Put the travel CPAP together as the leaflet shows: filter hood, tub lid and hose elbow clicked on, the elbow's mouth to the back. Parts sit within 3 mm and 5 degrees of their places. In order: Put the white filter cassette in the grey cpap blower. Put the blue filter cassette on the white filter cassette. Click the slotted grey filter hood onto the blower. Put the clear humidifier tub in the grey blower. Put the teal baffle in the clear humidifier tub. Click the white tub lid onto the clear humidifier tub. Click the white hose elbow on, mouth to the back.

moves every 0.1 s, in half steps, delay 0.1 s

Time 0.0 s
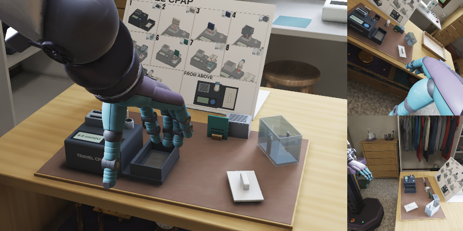C527 R490589391500600500549500587096t515488623i521606624m504606625r487607622l472604602e410485355

hold
B504499500
R498500500 B515496500
B530492500
R505502505 B544488500
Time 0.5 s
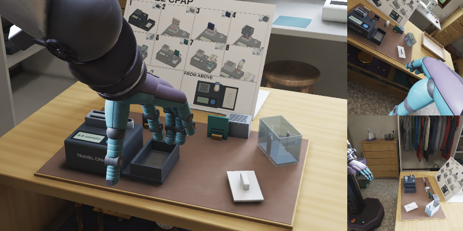C527 R492589392500600500549500587096t515488623i521606624m504606625r487607622l472604602e412485357

B554485500
B559484499
B558484499
B553486500
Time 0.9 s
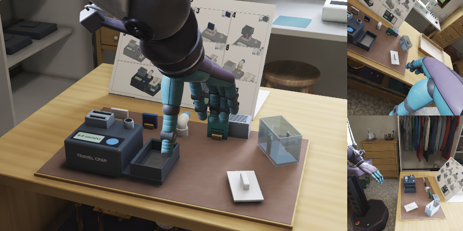C527 R509589410500600500549500587096t515488623i521606624m504606625r487607622l472604602e427485372

B544488500
B532492500
B517496500
hold
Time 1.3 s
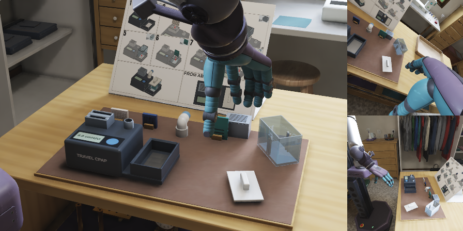C527 R522589422500600500549500587096t515488623i521606624m504606625r487607622l472604602e440485386

hold
hold
hold
hold
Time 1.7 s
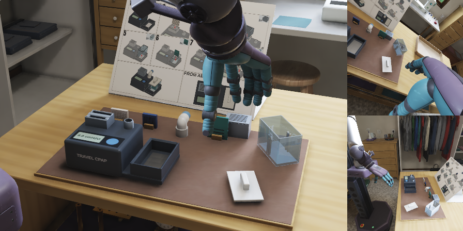C527 R521589422500600500549500587096t515488623i521606624m504606625r487607622l472604602e441485387

hold
hold
hold
Rm500498500
Ri498500500m500481499r500489501l500498501
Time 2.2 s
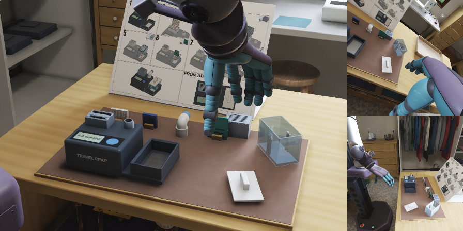C527 R521589422500600500549500587096t515488623i521606624m504606625r487607622l472604602e441485387

Ri496500500m500456485r500458494l502476507
Ri495500500m502446462r502437467l506446496
Rm502461457r503452448l507440467
Ri498500500m502484471l505464455
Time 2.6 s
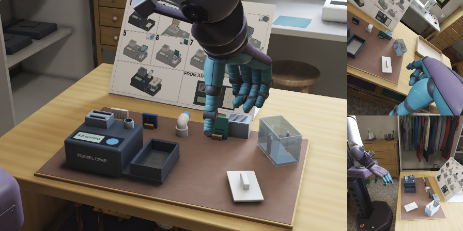C527 R521589422500600500549500587075t515488623i516605624m505551597r489548600l476560604e441485387

Rl501491467
Rm500499494l500501486
Rt500501500i500499500m500500495r500500495l500501495
R492502513500508500500t500512501i500489501l500501497
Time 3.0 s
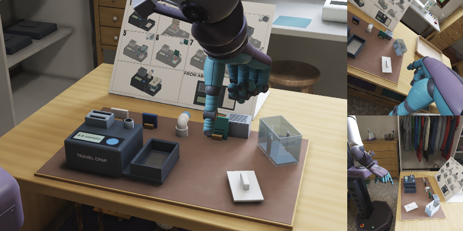C527 R521589422500600500549500587071t515488623i515605624m506543576r490540570l479538562e441485387

R482508535502518502500t500515501i500487501
R467514565502530502500t500514501i500485501
R456520592502536502500t500505500i500497500
R445524610502538502500t500516500i500483500m500500499r500501499l501500499
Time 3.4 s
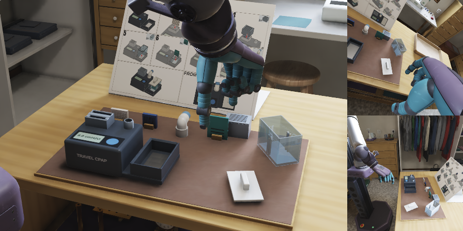C527 R519591429499600501558500582047t515504624i515589625m506543574r490540566l478539560e440484388

R441528622504538503500t500505500i500495500m500500501r500501500l501500500
R444526616504534503500t501521498i501480498m500500499r500500499l500500499
R450524605504532501500t500497500i500504500m500500501r500500501l500500501
R454522594502528500500
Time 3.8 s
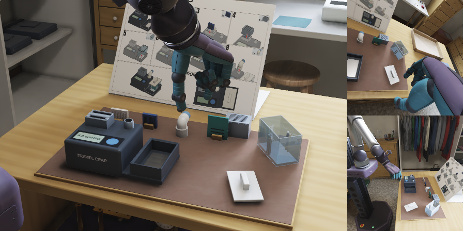C527 R510595448497600502573501568024t516519624i516574625m506543574r490540565l479539559e437484392

R457522586502526500500e478508567
R457520584504524501500e471512576
R460520582504524501500e462516583
R457522584504526501500e447522597
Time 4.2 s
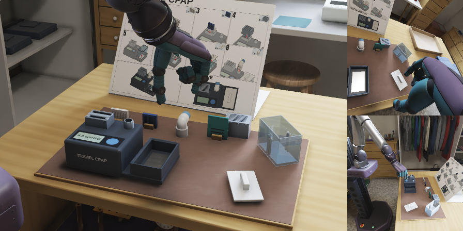C527 R504599462497600503582501557039t515510625i515584626m506543575r490540567l479539560e434485403

R453526596504530501500e430534612
R447530607504532501500
R442532616504536501500
R439536622504538501500
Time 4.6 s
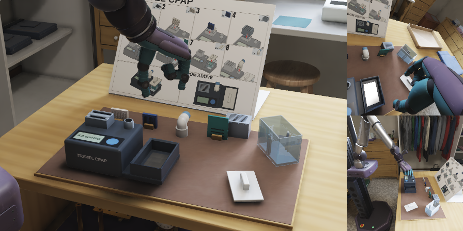C527 R497604478497600505590501543039t515510625i515584626m506543575r490540567l479539560e425490420

R439538623504538501500
R439542623504538501500
R439544623504538501500
R439548622506538501500
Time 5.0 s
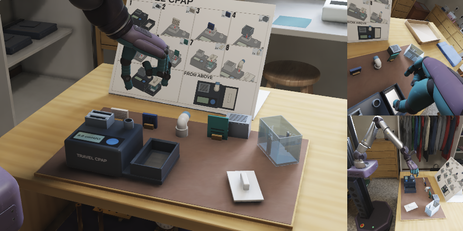C527 R487610498498600508597501523039t515510625i515584626m506543575r490540567l479539560e408503440

R439552620506538499500
R442556618506538499500
R442562616504538499500
R445568610504536501500
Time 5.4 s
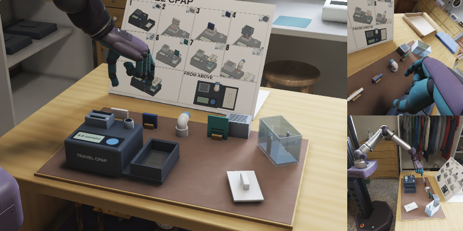C527 R478618518500599511600500501039t515510625i515584626m506543575r490540567l479539560e395522453

R451574595504536501500
R461576577504538501500
R471572552504538499500
R482558532504534499500
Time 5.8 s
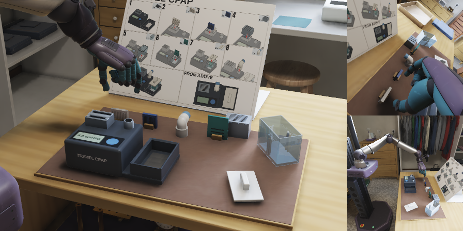C527 R471630534503599512598500480039t515510625i515584626m506543575r490540567l479539560e393543463

R491536515504522501500
R497516504502512500500
hold
hold
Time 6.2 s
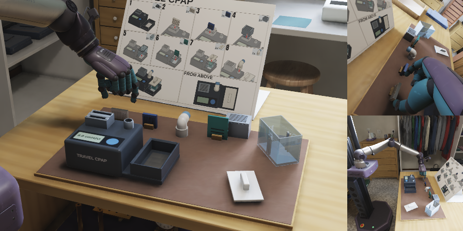C527 R469636537505599513595500468039t515510625i515584626m506543575r490540567l479539560e395553466

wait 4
R501496496
hold
hold
hold
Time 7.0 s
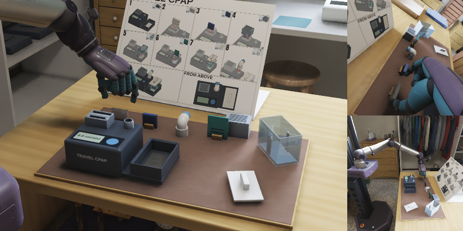C527 R469636537505599513595500468039t515510625i515584626m506543575r490540567l479539560e396553466

R501510496
R501522496
R501536496
R500540498502498500500
R500538498
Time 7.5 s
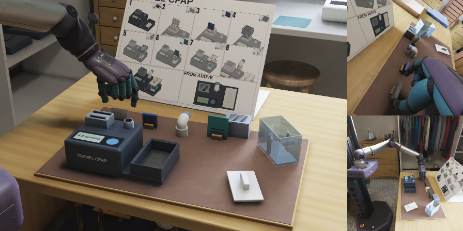C527 R469640537505599513595500468039t515510625i515584626m506543575r490540567l479539560e396554467

R501532496
R501520496
hold
hold
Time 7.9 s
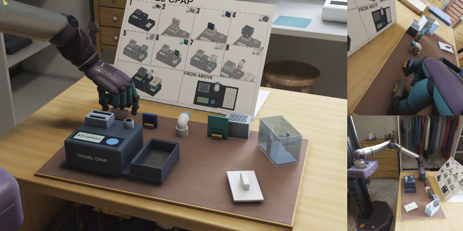C527 R469645537505599514595500469039t515510625i515584626m506543575r490540567l479539560e396558467

hold
hold
R500498498t500512500i500489500
hold
Rt500511500i500488500
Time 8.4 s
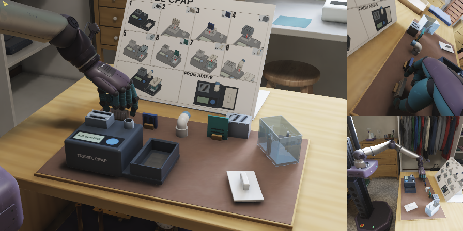C527 R469645537505599514595500469030t515516625i515578626m506543575r490540567l479539560e396558468

Rt500505500i500498500
Rt500504499i500493499m500500499r500500499l500500499
Rt501510497i501487497m500500497r500500497l500500497
Rt501515496i502482495
Ri502484496m500500497r500500497l501500497
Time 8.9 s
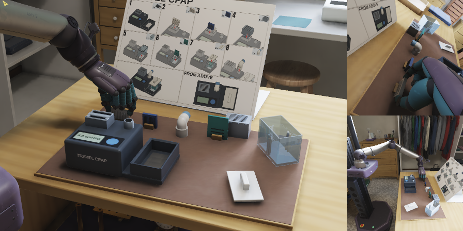C527 R469645537505599514595500469024t515519624i515574625m506543573r490540565l479539559e396558468

R500490498t502519496i502483496m500500497r500500497
R500474498i502484497m500500497r500500497l501501498
R501452494m500500497r500500497l500500498
R498426488
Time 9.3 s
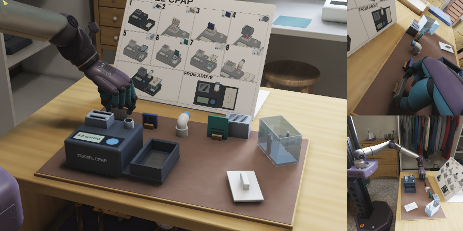C527 R469644537505599514595500469024t515519624i515573625m506543569r490540561l479540556e396557467

R495408471t501517497i502482496m500500497r500500497l500500498
R491398446500502500500
R488404417m500500497r499501498l500501498
R483418394
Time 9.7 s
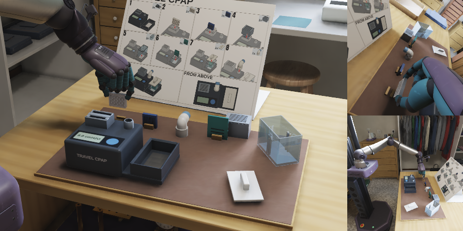C527 R468632534505599514595500468024t515519624i515573625m506543566r491540558l479540553e392547464

R482442381
R480462381m500501499r500501499l500501499
R484482392
R487496411
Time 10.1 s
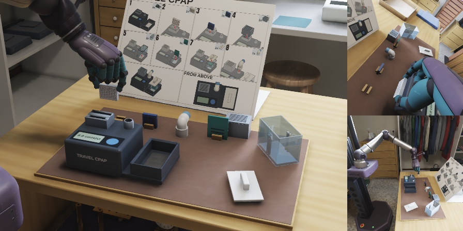C527 R465620517505599514595500468024t515519624i515573625m506544564r490541557l478541552e383533454

R490504438m500501499r500501499
R494504464
hold
hold
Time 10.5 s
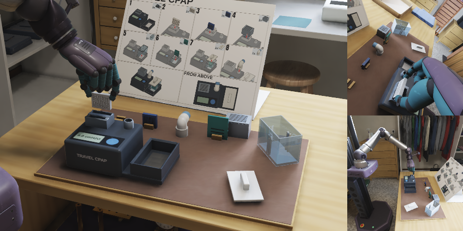C527 R463620505505599514595500468025t515519624i515573625m506545563r490542556l478542551e379528448

hold
R503500496500502500500
hold
R502502498498504498500
R502506498
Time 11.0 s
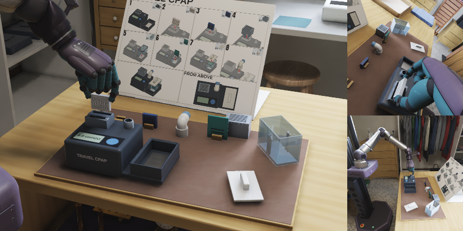C527 R463621504505599513595500467025t515519624i515573625m506545563r490542556l478542551e378528448

R500508498
R500512498500500500500
R501512496
R501512496
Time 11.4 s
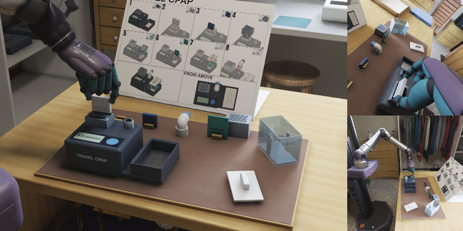C527 R463622505506599513594499466025t515519624i515573625m506545563r490542556l478542551e378530449

R501510496
R500510498
R502512498
R502512498
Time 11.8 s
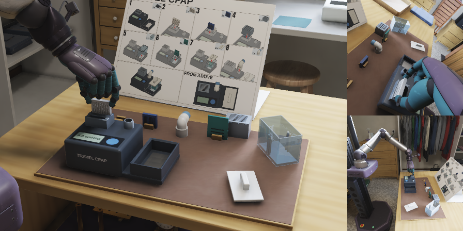C527 R463624504506599513594499466025t515519624i515573625m506545563r490542556l478542551e378531450

R501512496e495514505
R501512496
R501512496
R500512498
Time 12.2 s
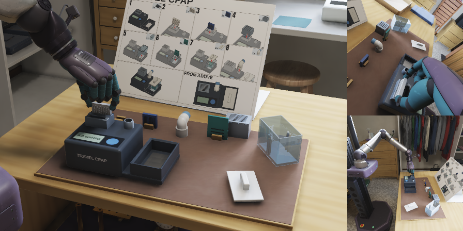C527 R463626504506599513594499467025t515519624i515572625m506545563r490542556l478542551e378532450

R500510498
hold
hold
hold
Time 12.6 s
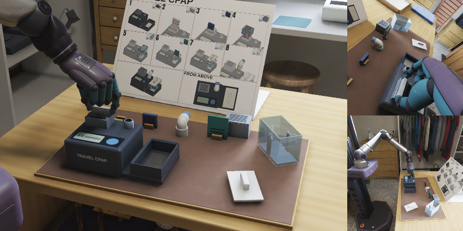C527 R463628505506599513594499466025t515519624i515573625m506545563r490542556l478542551e377534451

Rt501514498i501487498
Rt500505499i500496499
Rt500499500i500501500
Rt500497500i500503500
Rt500495500i500504500
Rt500489500i500511500m500499505r500500503l500499501
Rt500493500i500508500m500498507r500499504l501498505
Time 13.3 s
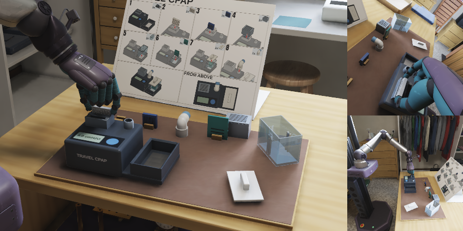C527 R463628505506599513594499466030t515516624i515576625m506545563r490542556l478542551e377534451

Rm500498507r500500505l500499504
Rm500500506r500500504l500499502
Rm500500504r500500503l500500502
Rm500500503
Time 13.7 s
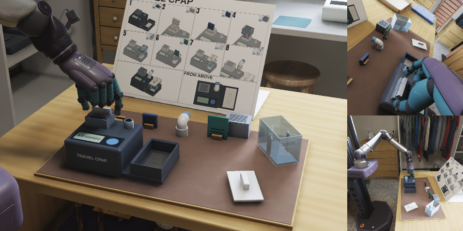C527 R463628505506599513594499466040t515509624i515584626m506543571r490542561l478540555e377534451

Rr500500502
R503496496l500500502
R503482496
R504468501r500499501
R519466517l501500501
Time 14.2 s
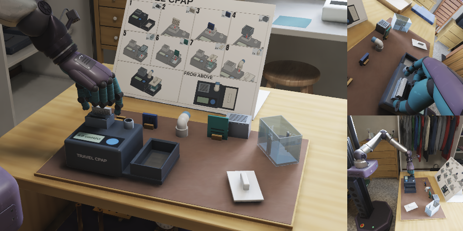C527 R463628504506599513594499466040t515509624i515584626m506543574r490542564l478540558e377533451

R538478539r500499501
R562498563r500499501
R576514578500498502500l500499501
R583526585
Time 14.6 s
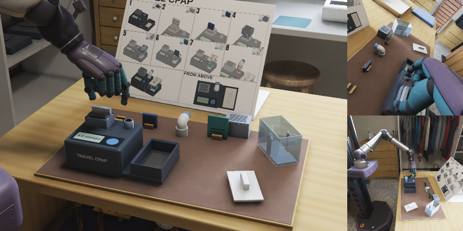C527 R468624510506599513594499466040t515509624i515584626m506543574r490540566l479540559e382533454

R583534585
R576540578502498500500
R564546566
R549546549
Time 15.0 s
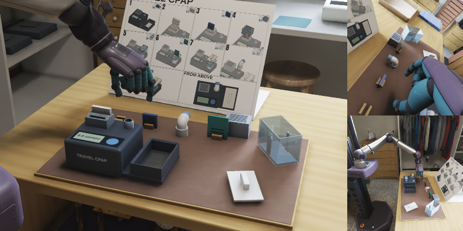C527 R481629523505599512594499467040t515509624i515584626m506543574r490540566l478539560e396542464

R533542532502498500500
R517528517
R509514506
hold
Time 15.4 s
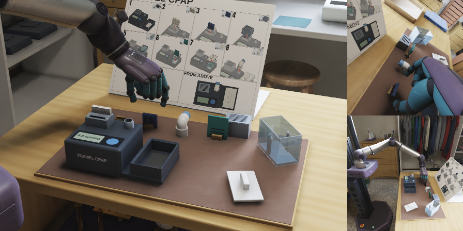C527 R488636530505599513595500468040t515509624i515584626m506543574r490540566l478539560e404550468

hold
hold
R500510498t500503500i500498500
R500522498502500500500t501508500i501493500m500500499r500500499l500501499
R500534498t500503500i500498500m500501500r499500500
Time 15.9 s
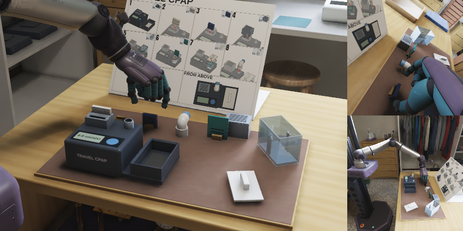C527 R488637531505599513595500468039t515509624i515584625m506543574r490540566l478539560e405551468

R502538498t500509499i500491499m500500499r500500499l501500499
R501538496t500499500i500501500m500500501r500500501l501500501
R501532496t500498500i500502500
R500520498
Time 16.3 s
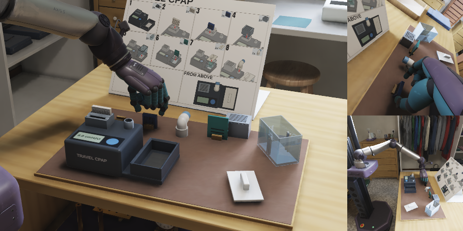C527 R488643531505599514595500468028t515517624i515576625m506543573r490540565l479539559e405554469

hold
R500502498
hold
hold
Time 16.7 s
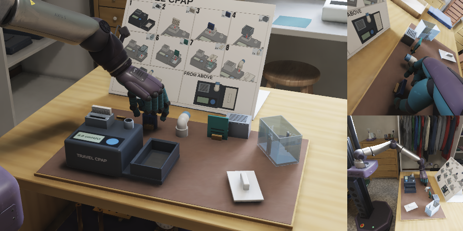C527 R488646531505599514595500468033t515513624i515580625m506543574r490540566l479539560e406556470

Rt500512500i500488500
hold
Rt500511500i500488500
Ri500498500
Rt500503499i501494498m500500499r500500499l500500499
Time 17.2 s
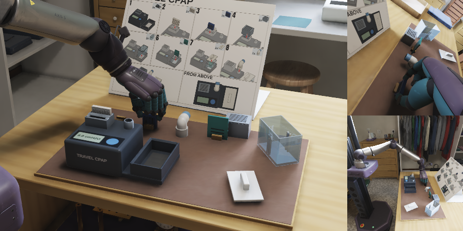C527 R488646531504599514595500468019t515523624i515571626m506543574r490540566l479539560e406556470

Rt501510497i502487496m500500497r500500497l500500497
Rt501515496i502482495
Rt501516496i502485496m500500497r500500497l501500497
R500490498t501517496i502484496m500500497r500500497
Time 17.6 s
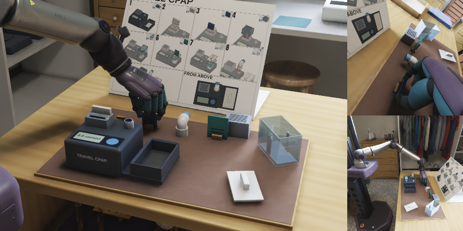C527 R488646531504599514595500468018t515523624i515569625m506543572r490540564l479539557e406556470

R500474498m500500497r500500497l501500498
R499450496m500500497r500500497l500500498
R495422491
R485398479m500500497r500501497l500500498
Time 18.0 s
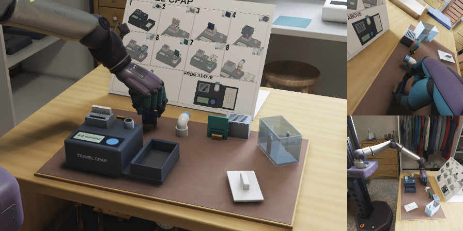C527 R488643531504599514595500468018t515523624i515569625m506543568r490540561l479540555e405554469

R474382463500502500500
R455380444m500500497r500501498l500501498e437410451
R440392423
R424414408
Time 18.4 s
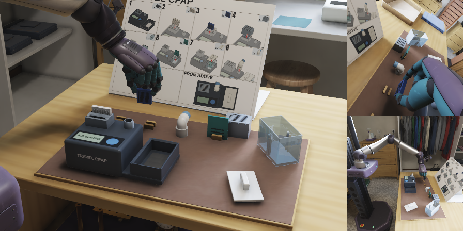C527 R484625526505599514595500468018t515523624i515569625m506543565r490541558l479540553e399541464

R416440397m500501499r499501499l500501499
R413470392
R416500395
R431526413m500501500r500502499
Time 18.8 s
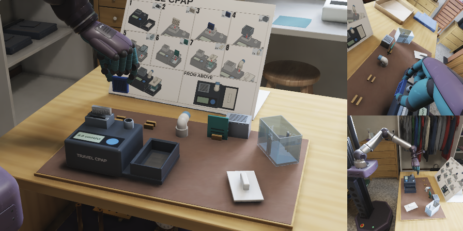C527 R471614512505599514595500468018t515523624i515569625m506544563r490541557l478541551e385527452

R453542439
R473542465
hold
R495512491
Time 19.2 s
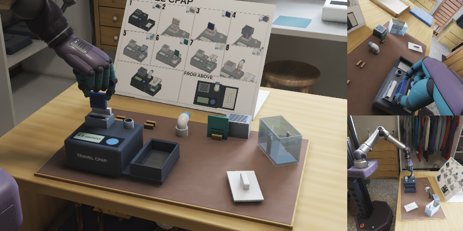C527 R462619501505599514595500468019t515523624i515569625m506545563r490543556l478541551e377526445

hold
hold
hold
R500500498500502500500
R500502498
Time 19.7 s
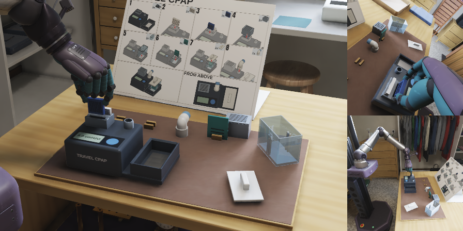C527 R461621500505599514595500467019t515523624i515569625m506545563r490543556l478541551e376526445

R502504498498504502500
R503506496
R503508496
R501510496
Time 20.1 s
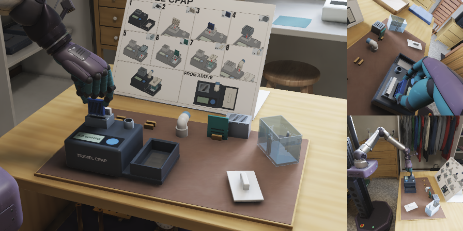C527 R461621500504599513594500466019t515523624i515569625m506545563r490543556l478541551e376527446

R500510498
R500512498
R500512498
R500512498
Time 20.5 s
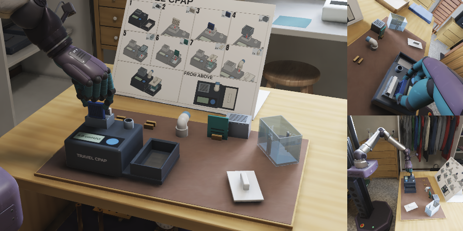C527 R461623500504599512594500466019t515523624i515569625m506545563r490543556l478541551e376528447

R500510498
R501510496
R501512496
R501512496502500500500
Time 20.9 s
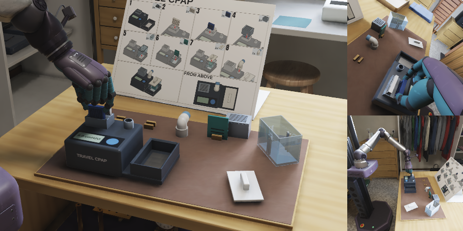C527 R461625500504599512594500466019t515523624i515569625m506545563r490543556l478541551e376529448

R500512498
R500512498
R500510498t503517496
hold
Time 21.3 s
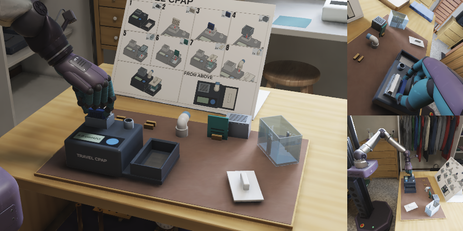C527 R461628500504599513594501466019t515523624i515569625m506545563r490543556l478541551e376530448

R500502498
hold
hold
Rt501508498i501492498
Rt500501500i500499500
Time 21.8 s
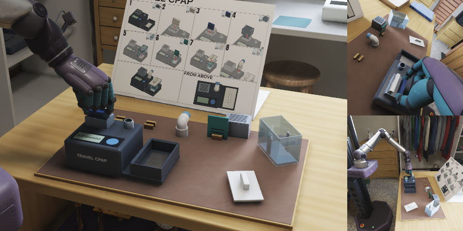C527 R461628500504599513594500466019t516523624i515569625m506545563r490543556l478541551e376531449

Rt500498500i500502500
Rt500496500i500504500
Rt500490500i500512500m500499503r500499502l500499501
Rt500481500i500525500m500499507r500496503l501497503
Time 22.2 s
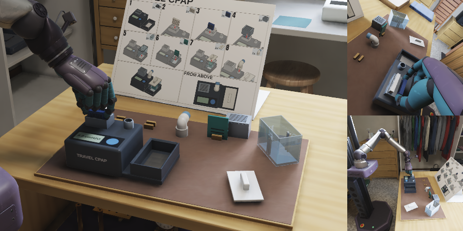C527 R461628500504599513594500466024t516519624i515571625m506545563r490543556l478541551e376531449

Rm500498507r500499505l501498505
Ri500509500m500500506r500499503
Rt499497500m500500504r500500502l500500502
Rm500500503r500501504l500500502
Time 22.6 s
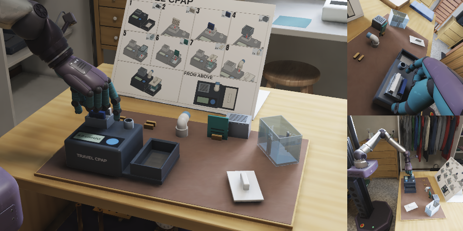C527 R461629500504599513594501466051t516502624i515593625m506544572r490541561l479539556e376531449

Ri500499500r500501504
Rl501500502
R501488496r500499501l501500502
R501472496r500499501
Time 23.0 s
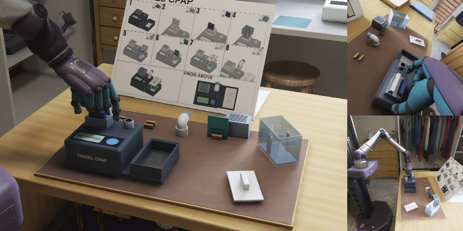C527 R461629500504599513594501466051t515502624i515592625m506543574r490541565l479539558e376531449

R514458500l500500501
R537450508502498498500
R568456518504498499500r500500501
R599468529
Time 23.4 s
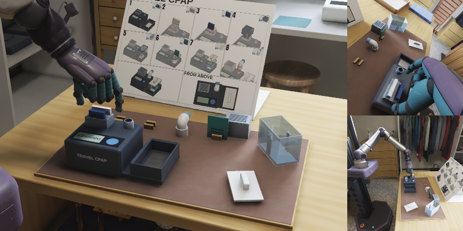C527 R464622501504599514594500466051t515502624i515592625m506543574r490541566l479539559e377528448

R618484534506498499500
R627496538507498497500
R632506536507498497500
R632510536507498497500
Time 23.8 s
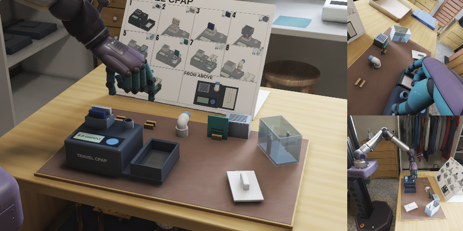C527 R482620506505599516594501467051t515502624i515592625m506543574r490541566l479539559e389528454

R632516536507496497500
R632518536
R630522536507496497500
R630526536
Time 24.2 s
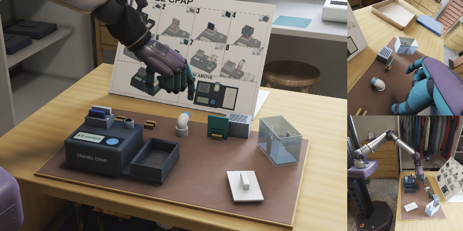C527 R503623512506598519595500469051t515502624i515592625m506543574r490541566l479539559e406532462

R628530536507498497500
R628534536507498497500
R620538534508498499500
R610542531508498499500
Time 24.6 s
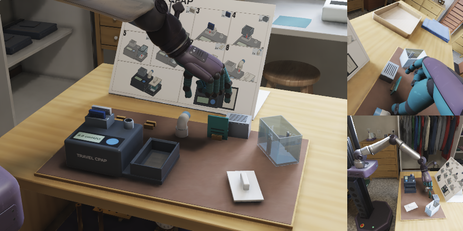C527 R524628519507597522595500470051t515502624i515592625m506543574r490541566l479539559e424540467

R591544526508498499500
R568544518507498497500
R543536509
R520522503504498499500
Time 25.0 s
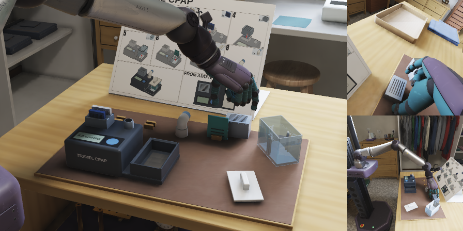C527 R539635523507597525596500471051t515502624i515592625m506543574r490541566l479539559e440550468

hold
hold
R500498498
hold
hold
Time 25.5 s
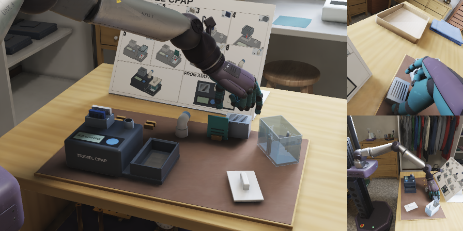C527 R540637523507596527596500472051t515502624i515592625m506543574r490541566l479539559e442553468

Rt500499500i501502500m500500504
Rt500494500i504507500m499504522
Rt501490500i506510500m498525543
Rt501489499i506509500m499549543
Rt500493499i505506499m501549526
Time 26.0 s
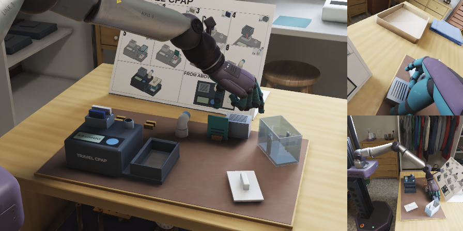C527 R541637523508596527596500472071t515493624i520601625m504557611r490541566l479539559e442553468

Ri503503499m502535506
Rm501519500
Rt500499500
hold
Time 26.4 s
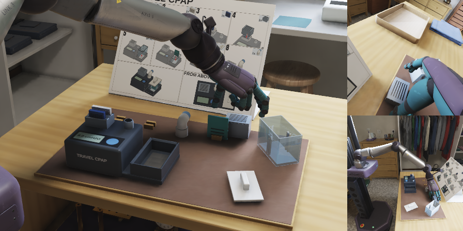C527 R540637523508596526596500472096t515488623i524603625m506604625r490541566l479539559e442553468

Rt500509501i500489500m500488500
Rt500513501m500488500
Rt500512501m500489500
Rt500505502i500503500m500501500r500500499
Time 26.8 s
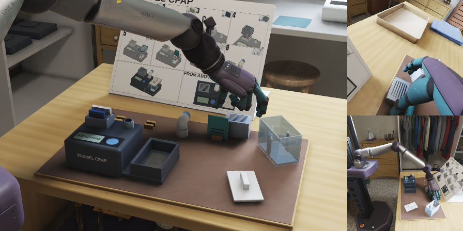C527 R540637523508596526596500472082t515497624i524592625m506595625r490541566l479539559e442553468

Rt500497499i500499500m500498500r500499500
Rt500494499i500497500
Rt500502501i500493500m500494500r500500499l500501499
Rt500502499i501500500m500499500r500501500l500501500
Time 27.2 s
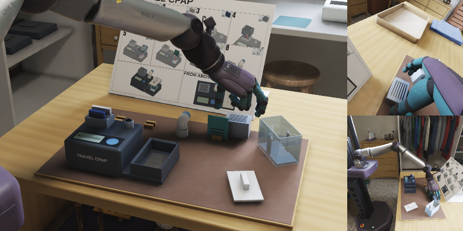C527 R540637523508596526596500472080t515496625i524591625m506592625r490540566l479539559e442553468

Rt500500499i500502500l500500501
Rr500500501
Rt500501499
Rt500504500
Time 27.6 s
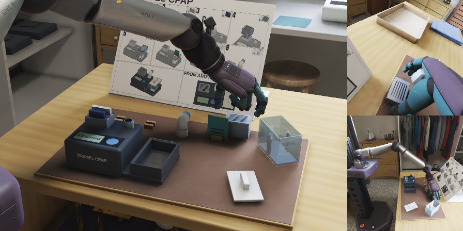C527 R540637523508596526596500472077t515499624i524592626m506592625r490540566l478539560e442553468

Rt500502500i500498500m500499500
Rt500509501i500495500m500495500r500500498l501500498
R500504498t500501500i500501500m501500500r500500499l501500500
R500514498i500502500m500502500
R500526498500500498500m500503500r500500501l500500501
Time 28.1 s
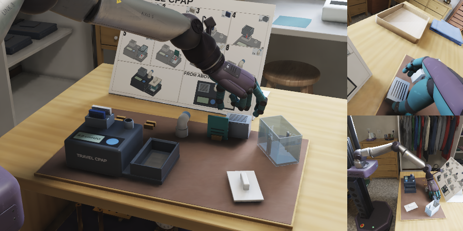C527 R540637523508596526596500472071t515504625i524590626m506590625r490540565l479539559e442553468

R500536498
R500538498
R500534498
R500524498
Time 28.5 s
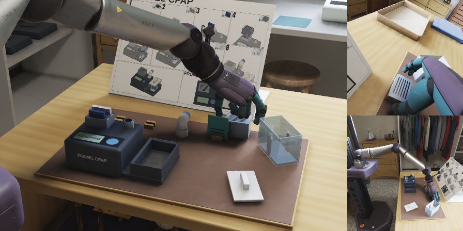C527 R541643524508596526596499472074t515502625i524591626m506592625r490540566l479539560e442557469

R500514498
hold
hold
hold
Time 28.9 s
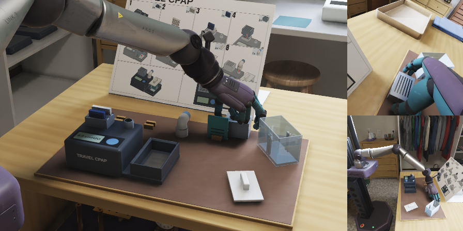C527 R541645524508596527596499472074t515502625i524591626m506592625r490540566l479539560e443559469

Rt500505500i500495500m500494500
Rt500511500i500489500m500488500
Rt500511500i500489500m500488500
Rt500510500i500489500m500488500
Rt500499500i500499500m500499500
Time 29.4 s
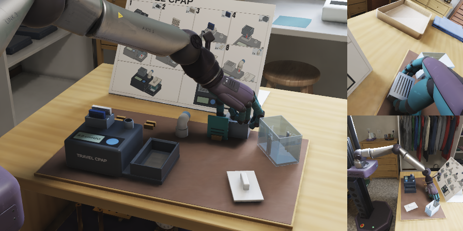C527 R541645524508596527596499472056t515510625i524581626m506581626r490540566l479539560e443559469

Rt501516498i499494499m500494498r500500498l500500498
Rt502533494i499487498m500487496r500500497l500500497
Rt504544488i498480496m499480494l501500497
R501496496r500500497l501501497
R501488496t504544487i498477495m499477493r500500497
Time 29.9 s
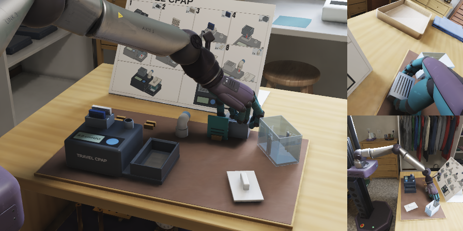C527 R541645524508596527596499472053t515512624i524580625m506580625r490540564l479539557e443559469

R500476498r500500497l500500498
R494448497r500500497l500500498
R489422494
R471398489500502500500r500501497l500501498
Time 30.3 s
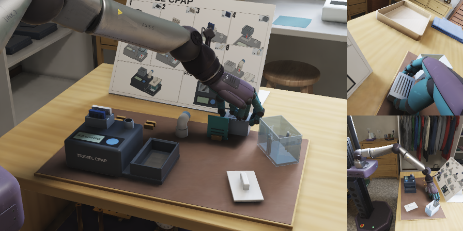C527 R541642524508596527596499472053t515512625i523580625m506580625r491540560l479540554e442557469

R452386484
R429390478e419414486
R409400472500502500500t503544486r499501499l500501499
R396416468
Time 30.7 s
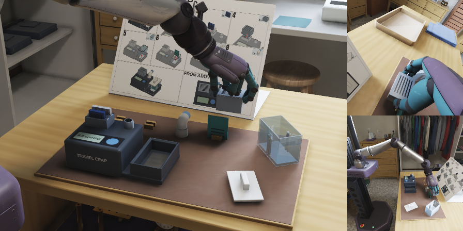C527 R534625522509596527596499471053t515512625i523580625m506580625r491541557l479541552e434543467

R384430464
R379444461500502500500m500477493r500501499
R373456458
R369468458498504502500
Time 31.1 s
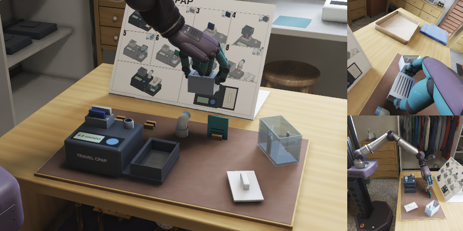C527 R516613517509596527596499470053t515512624i523580625m506580625r490542557l478542552e416531463

R367476457
R367486459
R367494459500502500500
R367504459
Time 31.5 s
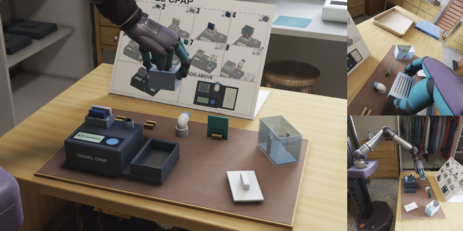C527 R495609511509596526595499469052t515512624i523580625m506580625r490542556l478542551e398524455

R369512458500502500500
R377522461
R393530464500502500500
R418538472500502500500
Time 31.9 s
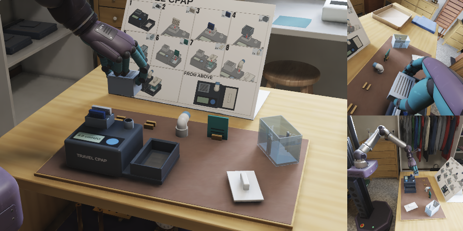C527 R474610505510596526595499468052t515512624i523580625m506580625r490542556l478542551e381523446

R444540480
R469530489
hold
hold
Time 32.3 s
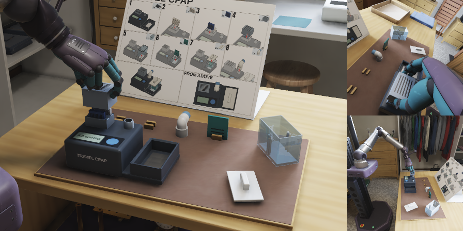C527 R462616502510596526594499467052t515512624i523580625m506580625r490542556l478542551e372526442

hold
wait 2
R503500496500500502500
R503504496
R503508496
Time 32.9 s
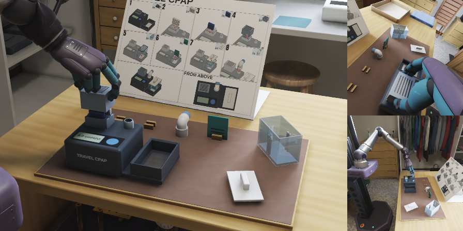C527 R462617502510596526595499467052t515512624i523580625m506580625r490542556l478542551e372527442

R500512498
R500512498
R500512498
R502512498
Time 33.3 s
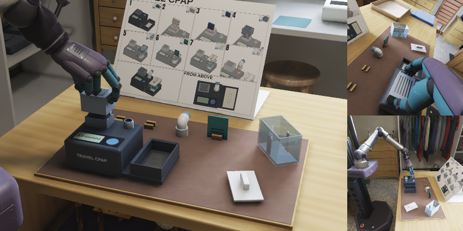C527 R462619502509596526594500467052t515512624i523580625m506580625r490542556l478542551e372527443

R502512498
R501514496
R501514496
R501514496
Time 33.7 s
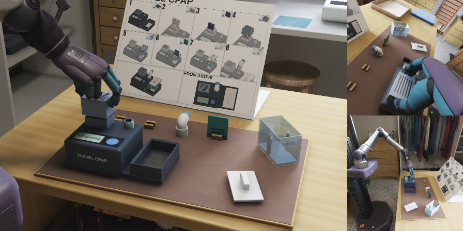C527 R462621502509596526595500467052t515512624i523580625m506580625r490542556l478542551e372528444

R501512496
R500512498
R500512498
R500512498
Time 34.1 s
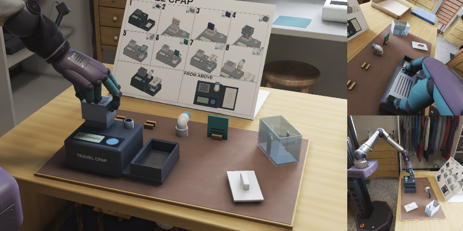C527 R462624502509596526594500467052t515512624i523580625m506580625r490542556l478542551e372530445

R500512498
R500514498
R501514496
R501514496
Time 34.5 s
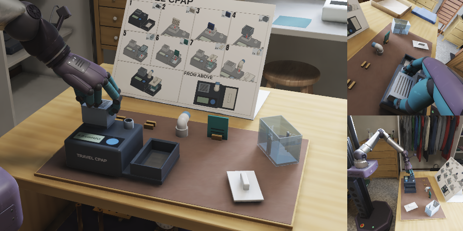C527 R462626502509596526594500467052t515512624i523580625m506580625r490542556l478542551e372531446

R501510496
hold
hold
R501510496
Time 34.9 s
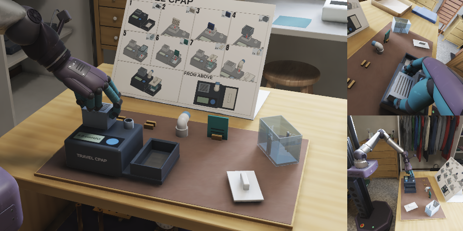C527 R462628502509596526595500467052t515512624i523580625m506580625r490542556l478542551e372532447

R499516494
R499522492
R497528491
hold
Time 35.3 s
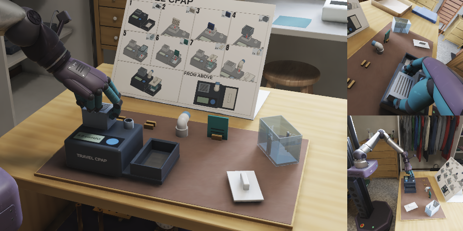C527 R462628502510596527595500468052t516512624i524580625m507580625r490542556l478542551e372533447

R497522493
R499512496
R500502498
R500500500
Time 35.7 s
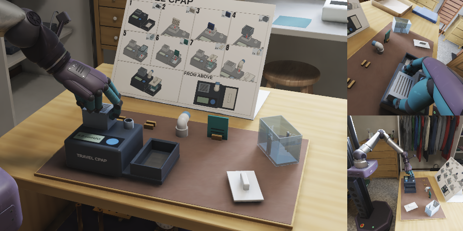C527 R462628502510596527595500468052t516512624i524580625m507580625r490542556l478542551e372533447

R500500498
hold
hold
R500498498
Rt504544487l500500499
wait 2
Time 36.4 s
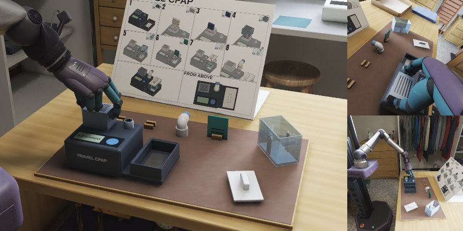C527 R462628502509596526595500467052t515512624i523580625m506580625r490542556l478542551e373532447

Rt503538490i499481497m499480495r500501500
R501500496t501516498i499492499m500492498
R499502496t500499500i500501500m500501500r500499500
Rt500497500i500503500m500502500r500499500
Rt500496500i500504500m500504500
Rt500486499i500513500m500513500r500499504l501498502
Rt500490500i500512500m500514500r500499503l501498505
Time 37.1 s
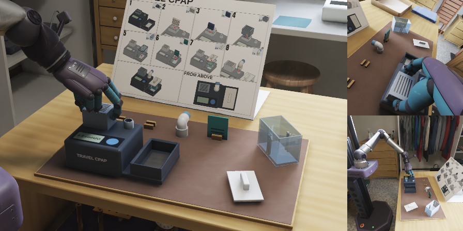C527 R462628502509596526595500467059t515509624i524583625m506583625r490542556l478542551e372533447

Rt500495500i500504500m500506500r500499507l500499504
Rt500501500m500499500l500499506
Rt500502500m500497500r500499504
R500496498t500502500r500500502
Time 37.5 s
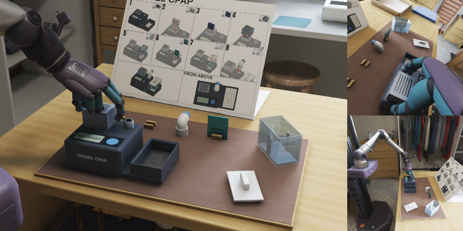C527 R462628502509596526595500467078t515500624i524592625m506594626r490541563l478539556e372533447

R500484498r500500502
R502468498
R523452498498494500500l500500501
R549444496494488501500
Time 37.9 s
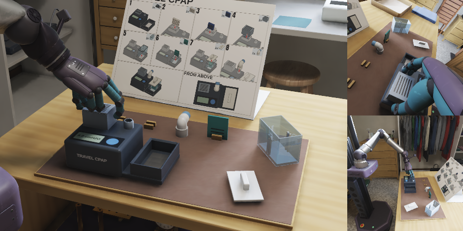C527 R462626502509596526594500467076t515501624i524592625m506592626r490540566l478539559e372531446

R588450497491482503500
R616460497489480502500
R634472498491478503500
R642480500491478503500
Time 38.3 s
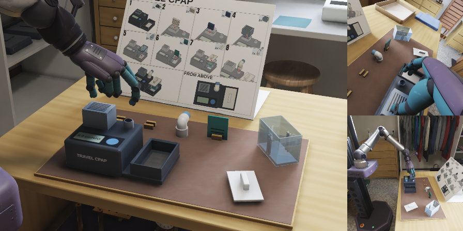C527 R473619502506597523597500475075t515501624i524592625m506592626r490540566l478539560e382524448

R644486498492478501500
R646490498492478501500
R647496496490478500500
R647498496492478501500
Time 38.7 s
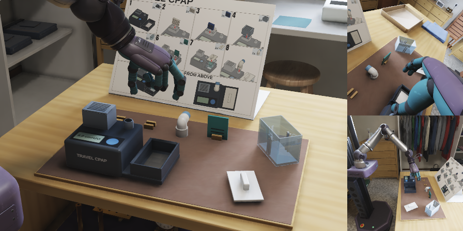C527 R495616502503598518599500487075t515501624i524592625m506592625r490540566l478539560e403518453

R647502496492478501500
R645506496492480499500
R644510498492480499500
R644514498490478498500
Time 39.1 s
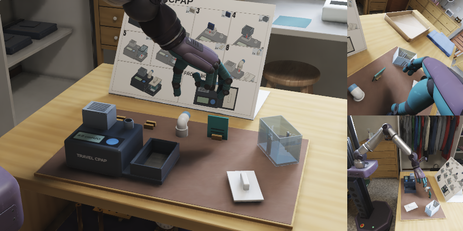C527 R519617501500599513600500499075t515501624i524592625m506592625r490540566l478539560e426518455

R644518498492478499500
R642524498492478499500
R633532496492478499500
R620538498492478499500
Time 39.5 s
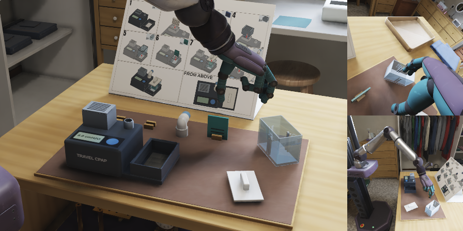C527 R542620501499600507599500512075t515501624i524592625m506592625r490540566l478539560e448523454

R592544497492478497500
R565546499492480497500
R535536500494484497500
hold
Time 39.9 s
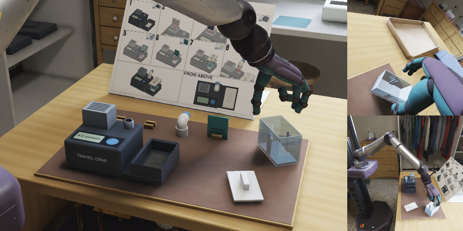C527 R559626500499600502597500524075t515501624i524592625m506592625r490540566l478539560e465532451

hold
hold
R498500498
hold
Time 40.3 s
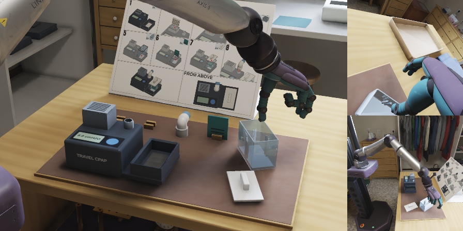C527 R561629500500600500596500528075t515501624i524592625m506592625r490540566l478539560e468535450

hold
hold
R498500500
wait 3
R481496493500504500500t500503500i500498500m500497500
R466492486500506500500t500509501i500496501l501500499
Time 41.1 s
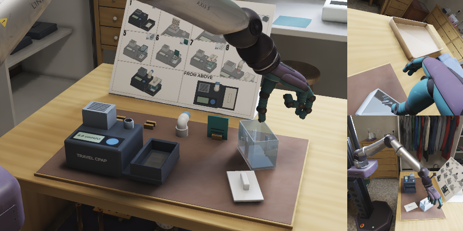C527 R561629500500600500596500527075t515502624i524592625m506592625r490540566l478539560e468535450

R446490481500508500500t500502500i500498500l501500500
R439492476500510500500
R443496478500510500500
R452502482500510500500
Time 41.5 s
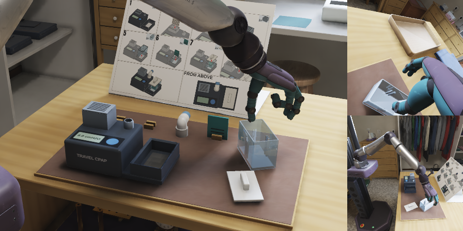C527 R553628498500600501597500523069t515505624i524589626m506589626r490540566l479539560e461530452

R469502489
hold
hold
hold
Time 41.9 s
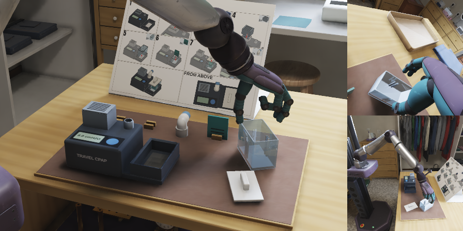C527 R548629496500600501598499520070t515504624i524589625m506589626r490540566l479539560e456528454

hold
R498510498498500502500
R498522498
R501536496
R500542498
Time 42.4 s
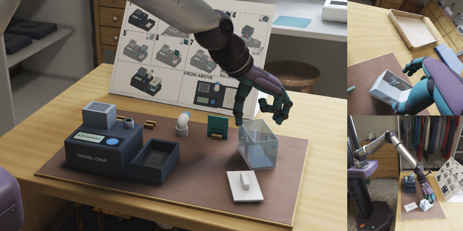C527 R548631496500600499598500519070t515504624i524589625m506589626r490540566l479539560e456529454

R500540498
R498532498
R498520498
hold
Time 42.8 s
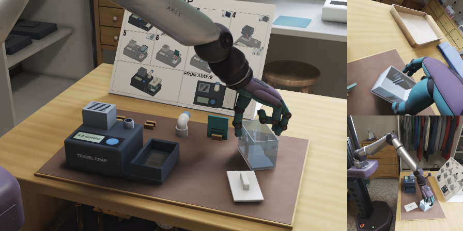C527 R548637496500600499598501520070t515504624i524589625m506589626r490540566l479539560e457533456

hold
hold
hold
Rt500512500i500488500m500488500
hold
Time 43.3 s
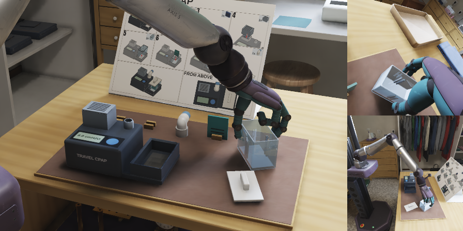C527 R548638496500600499598500520069t515505624i524589625m506589626r490540566l479539560e457534456

Rt500512500i500489500m500488500
Rt500499500i500500499m500499500
Rt500508500i500497500m500497499r500500499l500501499
Rt501517498i499493499m500493498r500500497l500500498
Rt501523496i499490499m500490497l501500497
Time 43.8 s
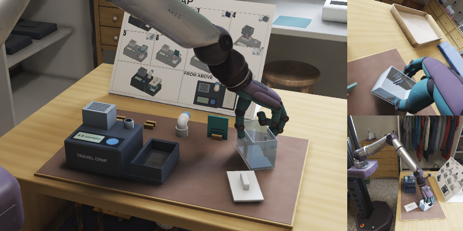C527 R548638496500600499598501520052t515512625i524580625m506580626r490540565l479539559e457534456

Rr500500497l501500497
R500494498t501523496i499488498m499488497r500500497
R500484498m499487497r500500497l500500498
R493466495500506500500t502522496r500500497l500500498
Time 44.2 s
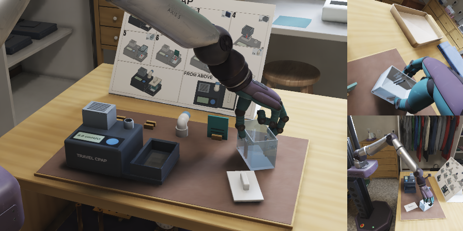C527 R548638496500600499598501520050t515514624i524579625m506579625r490540561l479539556e457534456

R481444493500514500500
R455430488500520500500m500488497r500501497l500501498
R428428484500524500500
R401440475500526500500
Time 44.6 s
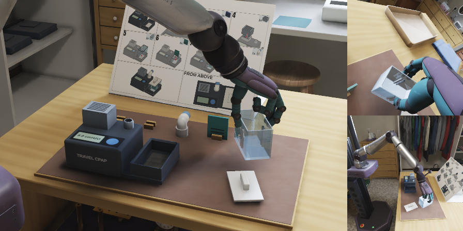C527 R544630495499600500599501512050t515513624i524579625m506579625r491541558l479540553e452530456

R385456470500528500500t501523496r499501499l500501499
R376470467500528500500
R372482468500528500500
R372490466498526500500r500501499l500501499
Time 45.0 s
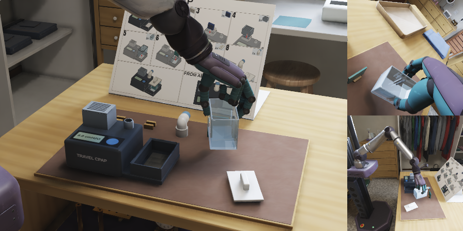C527 R526623491500600500600500497050t515513624i524579625m506579625r490542557l478541552e434523457

R370500466498526500500
R378506467498526500500
R385512470500528500500
R405516474500528500500
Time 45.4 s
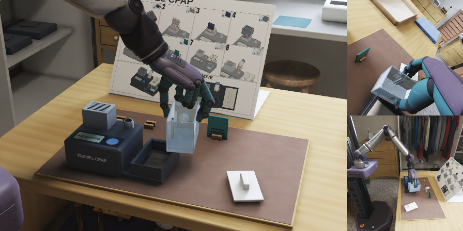C527 R505623487500600500598500483050t515513624i524579625m506579625r490542556l478542551e413521457

R424520479500528502500
R450518485500522502500
hold
R491504494498506500500
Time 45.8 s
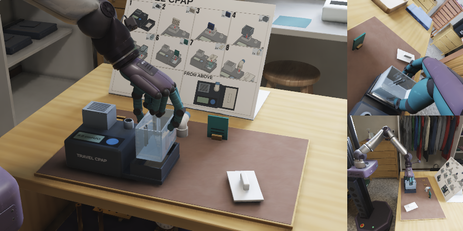C527 R493626484500600500595500469050t515513624i524579625m506579625r490542556l478542551e401524456

R499500496
hold
hold
hold
R502500498
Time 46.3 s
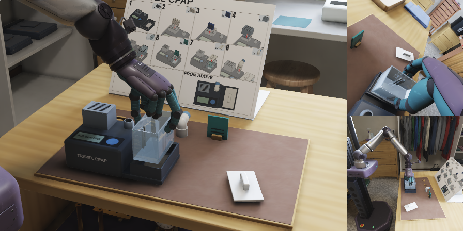C527 R492626484500600499594500467050t515513624i524579625m506579625r490542556l478542551e400525457

R504502499500500502500
R507506497
R505510497
R503512496
R500512498
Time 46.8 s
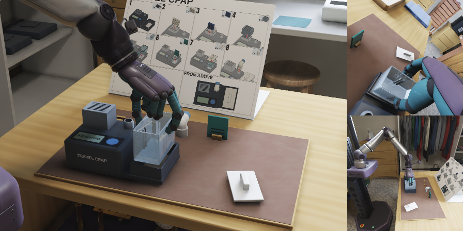C527 R493627484499600499594500467050t515513624i524579625m506579625r490542556l478542551e401526457

R500512498
R500512498
R501512496
R500512498
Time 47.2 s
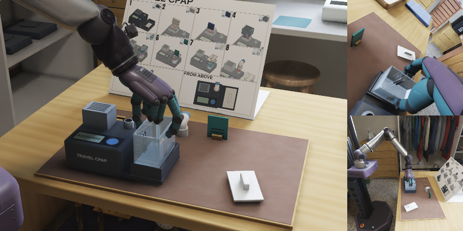C527 R493629484499600499594500467050t515513624i524579625m506579625r490542556l478542551e401527458

R500512498
R500512498
R500512498
R501512496
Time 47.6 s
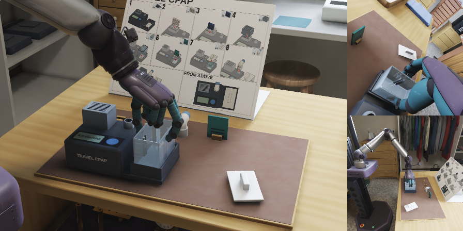C527 R493631484499600499594500467050t515513624i524579625m506579625r490542556l478542551e401528459

R501512496
R501510496
R500508498
hold
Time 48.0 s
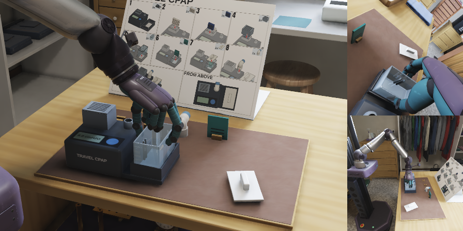C527 R493634484499600499594500467050t515513624i524579625m506579625r490542556l478542551e401530460

R500500498
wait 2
Rt500512499i500494500m500494499
Rt499500500i500499500m500499500
Rt500498500i500502500m500502500
Rt500496500i500504500m500504500
Rt500491500i500510500m500510500r500499502l500499501
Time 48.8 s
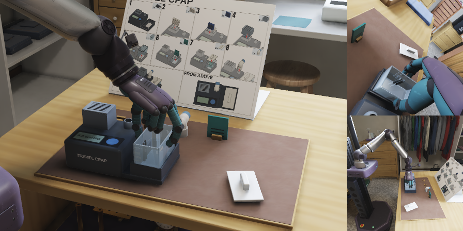C527 R493634484499600499594500467055t515511624i524581625m506581626r490542556l478542551e401530460

Rt500493500r500497503l500500503
Rt500496500i500505500m500505500r500499506l500499503
Rr500499504l501498506
Rr500500503
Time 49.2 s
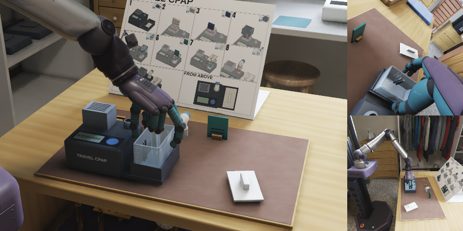C527 R493634484499600499594500467071t515504625i524590625m506589626r490540561l478541554e401530460

Rt500501500r500500502l500500503
R500488498r500500502l500500502
R500472498r500500502
R504460501502492500500r500500502
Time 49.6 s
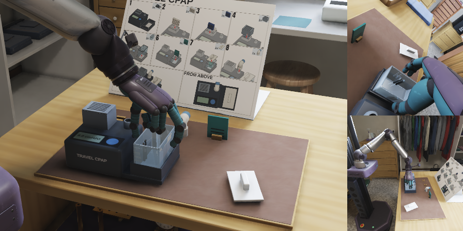C527 R493633484499600499594500467070t515504625i524590625m506589626r490540564l478539559e401530460

R509458506502476500500r500500502
R518462513500462500500
R529470523500454500500
R539478533500450500500
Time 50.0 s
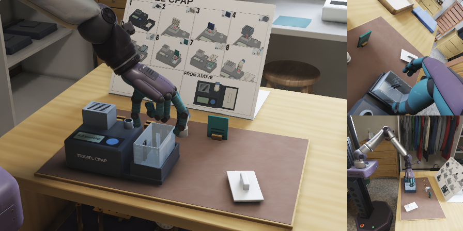C527 R494627485499600499598501480070t515504625i524590625m506589626r490540566l478539559e402524457

R546484540500450500500
R549488545502448498500
R551492547502448498500
R551496547502448498500
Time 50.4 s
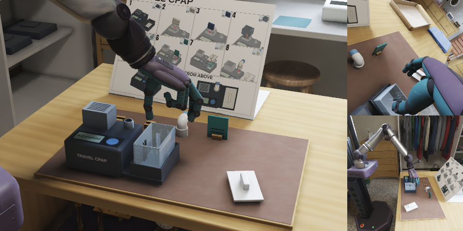C527 R502625492499600499600501508070t515504625i524590625m506589626r490540566l478539559e412518455

R553500547502448500500
R553502547502448500500
R553502547502450500500
R551504547502450500500
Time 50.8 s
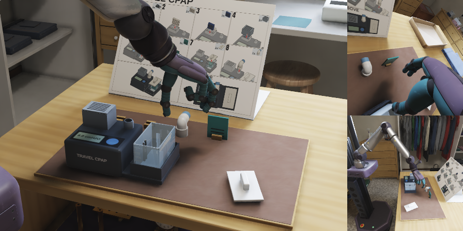C527 R510625500500600499593501537070t515504625i524590625m506589626r490540566l478539559e428514452

R551504547502450500500
R551506545502448500500
R549508545502448500500
R546510540502448500500
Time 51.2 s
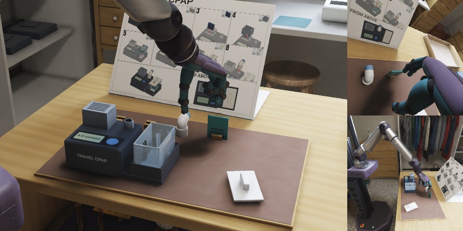C527 R518627508500600499579501561070t515504625i524590625m506589626r490540566l478539559e449513446

R540510537502450500500
R537510533502450500500
R532512528502450500500
R527512523502448500500
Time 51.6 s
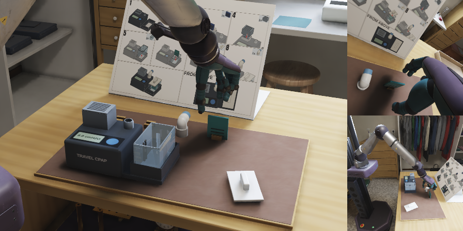C527 R525628514501600499559501581070t515504625i524590625m506589626r490540566l478539559e469518437

R520514516502448502500
R512510510504456503500
hold
R502502500
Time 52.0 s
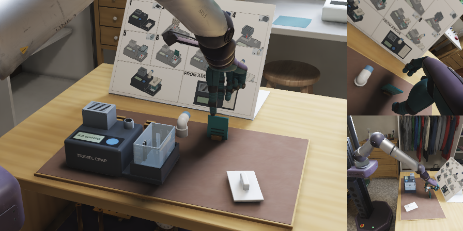C527 R528631517500600499535501594070t515504625i524590625m506589626r490540566l478539559e486528426

hold
hold
R498500498500500500500
R498500500t500505500i500494500m500494500
R498510500t500511500i500488500m500488500
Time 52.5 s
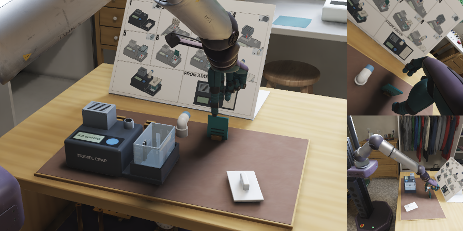C527 R529631517500600500532500595070t515504625i524590625m506589626r490540566l478539559e489530424

R496522499t500511500i500489500m500488500
R496536499t500511500i500488500m500488500
R498542500t500510500i500488500m500487500
R498540498t500509500i500488500m500489500
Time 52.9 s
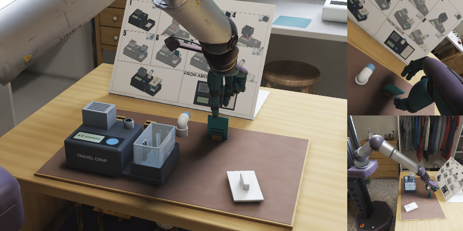C527 R528634517500600500532500595044t515516625i524576626m506576626r490540566l478539559e490532425

R500532498t500510500i500494500
R498520498t500502499m500497499
R498510498t500508498i499494499m500495498r500500498l501500499
Rt500503499i500497499m500498499r500501500l501500500
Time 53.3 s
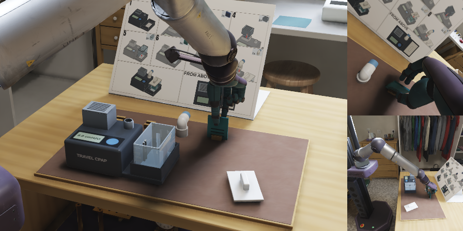C527 R528640517500600500532500595023t515527624i524566626m506565626r490540566l478539559e491536426

Rt501510498i499495499m500496499r500500498l500500499
Rt500499501i500502500m500502501r500500501l500500501
Ri500503501m500503501
Rt499500502i501498501m500497501
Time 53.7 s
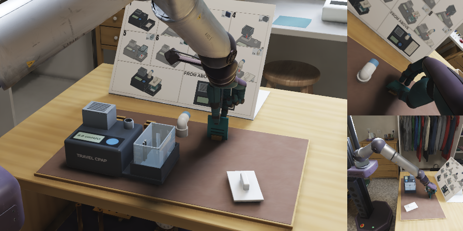C527 R528640517500600500532500595012t516534623i523561625m506561624r490540565l479539559e491536426

Rt500503500
Rt500505500i500494500m500495500
Rt500505500i500494500m500494500
Ri500494500m500495500
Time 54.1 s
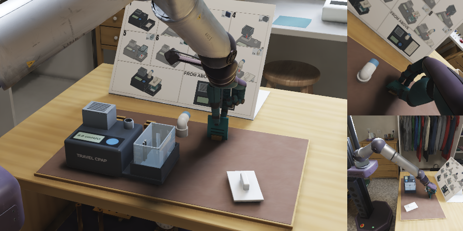C527 R528640517500600500532500595010t515534624i524559626m506558625r490540566l479539560e491536426

Rt500505500i500493500m500494500
Rt500505500
Rt500505498i499497498m500498498
Rt501513495i498494497m499495497r500500498l500500498
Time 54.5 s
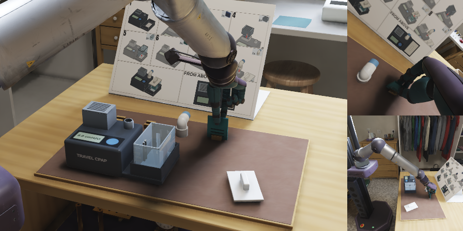C527 R528640517500600500532500595001t515537625i525553627m507553626r490540566l479539560e491536426

Rt502521491i497491496m499491495r500500497
R498490500t503523490i498492495m499491495r500500497l501500497
R498474498i498493496r500500497
R495450493t503521491i498491495r500500497l501501498
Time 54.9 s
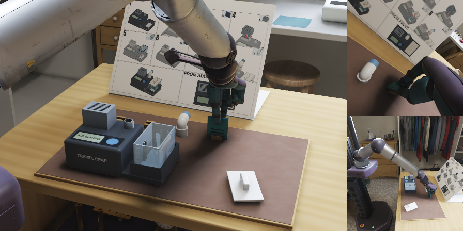C527 R528640517500600500532500595000t515538624i524551626m506552625r490540563l479539557e491536426

R486426485i497490495r500500497l500500498
R469408468
R448402449t502519492r500500497l500500498
R427408429
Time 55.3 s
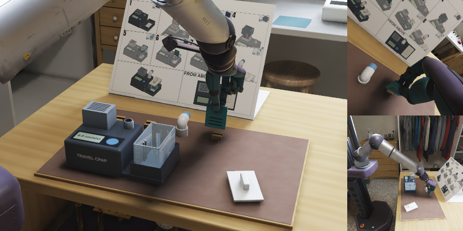C527 R526630516500600500532500595000t515539624i524553625m506553625r490540560l479540555e488528423

R411422414r500501498l500501498
R403440404498502500500
R397454399
R397470399r499501499l500501499
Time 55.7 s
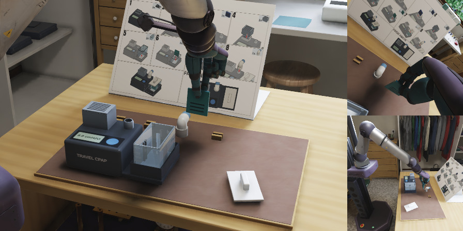C527 R514617504500600500532499595000t515539624i524553625m506553625r491541558l479541553e479510413

R403484404500500502500
R417502417500500502500
R436520436r500501499l500500499
R458526458
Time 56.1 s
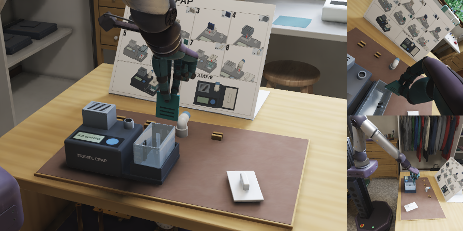C527 R498614489501600500533499594000t515539624i524553625m506553625r490542557l478542552e469499404

R477520478
hold
hold
hold
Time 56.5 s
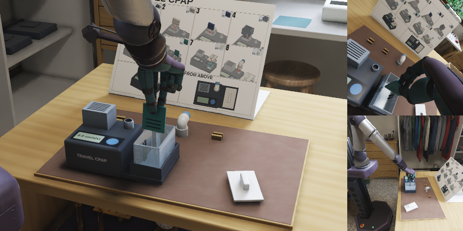C527 R493617484500600500533500594000t515539624i524553625m506553625r490542556l478541551e467498403

hold
R498502498503498494500
R496504497508498489500
R497512495508498487500
R496520497
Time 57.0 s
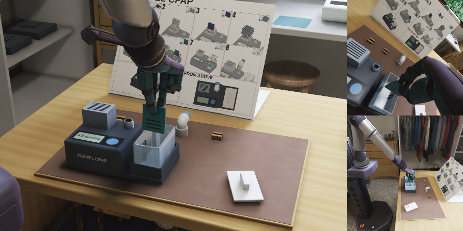C527 R492617484502600501532498595000t515539624i524553625m506553625r490542556l478541551e467497404

R498528498
R498532498
R500530498
R500528498
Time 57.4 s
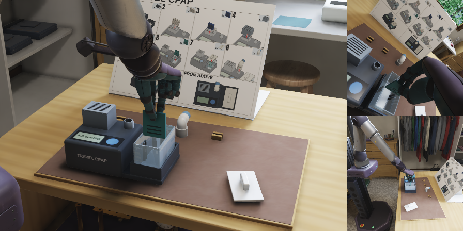C527 R492621484506600504532495595000t515539624i524553625m506553625r490542556l478541551e467499407

R500528498
R498532498
R498536498
R498538498
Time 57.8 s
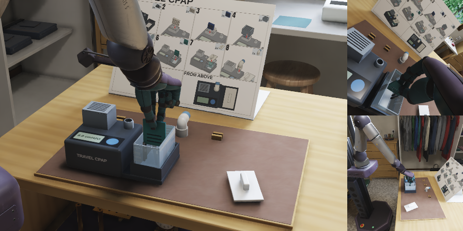C527 R492626484506600504532495595000t515539624i524553625m506553625r490542556l478541551e470501410

R498538498
R498534498
R500530498
R500524498
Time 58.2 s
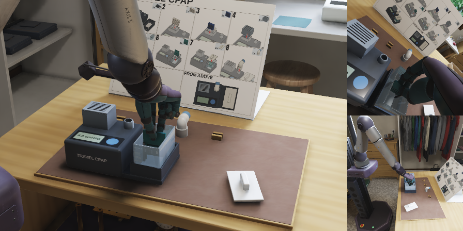C527 R492632484506600504532495595000t515539624i524553625m506553625r490542556l478541551e473505413

hold
hold
hold
R498500500
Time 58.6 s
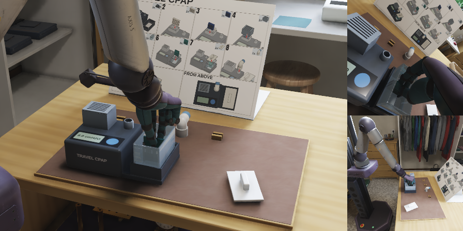C527 R492636484506600504532495595000t515539624i524553625m506553625r490542556l478541551e475507415

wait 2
Rt501510497i499495498m499495498
Rt501500500i500500501m500499500
Rt500498500i500502500m500502500
Rt500496500i500504500m500504500
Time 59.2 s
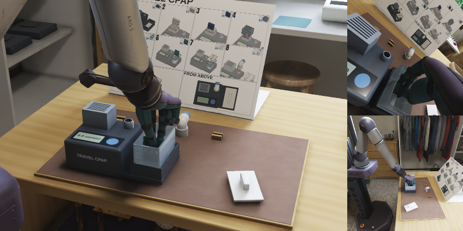C527 R492636484506600504532495595001t515538624i524554626m506553625r490542556l478541551e475507415

Rt500490499i501512499m500512499r500499502l500499501
Rt500487500i500514500m500514500r500497503l501497503
Rt500492500i500510499m500510500r500499506l501498505
Rt500497501i499504500r500500504
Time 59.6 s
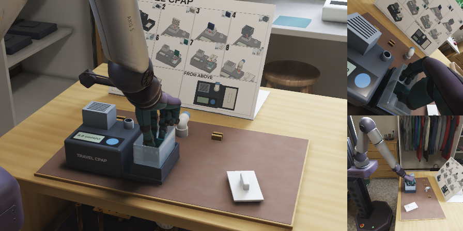C527 R492636484506600504532495595025t515527624i524567625m506567625r490540559l478539553e475507415

Rr500500503
Rr500500502l500500502
Rr500500502
R500496498r500500502l500500502
R498488498r500500502
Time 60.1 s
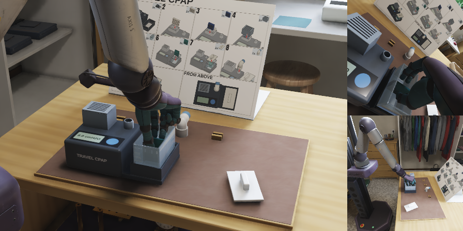C527 R492636484506600504532495595028t515526625i523569625m506569625r490540564l478539557e475507415

R498472498r500500502l501500502
R503458496500508500500
R509448493500522502500
R524448488498534502500
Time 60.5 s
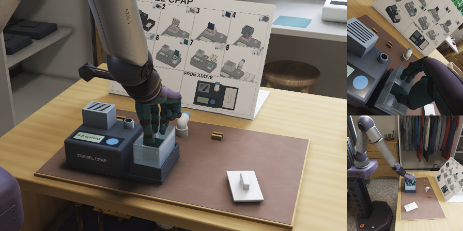C527 R493632484506600504534495594028t515526625i523569625m506569625r490540566l479539559e473505414

R545454483500544502500
R565466476500546502500
R578480471500548502500
R585494466500548502500
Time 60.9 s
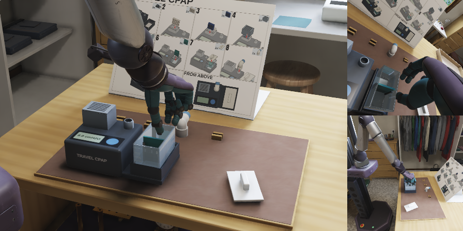C527 R500625481505600502554496584028t515526625i523569625m506569625r490540566l479539560e463499416

R587504466500548502500
R587512466500548502500
R587518466500548502500
R585524466500548502500
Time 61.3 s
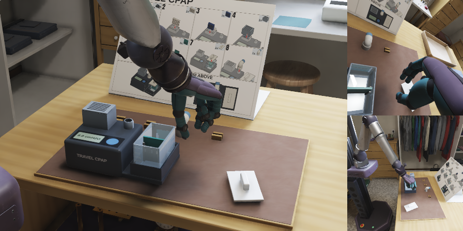C527 R514626475504600501575497566028t515526625i523569625m506569625r490540566l479539560e459500421

R583528465500546502500
R581532467500546502500
R574534470500548502500
R567536473500548500500
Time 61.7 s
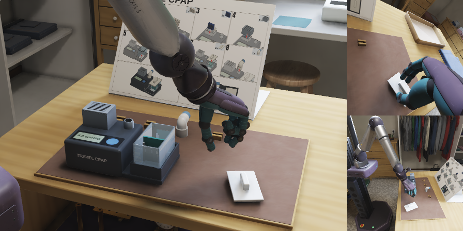C527 R527631470501600500589499545028t515526625i523569625m506569625r490540566l479539560e459505430

R557534477500548500500
R544532481500548500500
R531530487502548502500
R520522491502540500500
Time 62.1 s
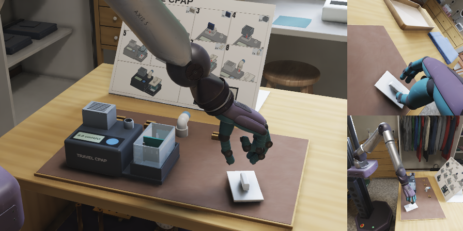C527 R536636466500600500598500519028t515526625i523569625m506569625r490540566l479539560e455515444

hold
R505504497
hold
hold
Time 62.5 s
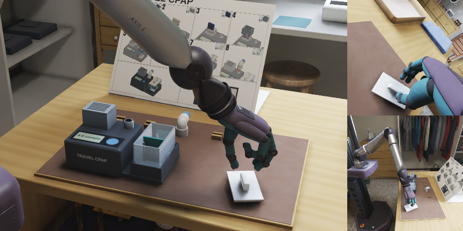C527 R538639466500600500600500505028t515526625i523569625m506569625r490540566l479539560e449524454

hold
R498512498498500500500
R498524498
R498536498
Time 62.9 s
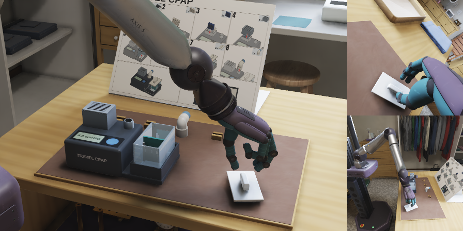C527 R538640466500600500600500505028t515526625i523569625m506569625r490540566l479539560e449525454

R498540498
R501538496
R500532498
R500520498
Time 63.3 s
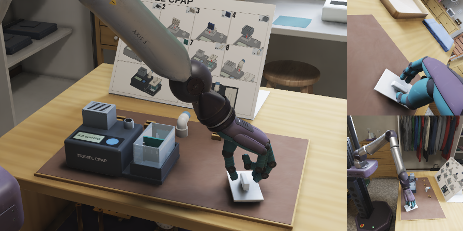C527 R538646465500600499600500505028t515526625i523569625m506569625r490540566l479539560e451528456

hold
R500502498
hold
hold
Rt500506500i500495500m500496500
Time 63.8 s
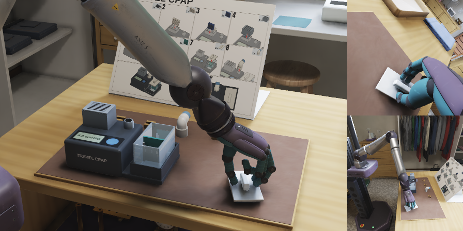C527 R538648466500600499600500505028t515526625i523569625m506569625r490540566l479539560e452530456

hold
Rt500506500i500495500m500496500
Rt500505500i500495500m500496500
Rt500505500i500495500m500496500
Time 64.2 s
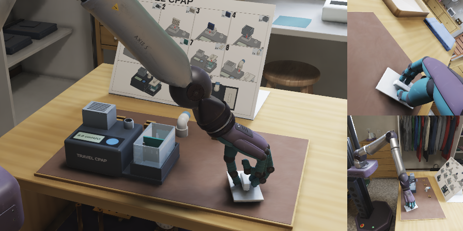C527 R538648466500600499600500505016t515532625i523563625m506564625r490540566l479539560e452530456

Rt500505500i500495500m500496500
Rt500505500i500495500m500496500
Rt500500499i500500499m500496500
Rt500503499i500497499m500499500
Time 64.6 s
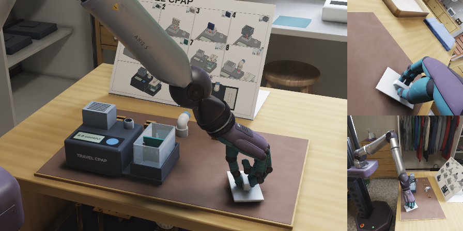C527 R538648466500600499600500505009t515535625i524559626m506560625r490540566l479539560e452530456

Rt501512496i499494498m500497498r500500499l500500499
Rt502521493i498490497m500494496r500500497l500500497
Rt503526490i498488496m499490495
R498494498t503524490r500500497l501501497
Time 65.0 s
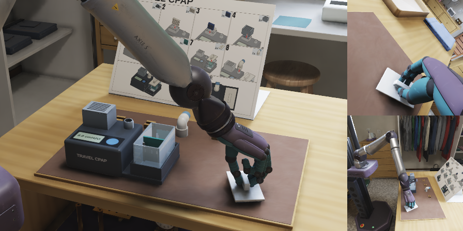C527 R538648466500600499600500505007t515537624i524558626m506559625r490540564l479539558e452530456

R498484498i497487495r500500497
R494462501500504500500i497487495l501501498
R485432504500512500500t503523491r500500497l500500498
R463410512500518500500
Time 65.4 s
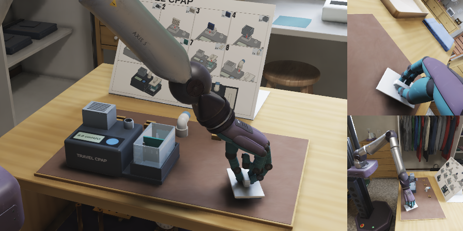C527 R537645466500600499600500504006t515537624i524558626m506559625r490540561l479540555e451529456

R435398524500522500500r500501497l500500498
R407402535500522500500
R387414542500522500500
R375430546500524500500r499501498l500501499
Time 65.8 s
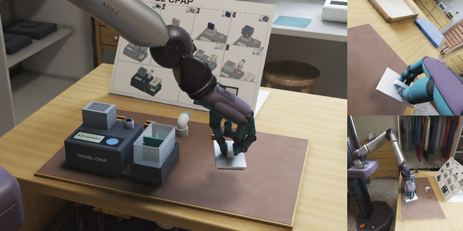C527 R527630470500600500600500493006t515537624i524558626m506559625r490541558l479540552e431527460

R368446547500524500500
R366464548500524500500
R371480545498524500500r500501499l500501499
R390500540498522500500
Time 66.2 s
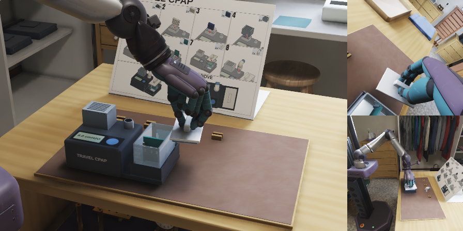C527 R506621478500600500598500480006t515537624i524558626m506559625r490542556l478541552e404531461

R416518530498522500500e421564497
R446526517500520500500
R472520507
hold
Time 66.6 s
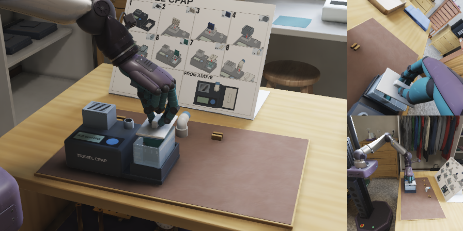C527 R493624483501600499595499468006t515537624i524558626m506559625r490543556l478542551e389540460

hold
hold
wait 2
R500500498502504498500
R500502498503506496500
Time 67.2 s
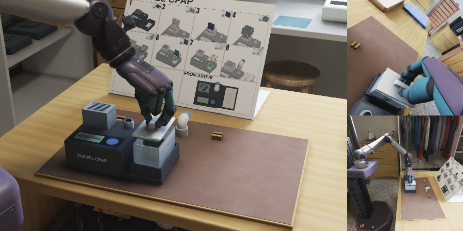C527 R492624484501600499594499467006t515537624i524558626m506559625r490543556l478542551e387542460

R500506498
R500508498
R500510498
R501510496
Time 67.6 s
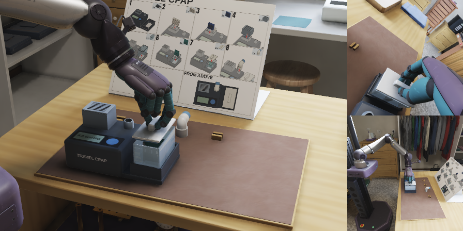C527 R492625484502600500593498464006t515537624i524558626m506559625r490543556l478542551e387544460

R501510496
R501510496
R500510498
R500508498
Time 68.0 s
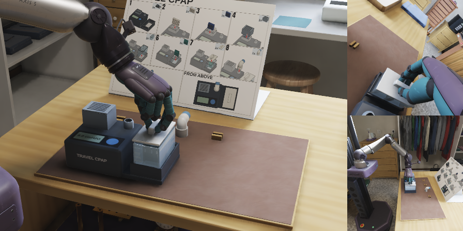C527 R492627484502600500593498464006t515537624i524558626m506559625r490543556l478542551e387545461

hold
hold
R501506496
R499512496
R499516494
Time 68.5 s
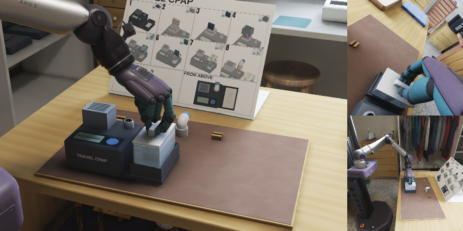C527 R492628484503600501593498464006t515537624i524558626m506559625r490543556l478542551e387545461

R499518494
R499518494
hold
R499508496
R500502498
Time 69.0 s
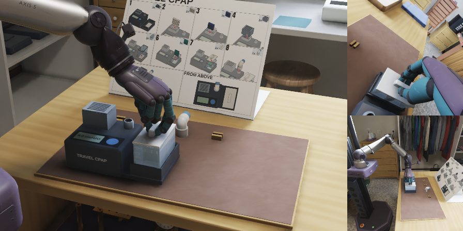C527 R492628484503600501593498464006t515537624i524558626m506559625r490543556l478542551e387545461

R500500498
hold
hold
R500498498
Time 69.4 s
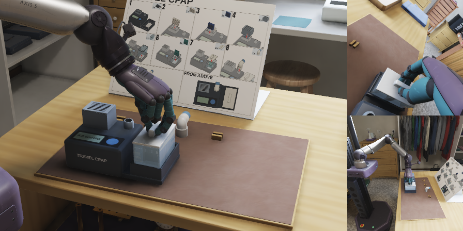C527 R492628484502600500593498464006t515537624i524558626m506559625r490543556l478542551e387545461

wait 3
Rt502520492i498489496m500492496
R500500498t501509498i499496499m500496499
Rt500499500i500501500m500501500
Rt500497500i500503500m500503500
Rt500496500i500504500m500504500
Rt500485499i500513499m500514500r500500503l500499503
Rt501469498i500523499m500524500r500499503
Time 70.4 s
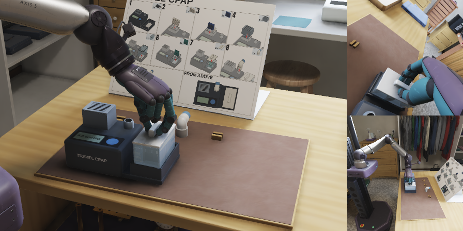C527 R492628484502600500593498464014t514534624i524563626m506564625r490543556l478542551e387545461

Rt501466497i500520499m500519500r500498507l501498506
Rt501475497i500512500r500499504l500499503
Rt500497500r500500504l500500503
Rt499507502r500500502l500500502
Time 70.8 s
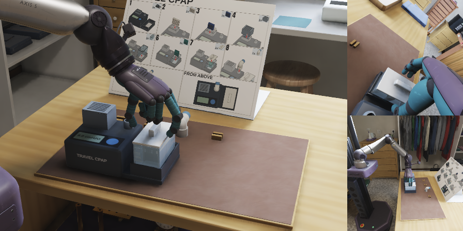C527 R492628484502600500593498464071t516499622i524585625m506585625r490541562l478540556e387545461

Rt499509502r500500502
Rr500500502l501500501
Rl501500501
Rr500499501
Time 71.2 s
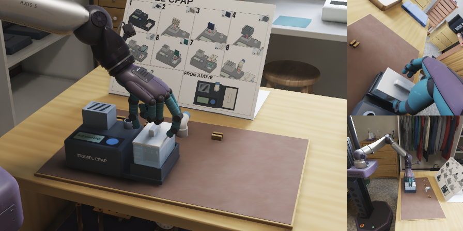C527 R492628484502600500593498464062t515508624i524586625m506585625r490541565l479540559e387545461

Rr500499501
R500498498l500499501
R500486498
R500470498
R503462505500486498500
R508468515500470498500
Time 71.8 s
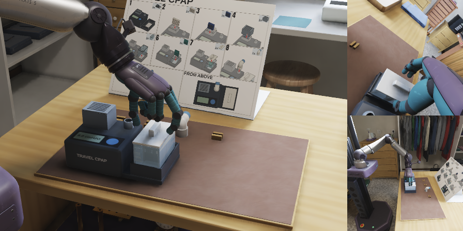C527 R492626484503600500593498464062t515508624i524586625m506585625r490540566l479539560e387544461

R513478531499456496500
R517488541499450496500
R520492550499450496500
R521498556501448496500
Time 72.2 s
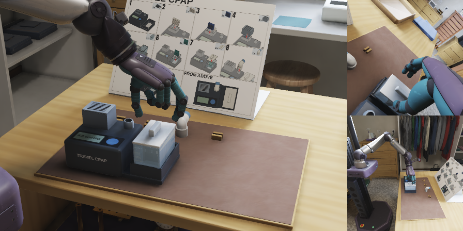C527 R494623489504600500599496487062t515508624i524586625m506585625r490540566l479539560e388538459

R523500559501448496500
R524502561501448494500
R524506561501448494500
R524508561503448496500
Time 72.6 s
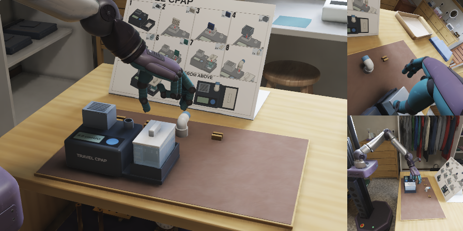C527 R498623499506600501599494515062t515508624i524586625m506585625r490540566l479539560e397530459

R525512559503448496500
R525512559503448496500
R523514559503448496500
R523518559503448496500
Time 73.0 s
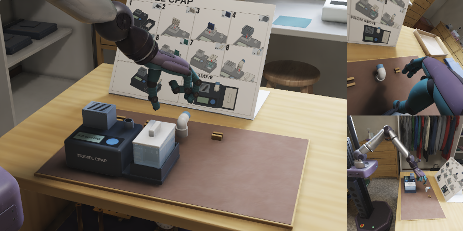C527 R502625509508600503590492543062t515508624i524586625m506585625r490540566l479539560e413522457

R521520554505448497500
R522524550505448497500
R519524544507448497500
R516526537507448497500
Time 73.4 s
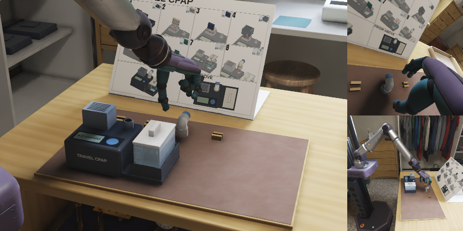C527 R506629518508599506573490567062t515508624i524586625m506585625r490540566l479539560e435517453

R511526528507448497500
R509528520506446499500
R506526511504446499500
R505522505506448499500
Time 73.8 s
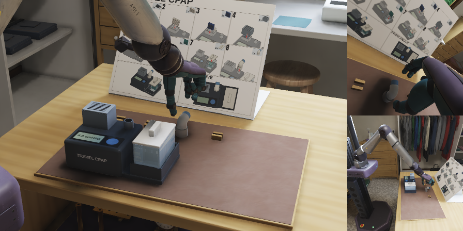C527 R507634523507599511551487585062t515508624i524586625m506585625r490540566l479539560e461519444

R504514501506462499500
R502506498504478501500
hold
hold
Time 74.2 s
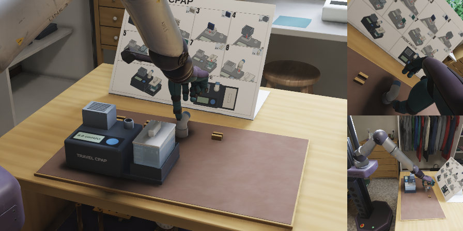C527 R508636524506599514532484593062t515508624i524586625m506585625r490540566l479539560e480525432

hold
hold
hold
R498512498
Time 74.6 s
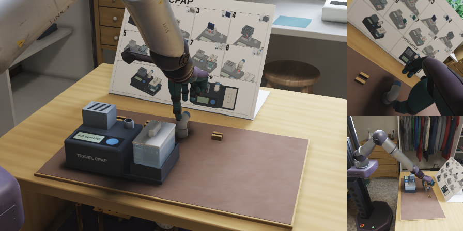C527 R508636524505599515532484593062t515508624i524586625m506585625r490540566l479539560e481526431

R498522498502498502500
R498536498
R498540498
R498538500
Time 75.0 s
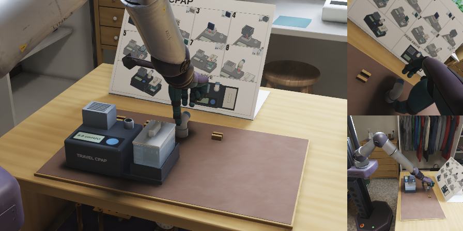C527 R508640524504599515531484594062t515508624i524586625m506585625r490540566l479539560e483528431

R498532498
hold
R498510498
hold
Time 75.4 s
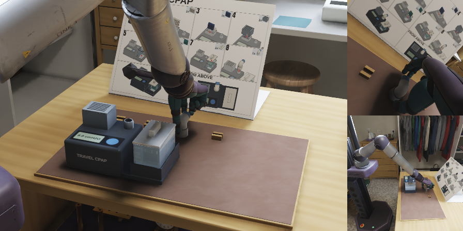C527 R508645524504599515531484594062t515508624i524586625m506585625r490540566l479539560e485533432

hold
hold
Rt500506500i499494500m501494500
Rt500512500i499488500m501488500
Rt500512500i500488500m500488500
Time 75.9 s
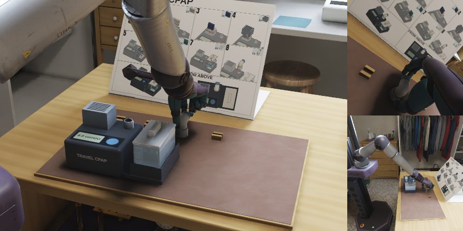C527 R508645524504599515531484594055t515512624i524582625m506582625r490540566l479539560e485533432

Rt500511500i500488500m500488500
R500498498t501503499i500498499m500498499
Rt502518496i499493498m500493497r500501498l500501498
Rt503532491i498487497m499487495r500500497l501500497
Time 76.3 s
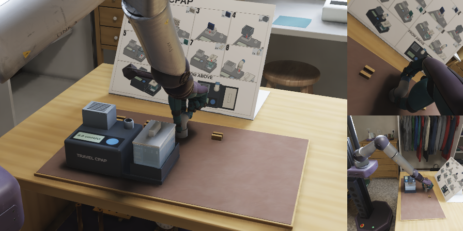C527 R508645524504599515531484594043t515516624i524574625m507574625r490540566l478539560e485533432

Rt503535490i498484497m499485495r500500497l501501497
R498494498t503535489i498481496m499482494r500500497l501501497
R498472498r500500497
R498446498t502532491i499483496m500484495r500500497l500500498
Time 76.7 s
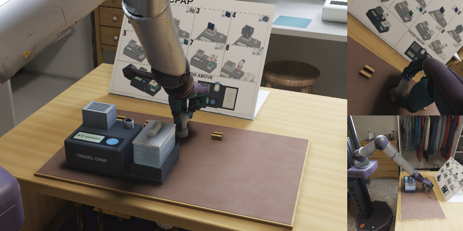C527 R508645524504599515531484594040t515519624i523574625m506574625r490540562l479540556e485533432

R493418493t501525494i499487498m500488497r500500497l500500498
R481404483l500500498
R457398464i499487497r500501497l500501498
R436400447500502500500l500501498
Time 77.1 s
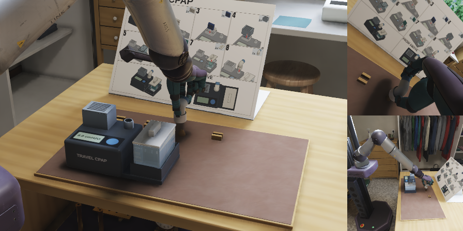C527 R506633523504599515531484594041t515518624i523574626m507574625r490540559l479540553e482525429

R413416426
R401436416t502529492i499486497m499486496r500501499l500501499
R395462413t503533490i499484496m499485495
R401484416t503536488i498482496m499483494r499501499
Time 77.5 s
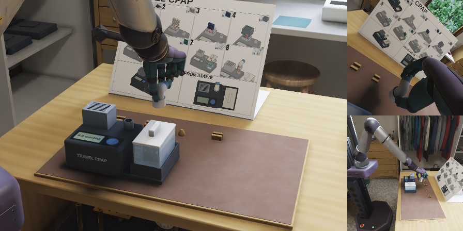C527 R493620512505599516532484593040t515518624i524574625m506573625r490541557l478542551e471508422

R418506431r499501499
R442520448
R467520470r500501500
R484512485t502528493i499485497m500486496r500501499
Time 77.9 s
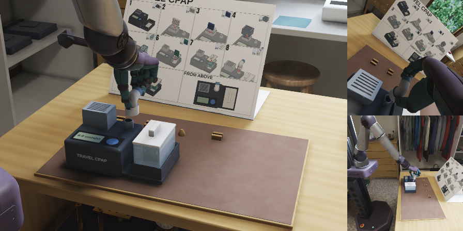C527 R480621502505599516532484593040t515519624i523574625m506574625r490542556l478542551e463501419

Rt502525494i499487497m500488496
Rr500501500
hold
R500498498500502500500
hold
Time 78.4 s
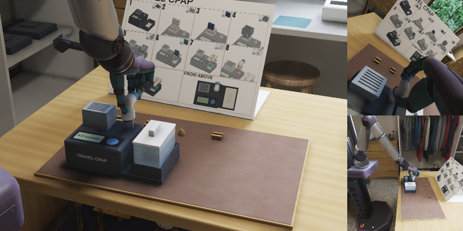C527 R479622501504599515532484593040t515518624i523574625m506573625r490543556l478542551e463501419

hold
hold
R498500500498496500500
R500502502496492499500
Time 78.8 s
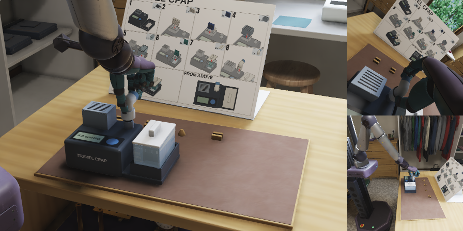C527 R479622501505599515533484593040t515518624i523574625m506573625r490543556l478542551e462501419

R500506502494490501500
R500508500
R500508500
R498510498500500500500
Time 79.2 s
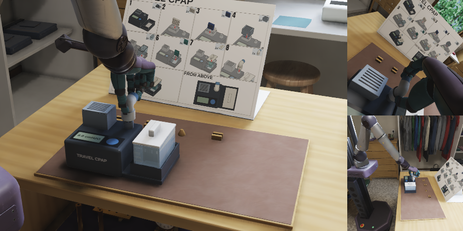C527 R479623501504599513529487595040t515518624i523574625m506573625r490543556l478542551e464501419

R500510498
R500512498
R500510498
R500510498
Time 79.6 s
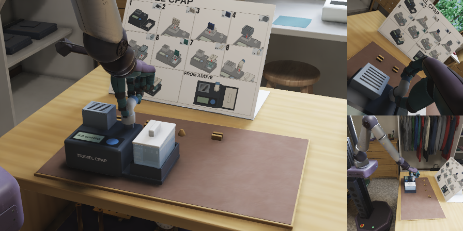C527 R479625501504599513529487595040t515518624i523574625m506573625r490543556l478542551e464502420

R500510498
R498510498
R498510498
R498510498
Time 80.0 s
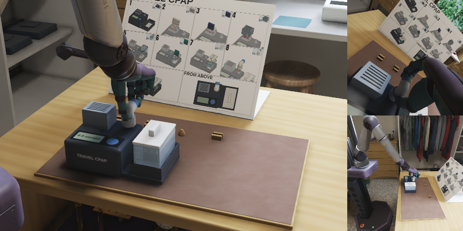C527 R479626501504599513529487595040t515518624i523574625m506573625r490543556l478542551e465504422

R500508498
R500506498
hold
hold
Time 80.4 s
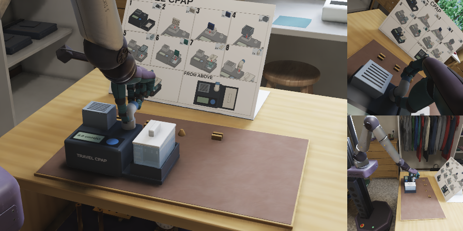C527 R479628501504599513529487595040t515518624i523574625m506573625r490543556l478542551e466505422

R499510496t502531491i499485497m499486496
R497518493t503535489i499483496m499484495
R497524493t503536489i499482496
R497528491
R497528491t504535489m500483494
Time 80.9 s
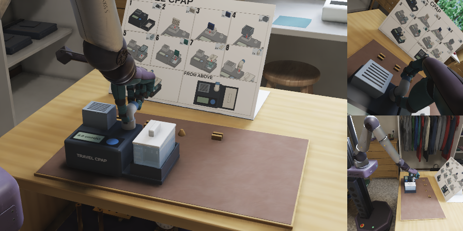C527 R479628501504599513529486595040t514519624i524574625m506574625r490543556l478542551e466505423

R497526493
R497512495
R498500500
R498498500
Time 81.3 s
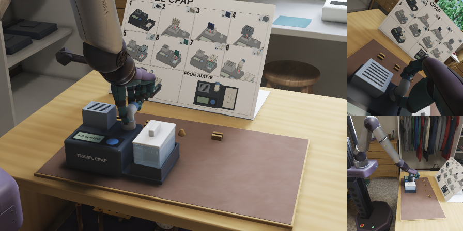C527 R479628501504599513529486595040t515520624i524575625m507574625r490543556l478542551e466505423

R498498500
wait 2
Rt502527493i498486497m499487496
Rt501509498i499495499m500495499
Rt500499500i500501500m500501500
Rt500497500i501503500m500503500
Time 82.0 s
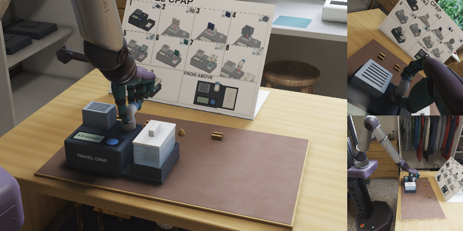C527 R479628501504599513529487595042t515518624i524575625m507574625r490543556l478542551e466505423

Rt500496500i501505500m500505500
Rt501489500i500512500m500512500r500498503l501498502
Rt501491500i499508500m500508500r500499503l500499503
Rt500495500r500498506l500498505
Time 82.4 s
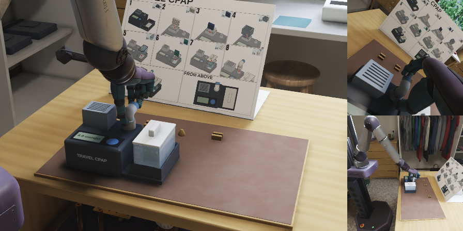C527 R478628501504599513529487595059t515510624i524584626m507584625r490542558l478541552e466505423

Rt499500500r500499503
R500498498t500501500l500500502
R500494498r500500502l501500502
R500482498
R500464498r500500502
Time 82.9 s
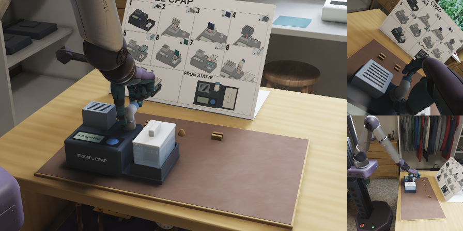C527 R479628501504599513529487595063t515508624i524586625m507585625r490541562l478540557e466505423

R499440494r500500502l500500502
R494420487r500500502
R489408472
R481404458r500499501
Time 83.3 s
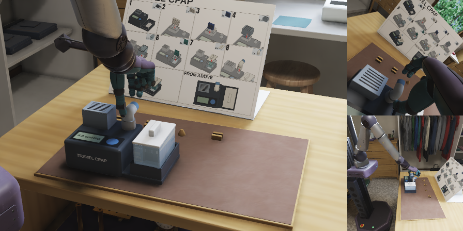C527 R478620501504599513529487595063t515508624i524586625m507585625r490541565l478539559e462500418

R474414447
R472428440
R475446445
R479458454
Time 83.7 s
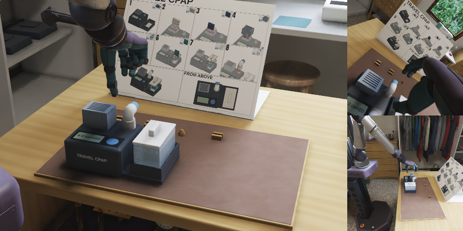C527 R475606493504599513529486595063t515508624i524586625m507585625r490540566l478539560e454491405

R487474469
hold
hold
R498498498
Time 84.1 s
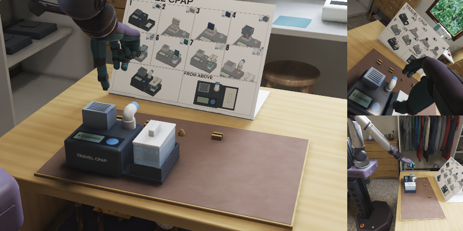C527 R472601488504599513529487595063t515508624i524586625m507585625r490540566l478539559e449488397

hold
hold
hold
hold
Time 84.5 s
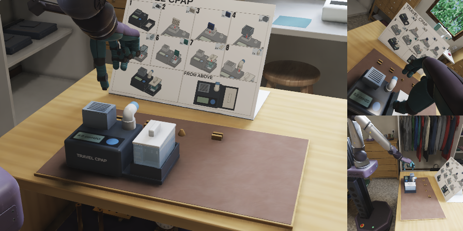C527 R472601488504599513529487595063t515508624i524586625m507585625r490540566l478539559e449488397

hold
hold
hold
hold
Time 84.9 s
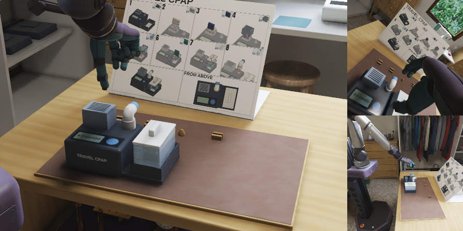C527 R472601488504599513529487595063t515508624i524586625m507585625r490540566l478539559e449488397

done
